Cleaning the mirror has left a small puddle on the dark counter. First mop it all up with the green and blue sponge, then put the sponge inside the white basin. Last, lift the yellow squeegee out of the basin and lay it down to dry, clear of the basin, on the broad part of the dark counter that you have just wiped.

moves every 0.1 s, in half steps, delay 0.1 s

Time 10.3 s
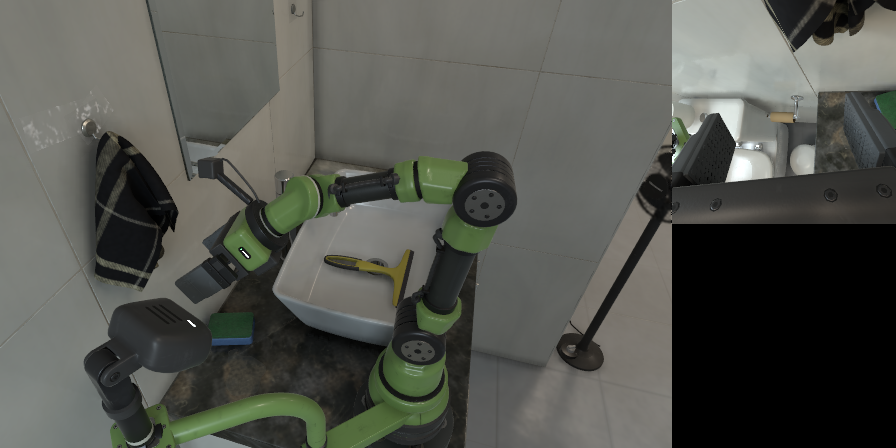C538 R455607362420560492506521598094

hold
R499512508502500499500
R494532519504500495500
R488562538506500491500
R482588554508500487500
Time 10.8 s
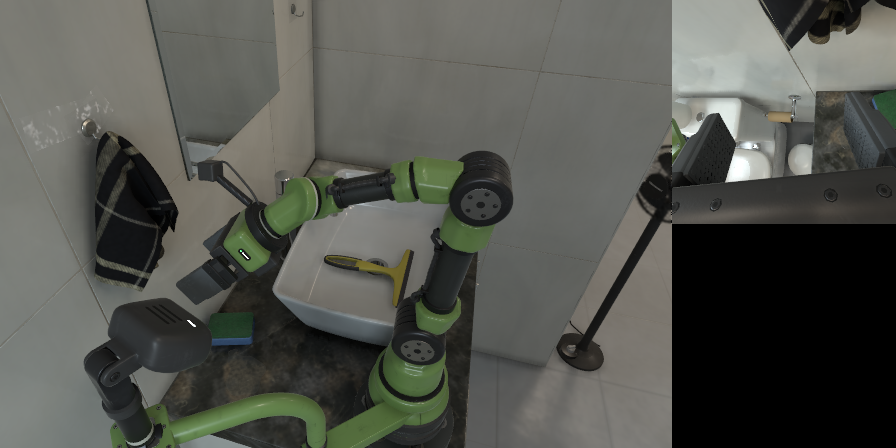C538 R454613365422562493506519598094

R480608568510500483500
R478618577512500482497
R479624578513500481500
R480628580515500482495
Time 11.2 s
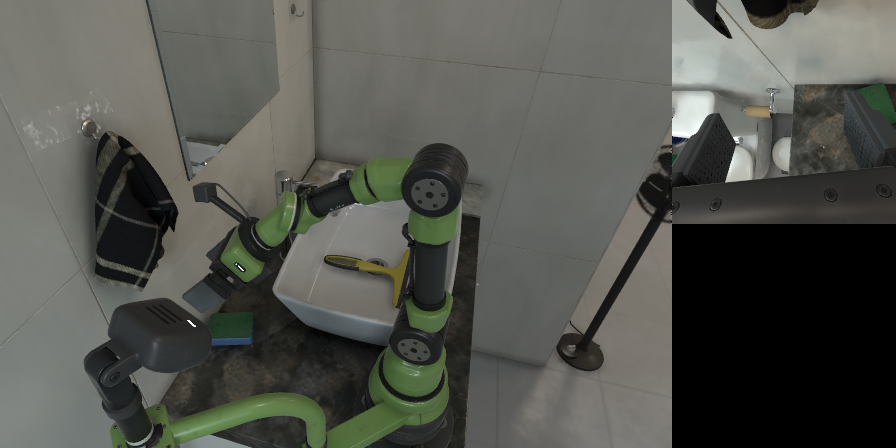C538 R451628375427568496507514599094

R480630580515502482500
R482634582516502481500
R482638582516502481497
R480644583517502483500
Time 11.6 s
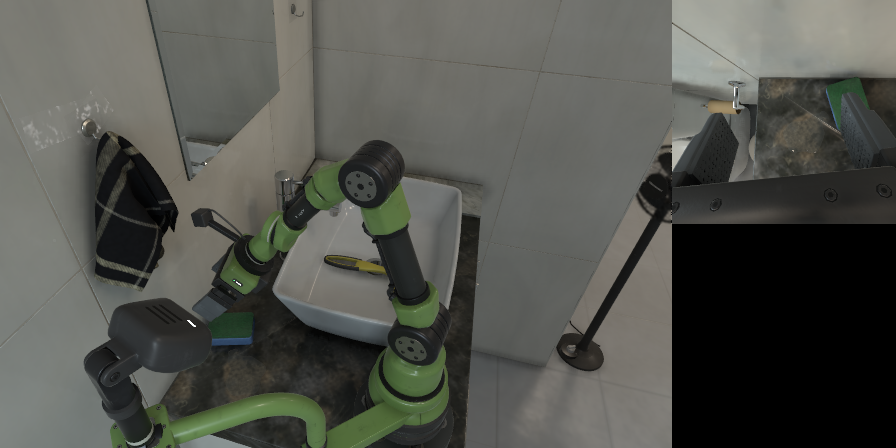C538 R447652389435576502508505600088

R480646583518504485500
R479646581521504485500
R480636575521506488500
R482622564519506489500
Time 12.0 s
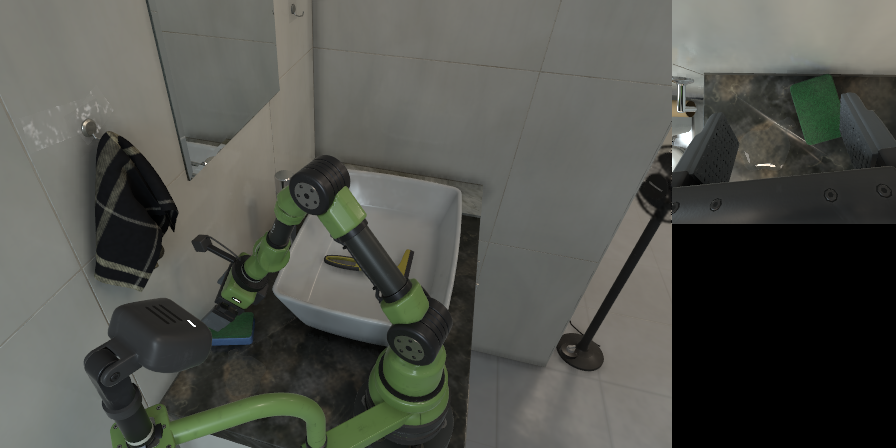C538 R445671400440580510510496599088

R485600552516504491500
R487576541514504492500
R491550529
hold
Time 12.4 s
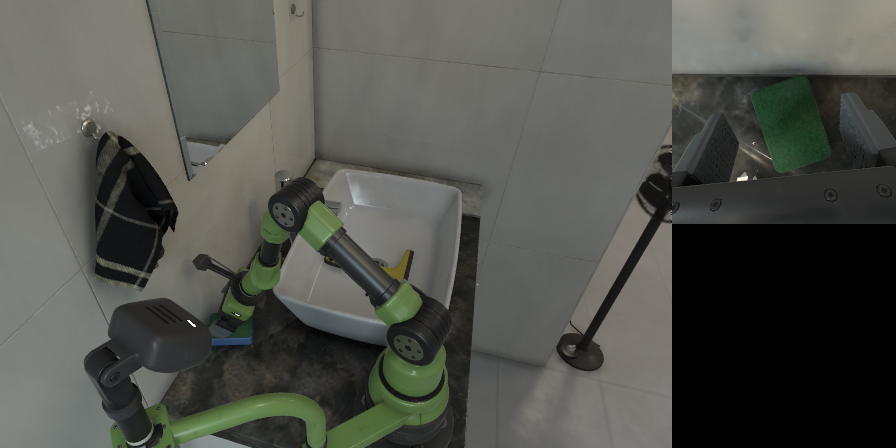C538 R443685407444581517512488598088

hold
R498504501
hold
hold
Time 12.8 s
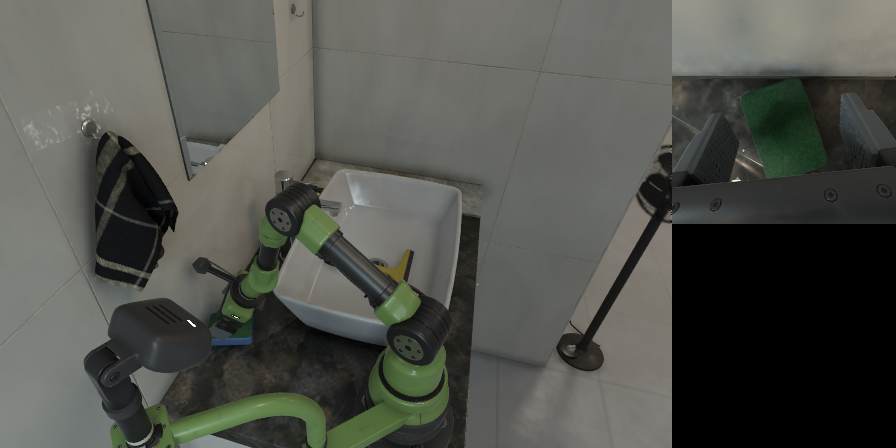C538 R442687408445581518512487598088

R500502500
R500512500
R500524500
R500538500
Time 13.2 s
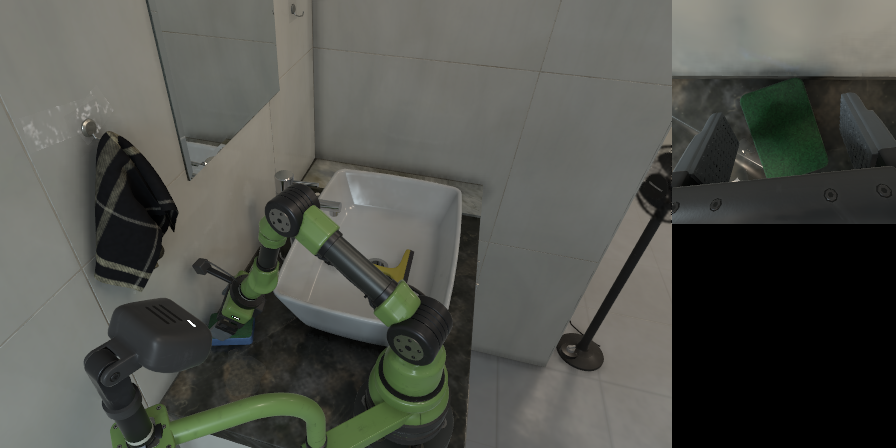C538 R442688408445581518512487598088

R500546500
R500544500
R500536500
R500522500
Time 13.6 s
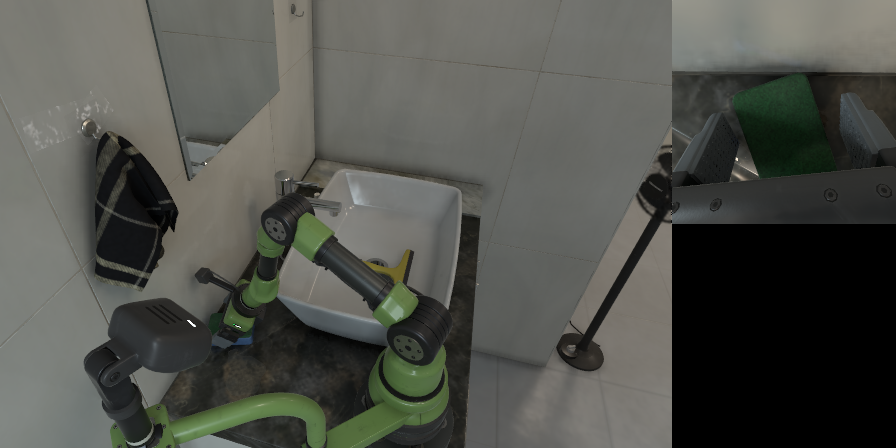C538 R442695408445581518512487598088

hold
hold
R500502500500500500460
R500500500500500500460
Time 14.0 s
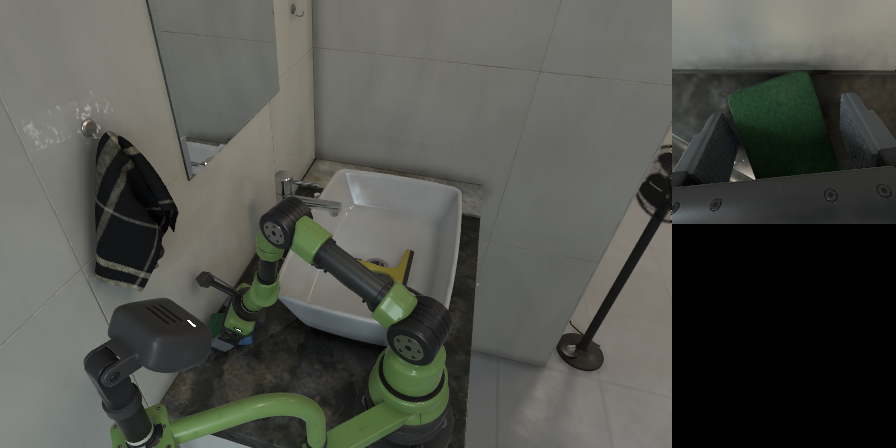C538 R442696408445581518512487598071

R500500500500500500464
hold
hold
hold
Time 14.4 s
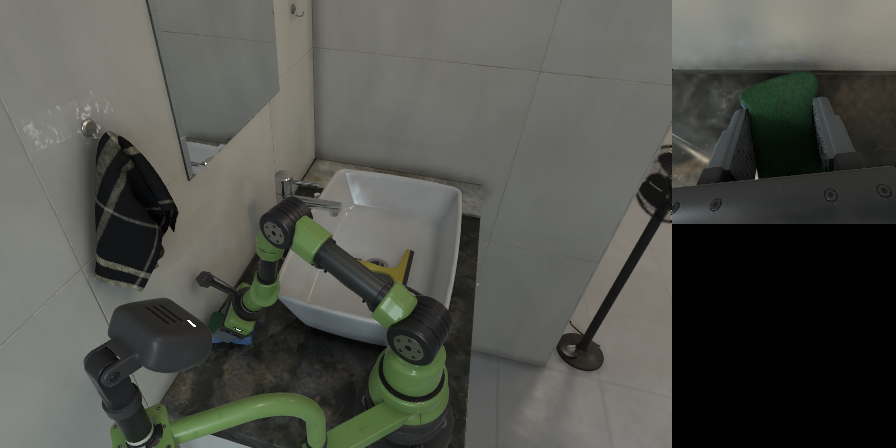C538 R442696408445581518512486598048

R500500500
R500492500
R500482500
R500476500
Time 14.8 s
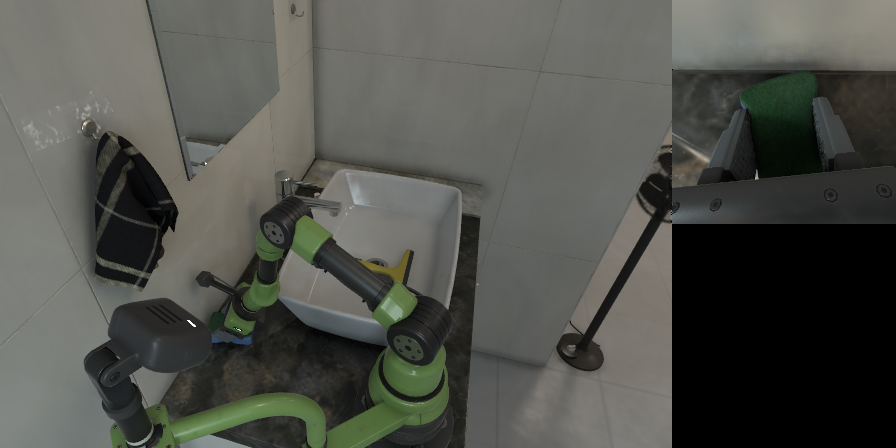C538 R442694408445581518512487598048

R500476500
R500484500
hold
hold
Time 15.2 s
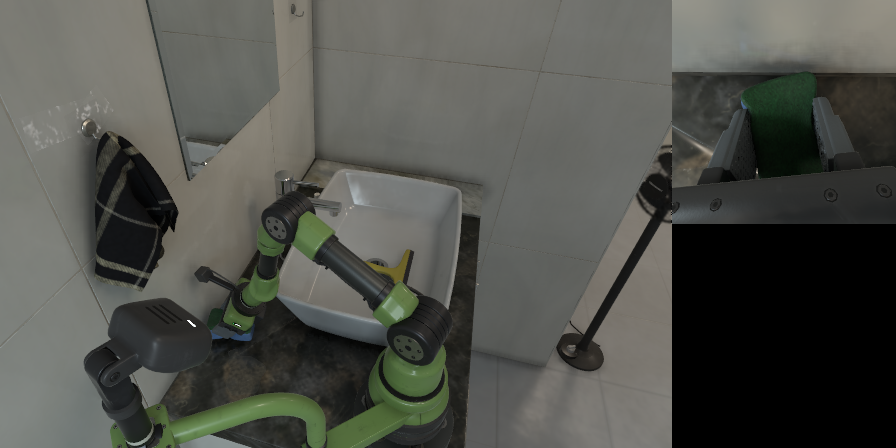C538 R442692408445581518512487598054

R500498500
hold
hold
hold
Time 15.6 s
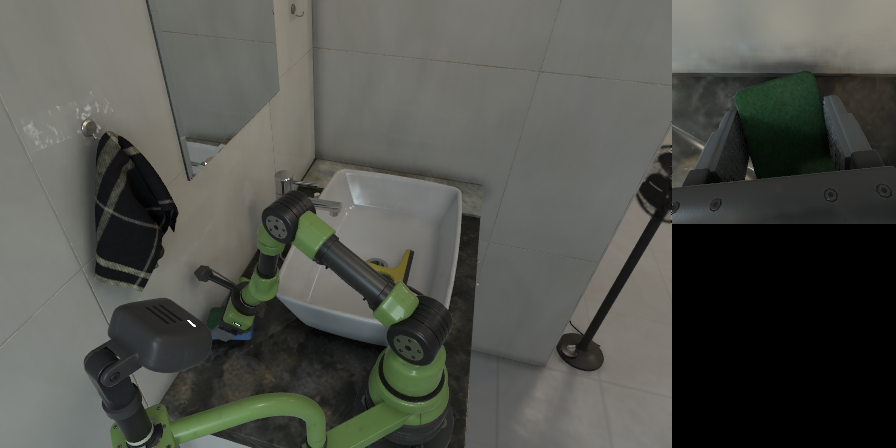C538 R442692408445581518512487598065

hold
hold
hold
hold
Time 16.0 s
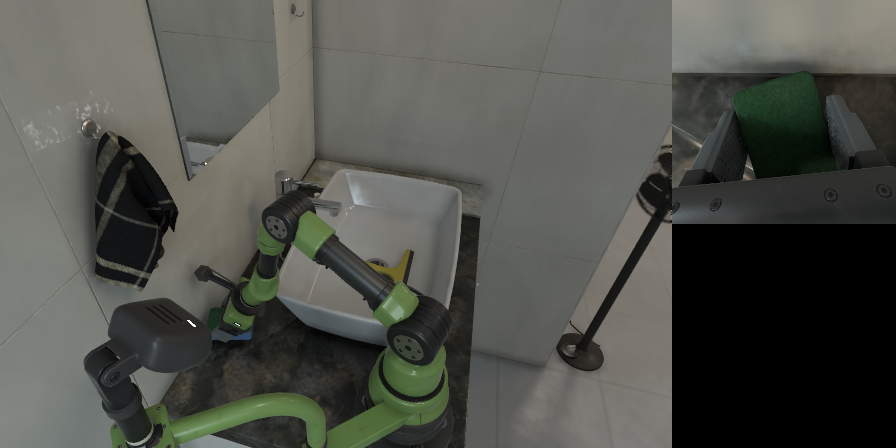C538 R442692408445581518512487598055

hold
R508502477497490500500
R519502455493478500500
R528502439497460500500
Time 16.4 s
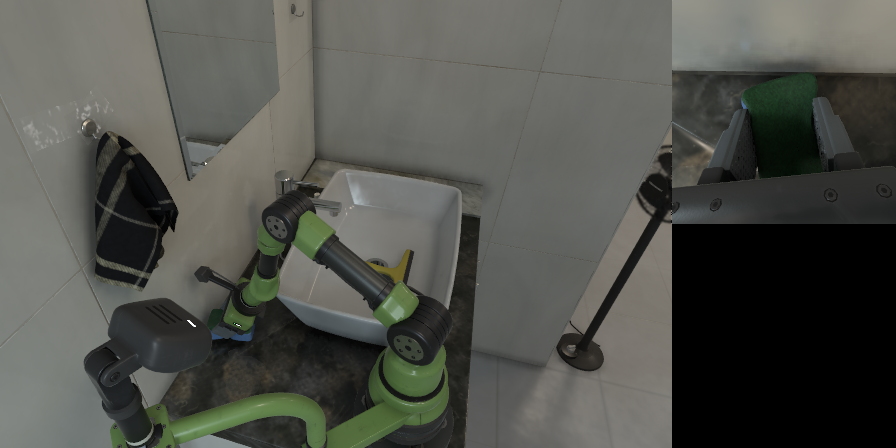C538 R444692404444582513506488599048

R529504438503450500500
R528516446506456501500
R524528454
R520530449
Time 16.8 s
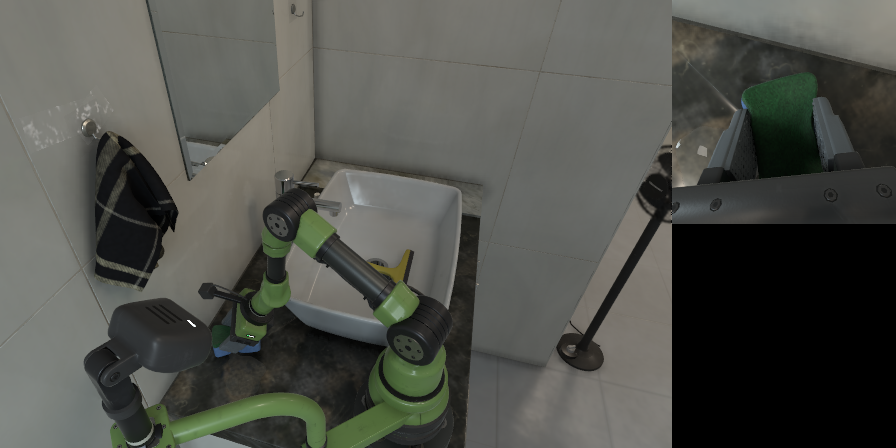C538 R447694397442581503486486598048

R518522438
R515512428
R516506422
R514504419
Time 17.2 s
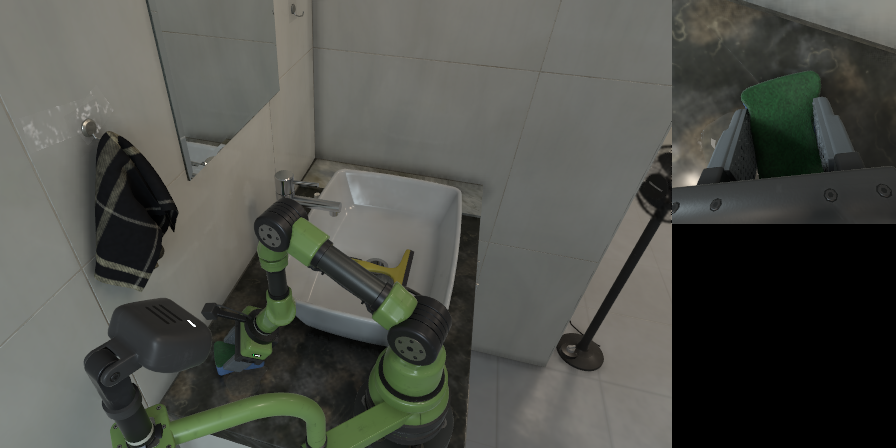C538 R450696387441581503485485598048

R517504420
R526502433
R538502453
R534502493
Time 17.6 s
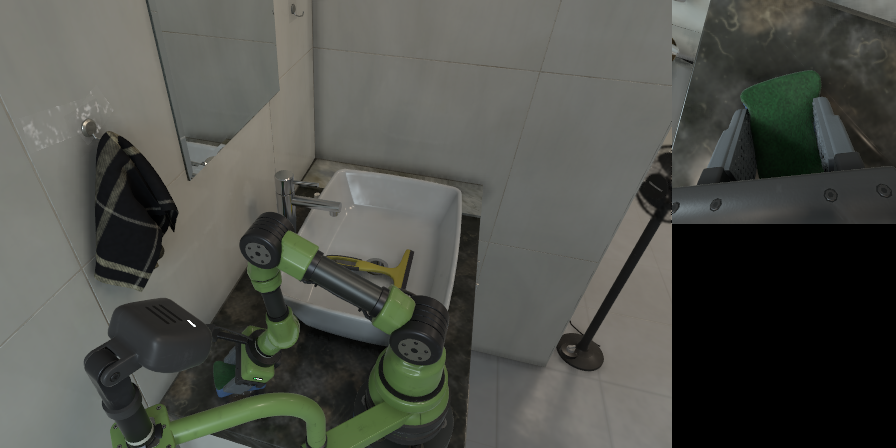C538 R453696376441581503485485598048

R522502531
R505504560
R496502574
R491496577
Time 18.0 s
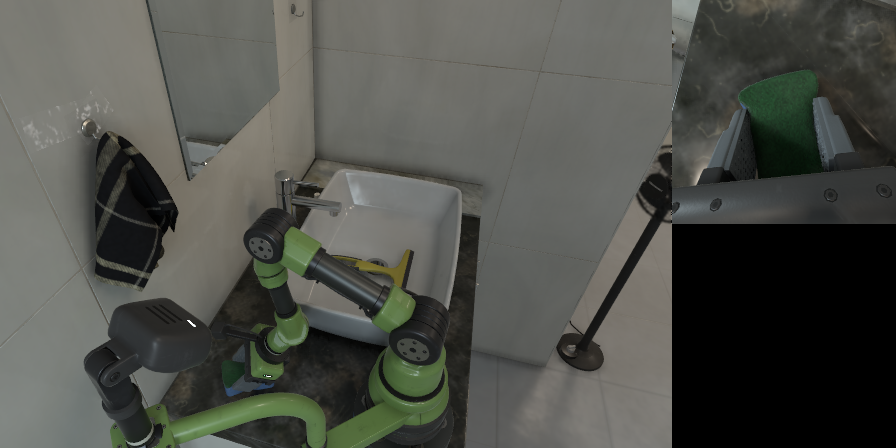C538 R456696382441581502484486598048

R489486571
R492468552
R496450530500502500500
R501436509497504500500
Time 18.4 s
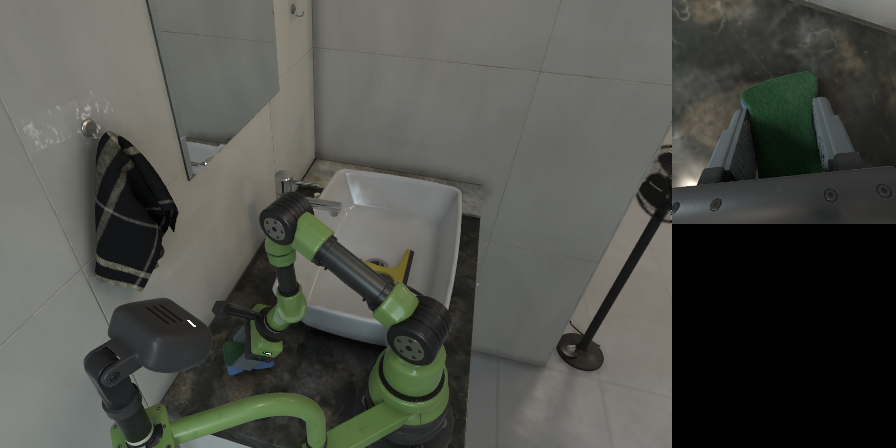C538 R454693391442581502484486598048

R502426496497506500500
R506410488493510500500
R512396482491516501500
R524382478488522501500
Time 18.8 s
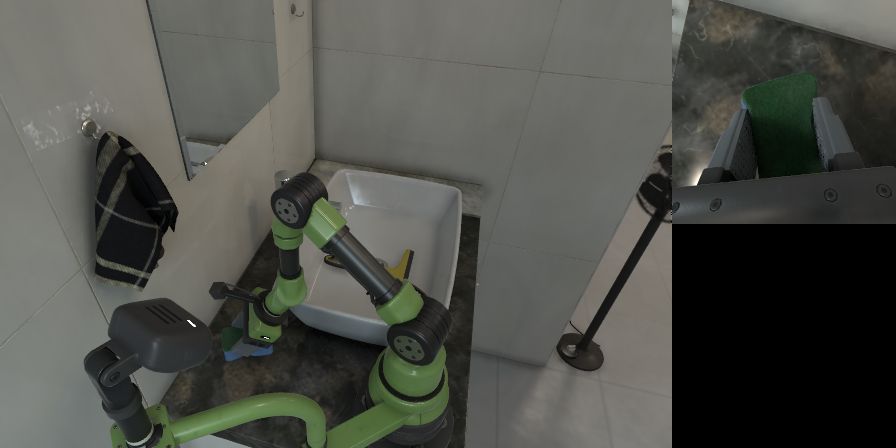C538 R455679390442581502489489599048

R532376480488526501500
R534394486491524501500
R530422494494520502500
R520456498
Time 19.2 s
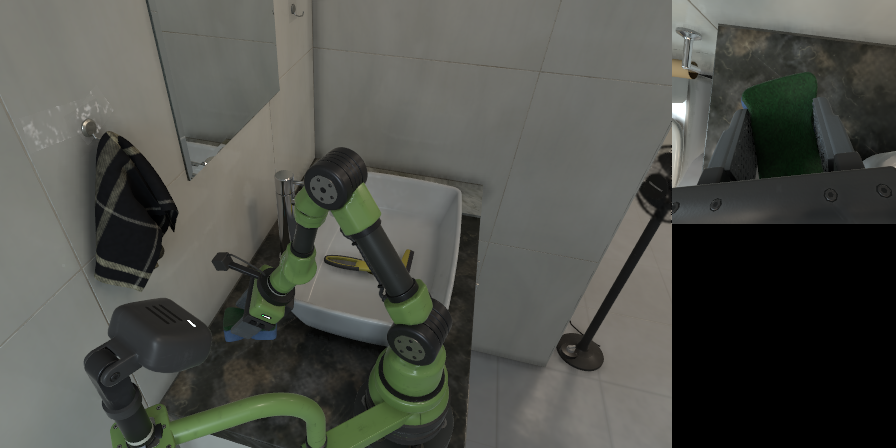C538 R460661387442581506502494600048

hold
hold
R501498502
hold
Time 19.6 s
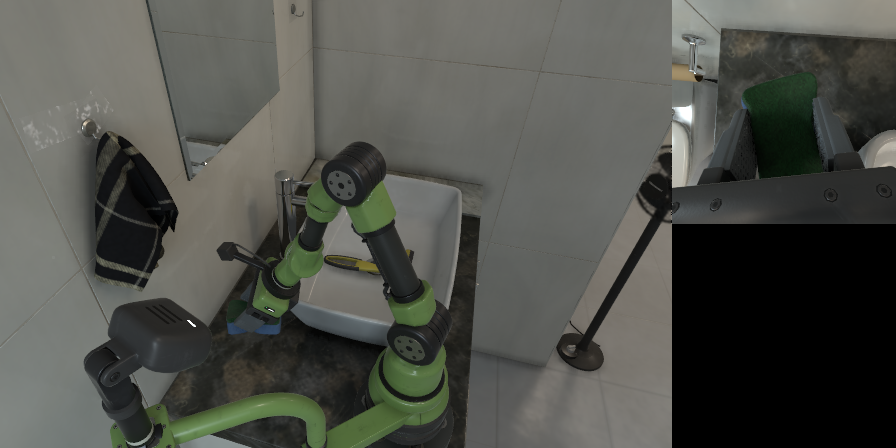C538 R461660387442581507504495600048

hold
R513484508500506500500
R528466519500514500500
R559454549501524502500
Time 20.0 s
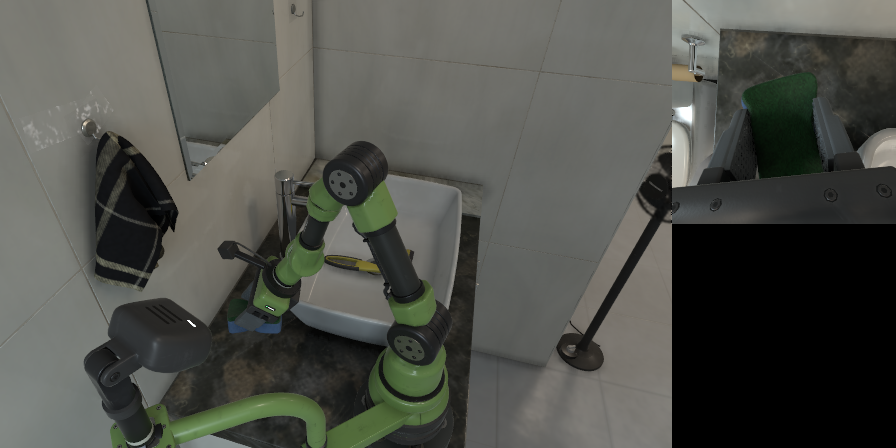C538 R463658388442581508506495600048

R585454579503532500500
R605468607503536498500
R617488621501536494500
R621508630500534493500
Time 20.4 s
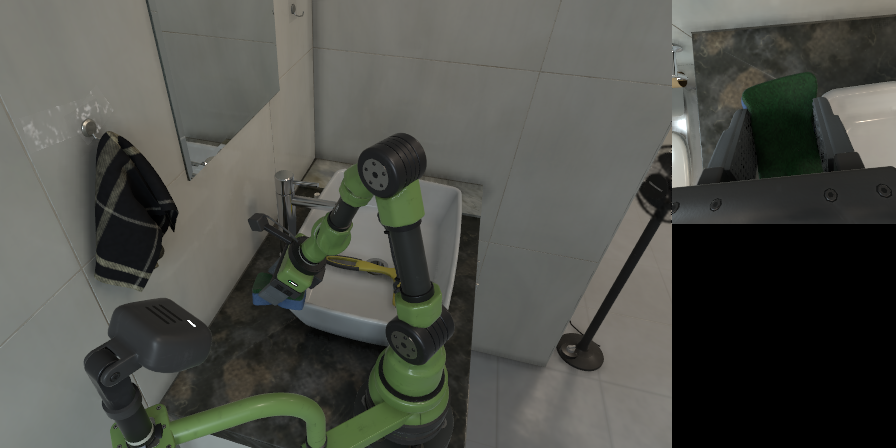C538 R477652402444581518523494597048

R623522633499532491500
R623532633498530490500
R622538634498528490500
R618544637497526492500
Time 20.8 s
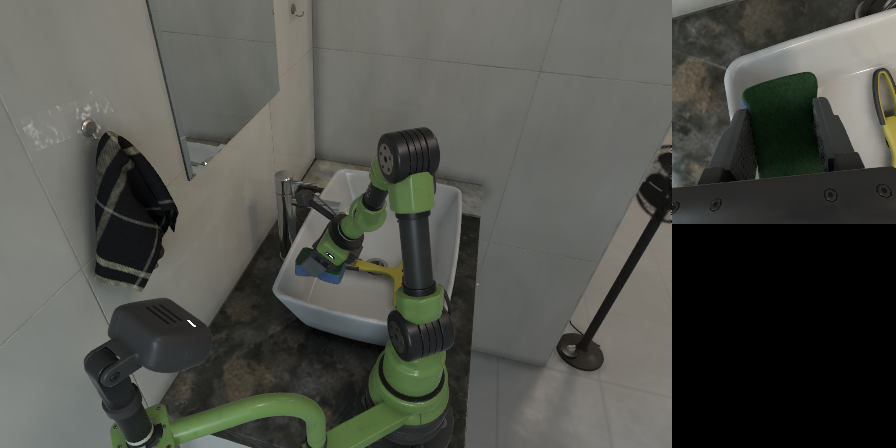C538 R495656422451583526538494592048

R615548639500524493500
R609550641501524494500
R603550645504524495500
R592550651506522498500
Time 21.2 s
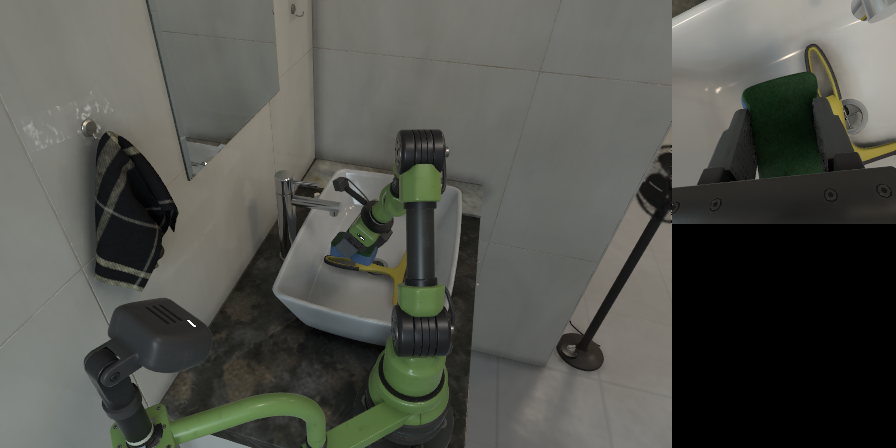C538 R512663444457585531549494587048

R583552656509522499500
R573558659512522499500
R563566656514522500500
R542582632513518501500
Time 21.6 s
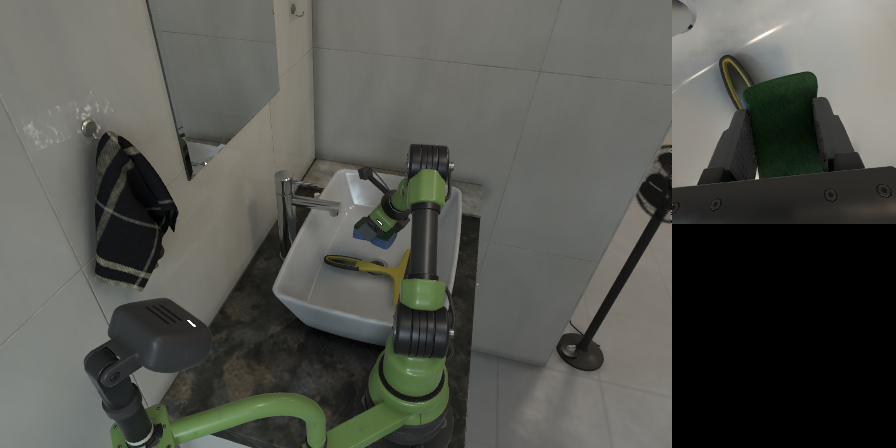C538 R524672468461583539559490580048

R522596600510514500500
R501596563
R492584537
R491556519
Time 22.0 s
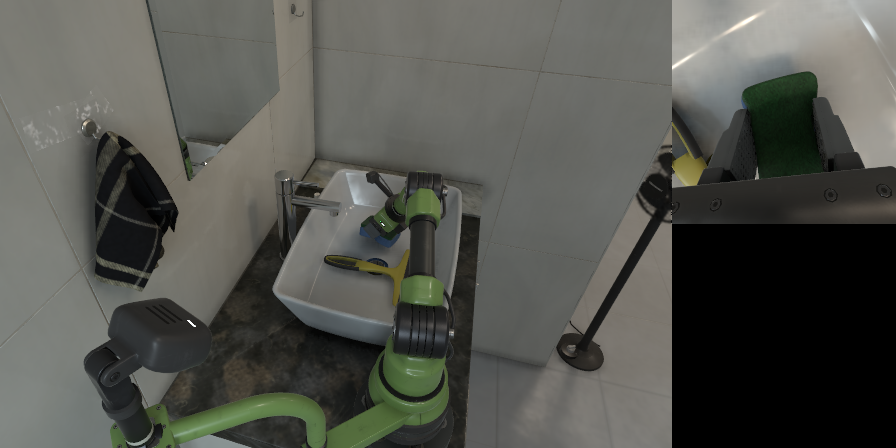C538 R527686480463582544563487576048

R493532507
hold
hold
hold
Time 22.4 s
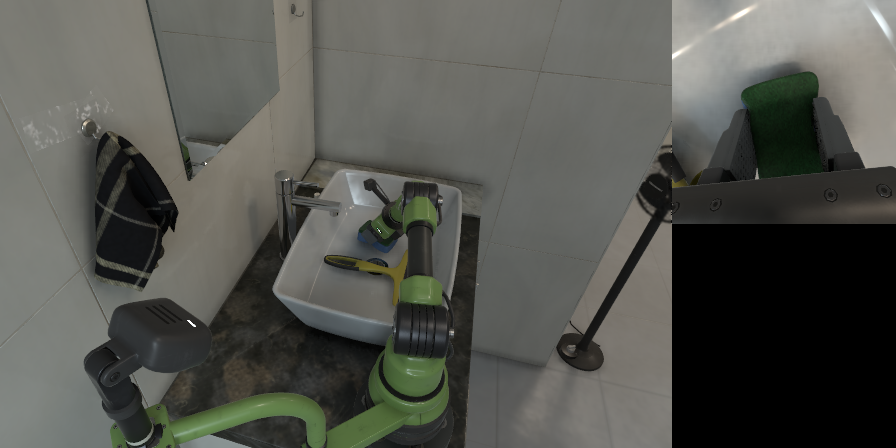C538 R526690481463581545563486576048

hold
R500502500500500500534
R503498500
R506482498
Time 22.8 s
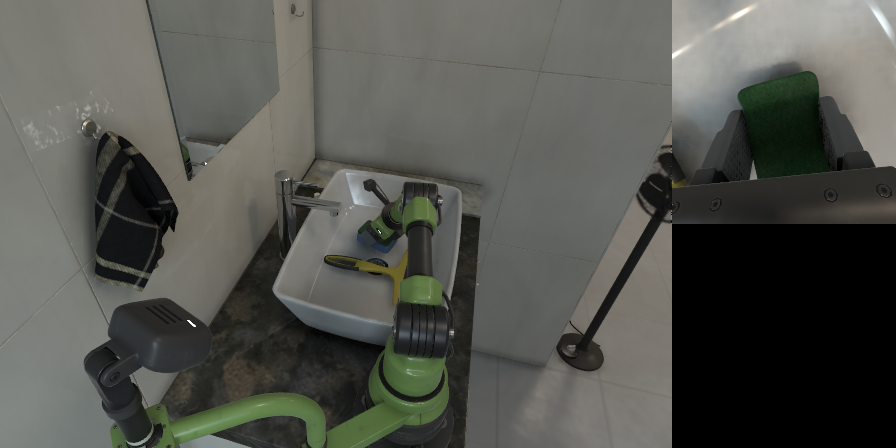C538 R526690481463581545563486576077

R510464493
R512444482497498500500
R515434465495492496500
R515444428484476492500
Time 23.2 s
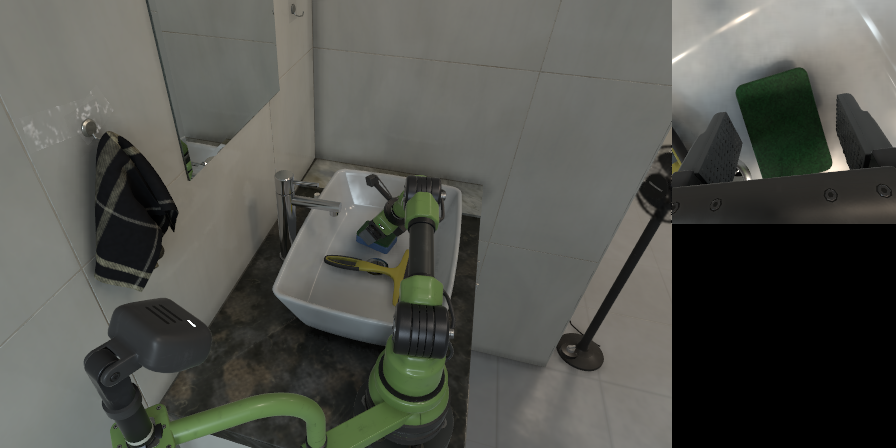C538 R528683479463582544563487577082

R515464389476462487486
R516486364470452485500
R515498358468450483492
R513504376474456484500
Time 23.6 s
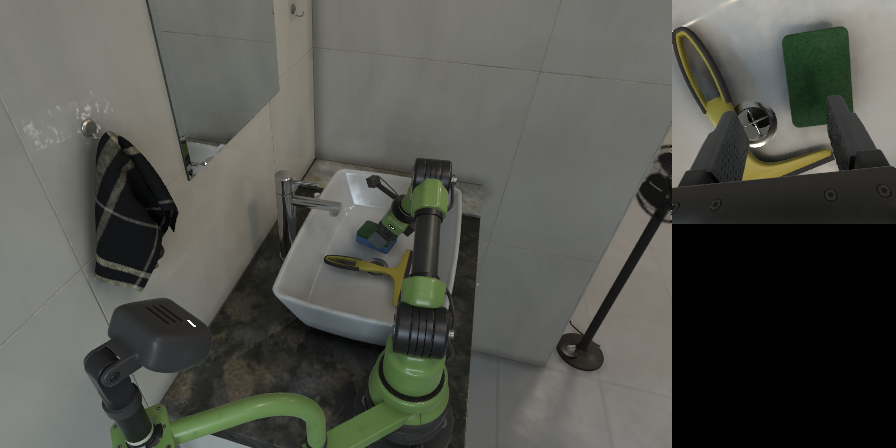C538 R530678461462589525544493589062

R508504404479466488500
R506504439487478492500
hold
hold
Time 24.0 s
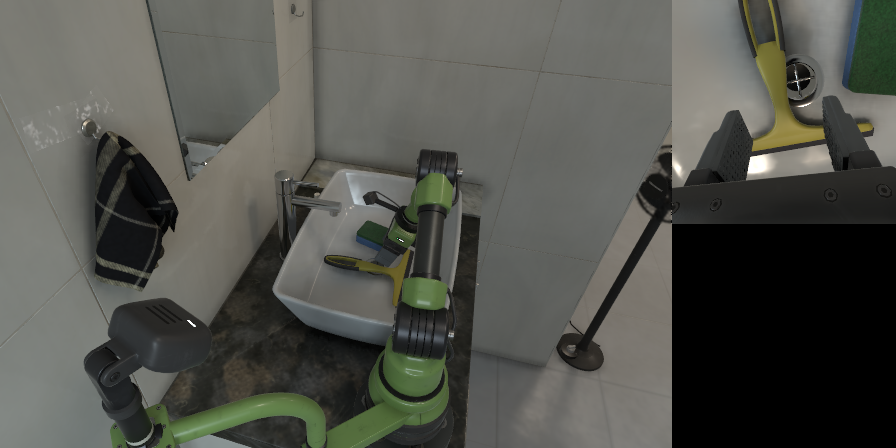C538 R531679449464593512530499595062

hold
hold
R499500498
hold
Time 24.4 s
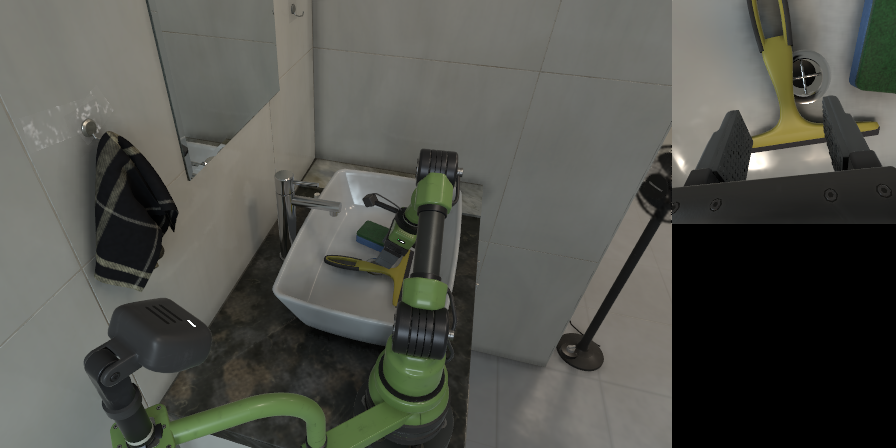C538 R531679449465593511530500596062

hold
R492520503500498500500
R486540505500496500500
R479560508
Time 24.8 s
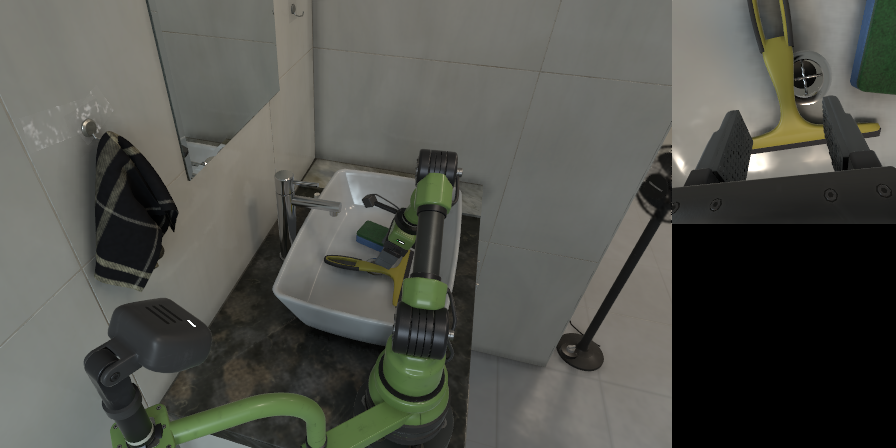C538 R530681449464593511529500596062

R477564509500496500500
R479560508
R485548506
R490532502
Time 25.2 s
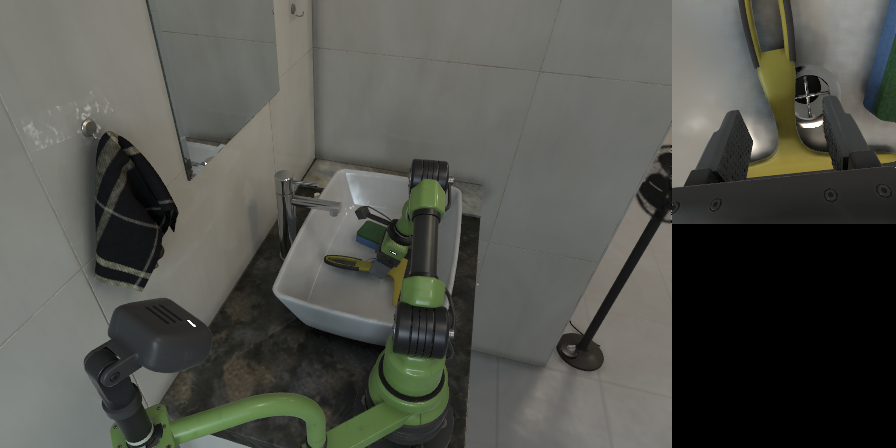C538 R527691450464593510527500596062

hold
hold
R498502501500500500460
R500500500500500500460
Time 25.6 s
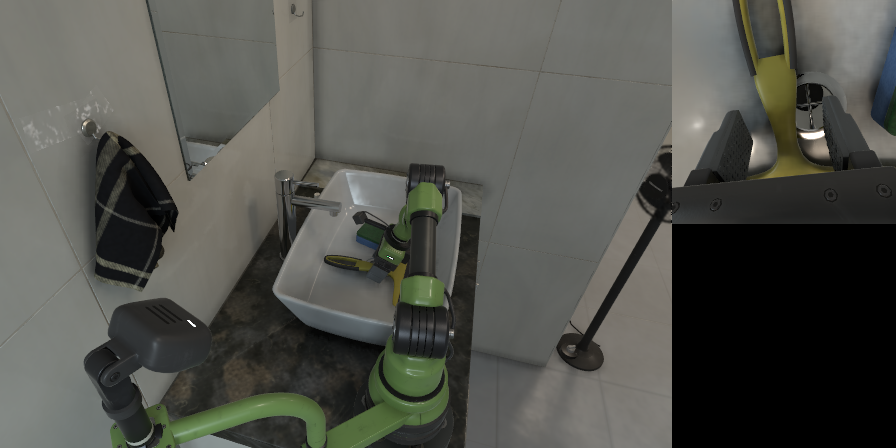C538 R526693450464593510527500596050

R500500500500500500460
R500500500500500500472
hold
hold
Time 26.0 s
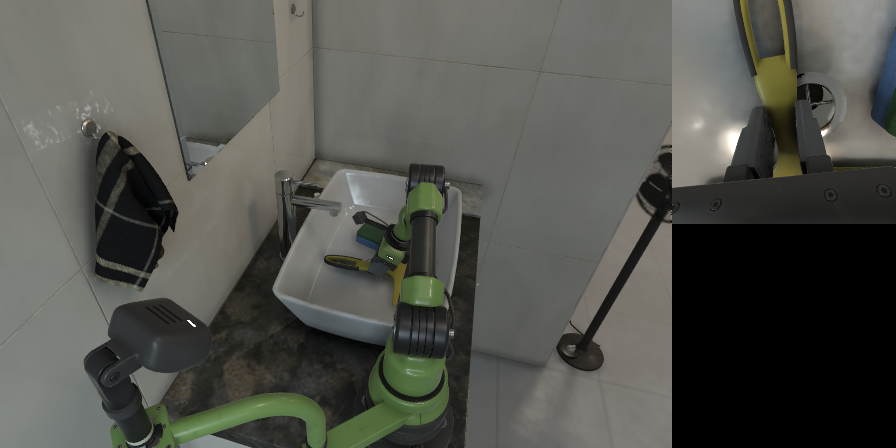C538 R526693450464593510527500596022

hold
hold
hold
hold
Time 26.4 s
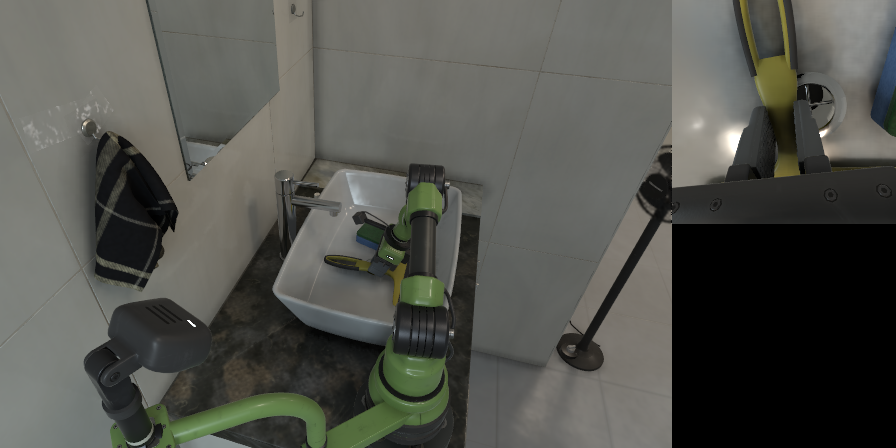C538 R526693450464593510527500596020

R502498499
R504488499
R510472498
R517454496
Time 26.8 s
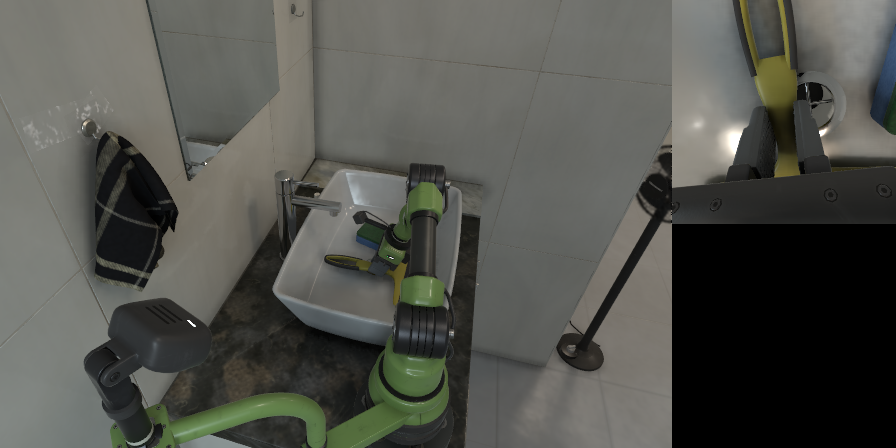C538 R527691450464593510527500596020

R520444493
R518448495
R514458495
R509474499
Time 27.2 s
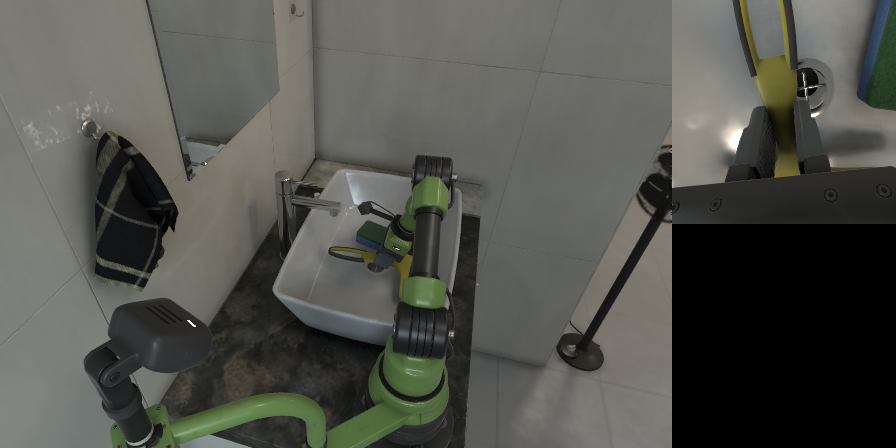C538 R530683449464593510527500596020

hold
hold
hold
hold
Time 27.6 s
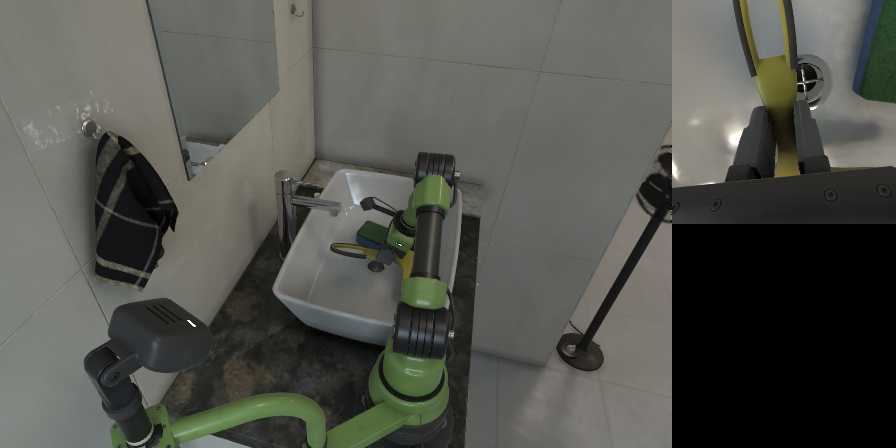C538 R530682449464593510527500596020

R494492492500490500500
R489480481498478501500
R475460461500456503500
R463440440499434506500
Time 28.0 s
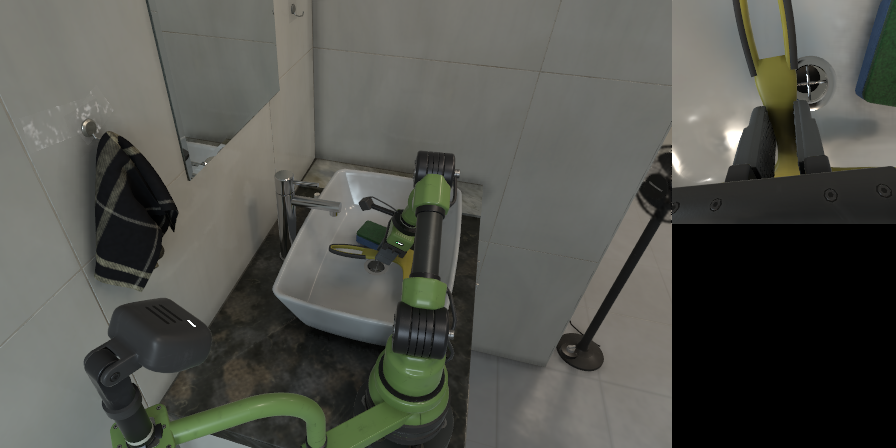C538 R528678446463593505514500599020

R451424420499410508500
R442414404499392508500
R436414396499382508500
R431420392500378507500
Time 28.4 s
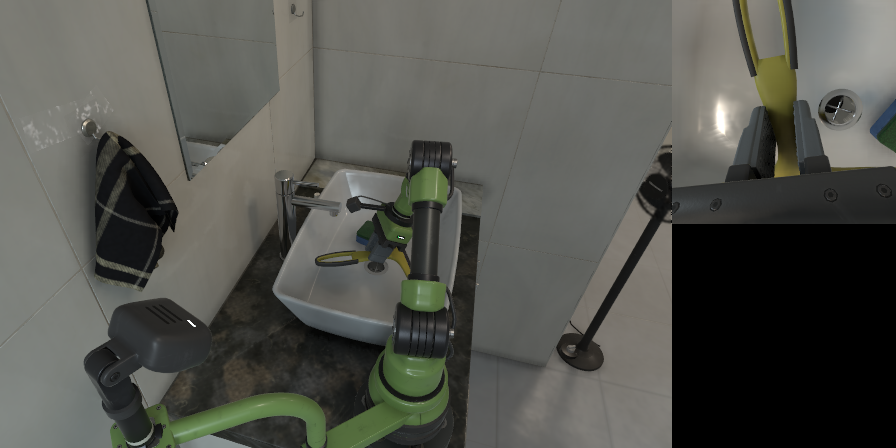C538 R520667434462591487467500594020

R429434393502376503500
R429446399504374502500
R428460404507374500500
R428472409509374499500
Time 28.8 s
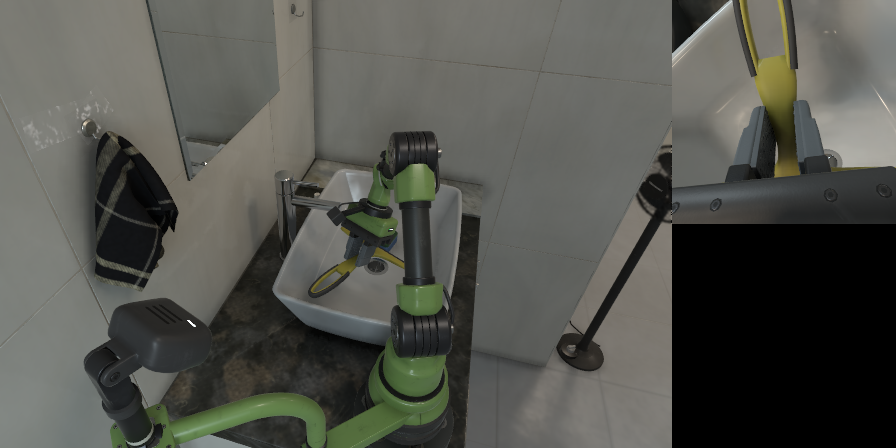C538 R508657417479592467412497547020

R426482413510376498500
R427490417512376496500
R426498420513376498500
R425504421513374498500
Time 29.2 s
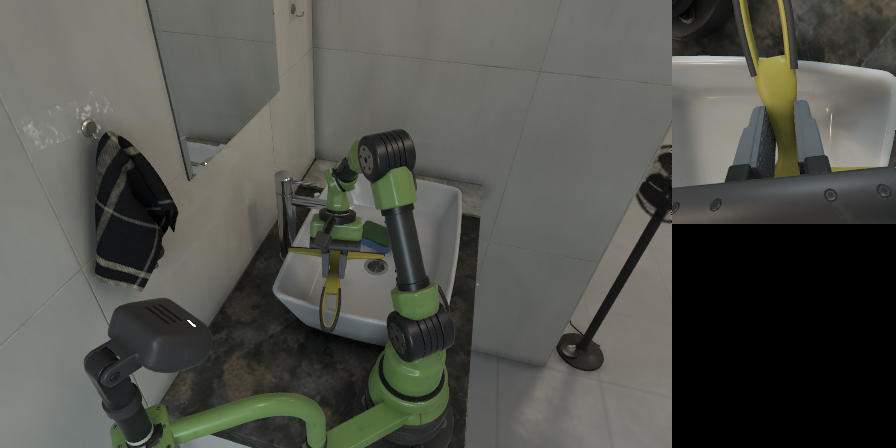C538 R498656405502594466401498490020

R427510421514374500500
R431514419514374500500
R438520419513376501500
R444526417513376501500
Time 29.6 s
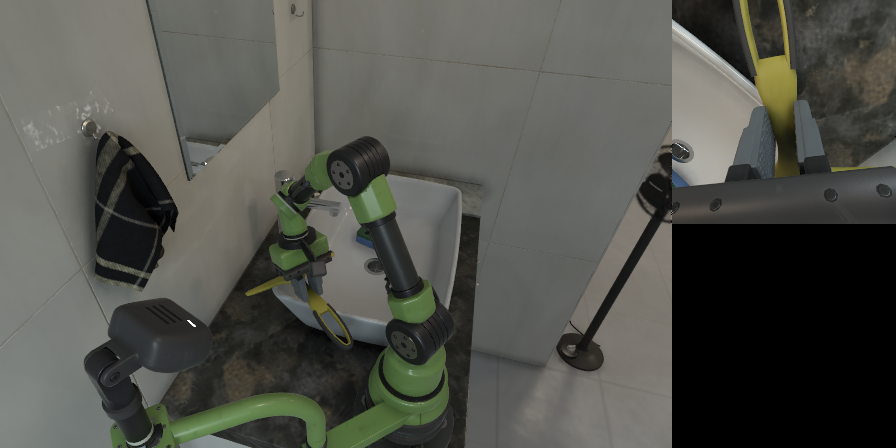C538 R486658392522596485434503425020

R448536416510376500500
R451544417510374500500
R456556416508374501500
R460566418508374501500
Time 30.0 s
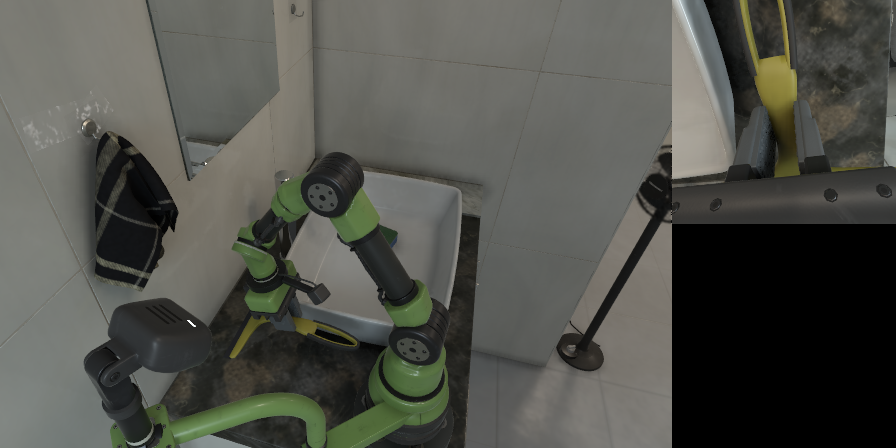C538 R480664381526597504487508401020

R467574423506374501500
R476578428503374498500
R488576445501376492500
R496574463500376486500
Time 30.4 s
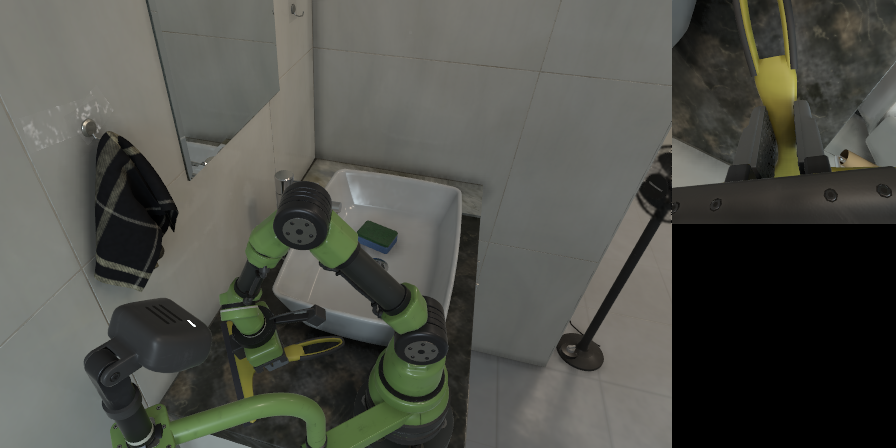C538 R475677369517596524558510419020

R501574484501380480500
R504576499503388476500
R505586507503412480500
R503592508502442486500
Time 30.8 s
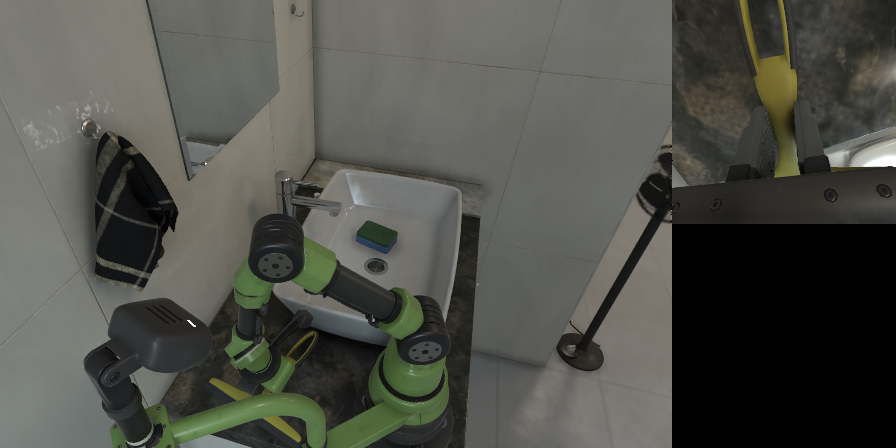C538 R476689369511593534593502464020

R502584503500468493500
R501566502
R500540500
hold
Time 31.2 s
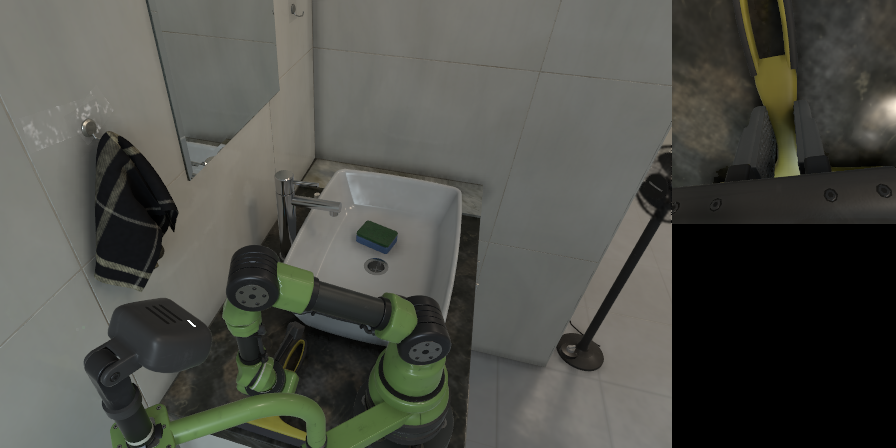C538 R476699370510593535596500473020

R500506500500500500500
hold
hold
R500500500500500500530
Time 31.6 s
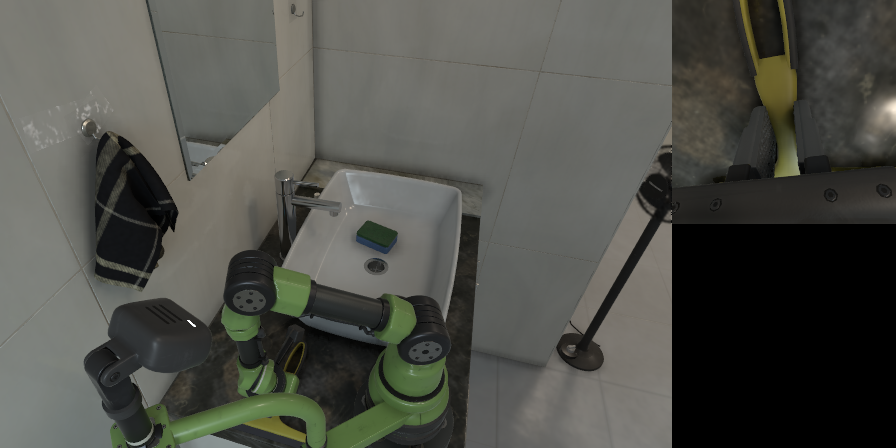C538 R476699370510593535596500473020

R500496500
R500476500
R500452503501498502509
R490420514508490501500
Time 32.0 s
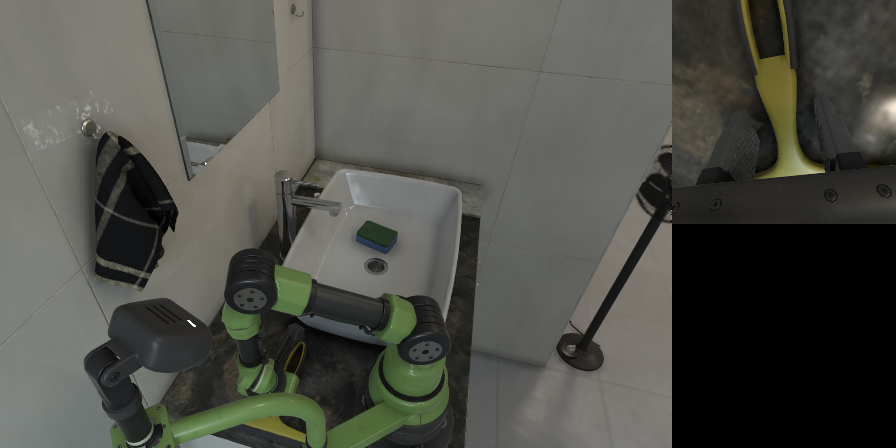C538 R476695370510593535596500473058

R479398532520478501527
R458382562542458500500
R439378587562440501515
R423380596574428501500
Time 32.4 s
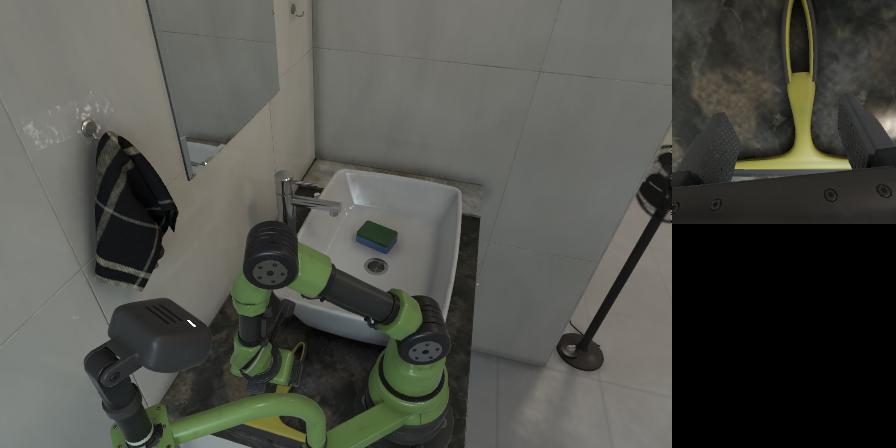C538 R471680377502586550600503491094

R417386590577428505500
R428406571567438504500
R444428549551454506500
R465456527532472504500
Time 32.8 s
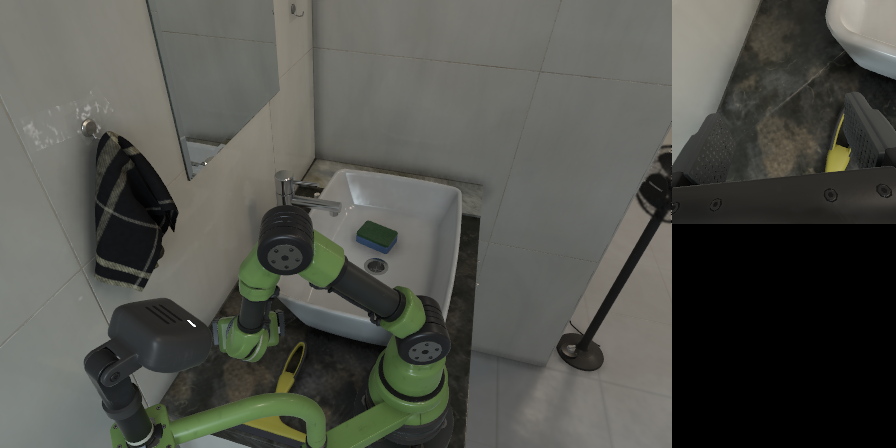C538 R460665389479564574596501526094

R480476514
R492490506508494501500
hold
hold
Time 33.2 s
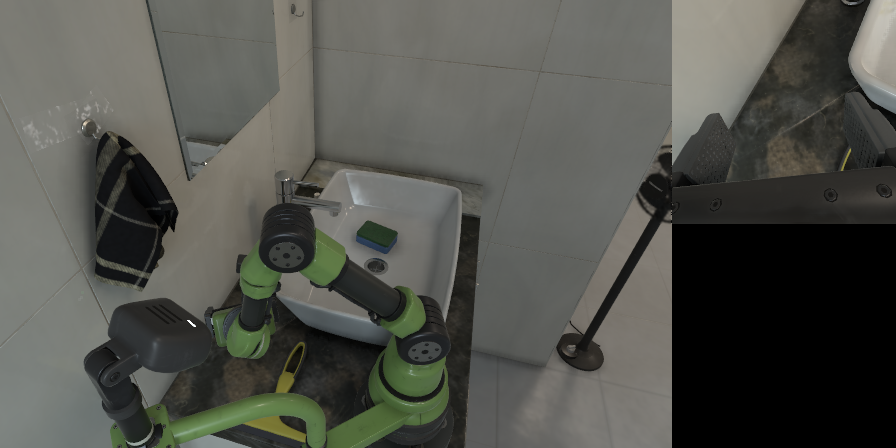C538 R458662391473558577595500532094

hold
hold
hold
hold
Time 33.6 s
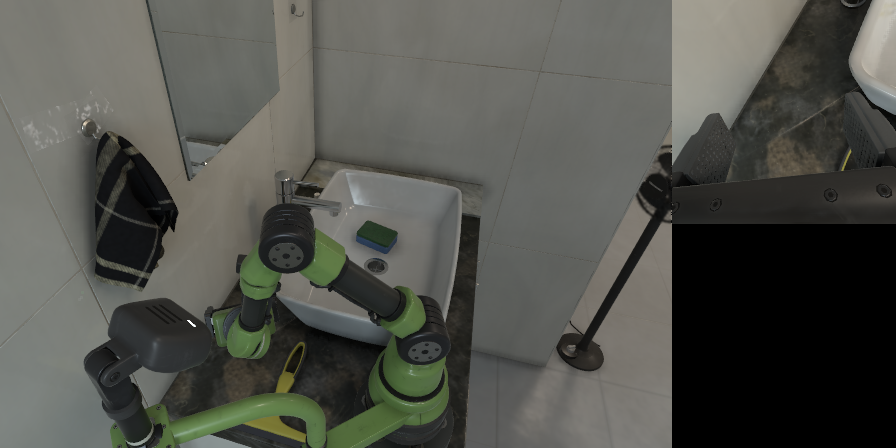C538 R458662391473557577595500533094

hold
hold
hold
hold
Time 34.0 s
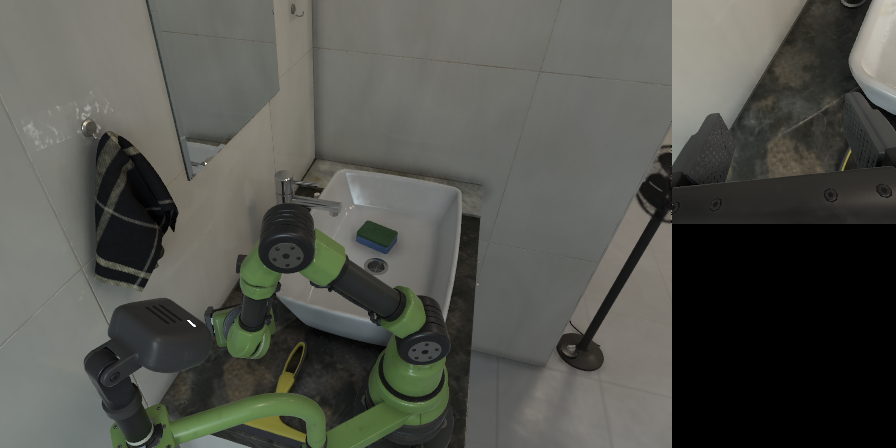C538 R458662391473557577595500533094

hold
hold
hold
hold
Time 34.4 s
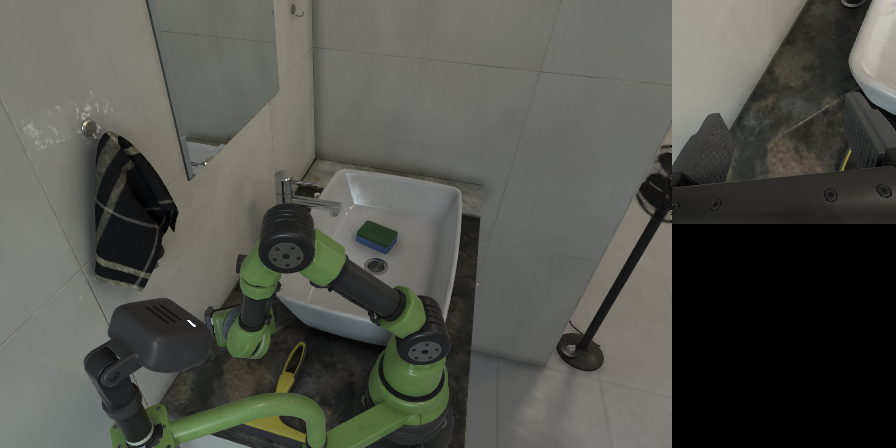C538 R458662391473557577595500533094

hold
hold
hold
hold
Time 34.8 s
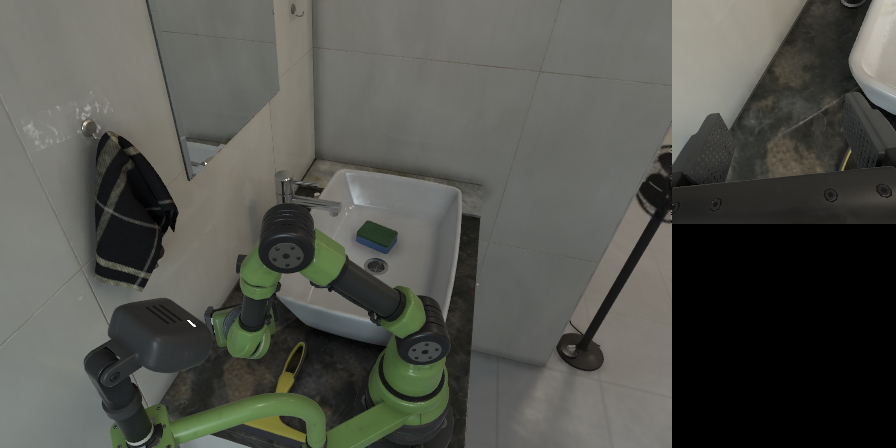C538 R458662391473557577595500533094

done
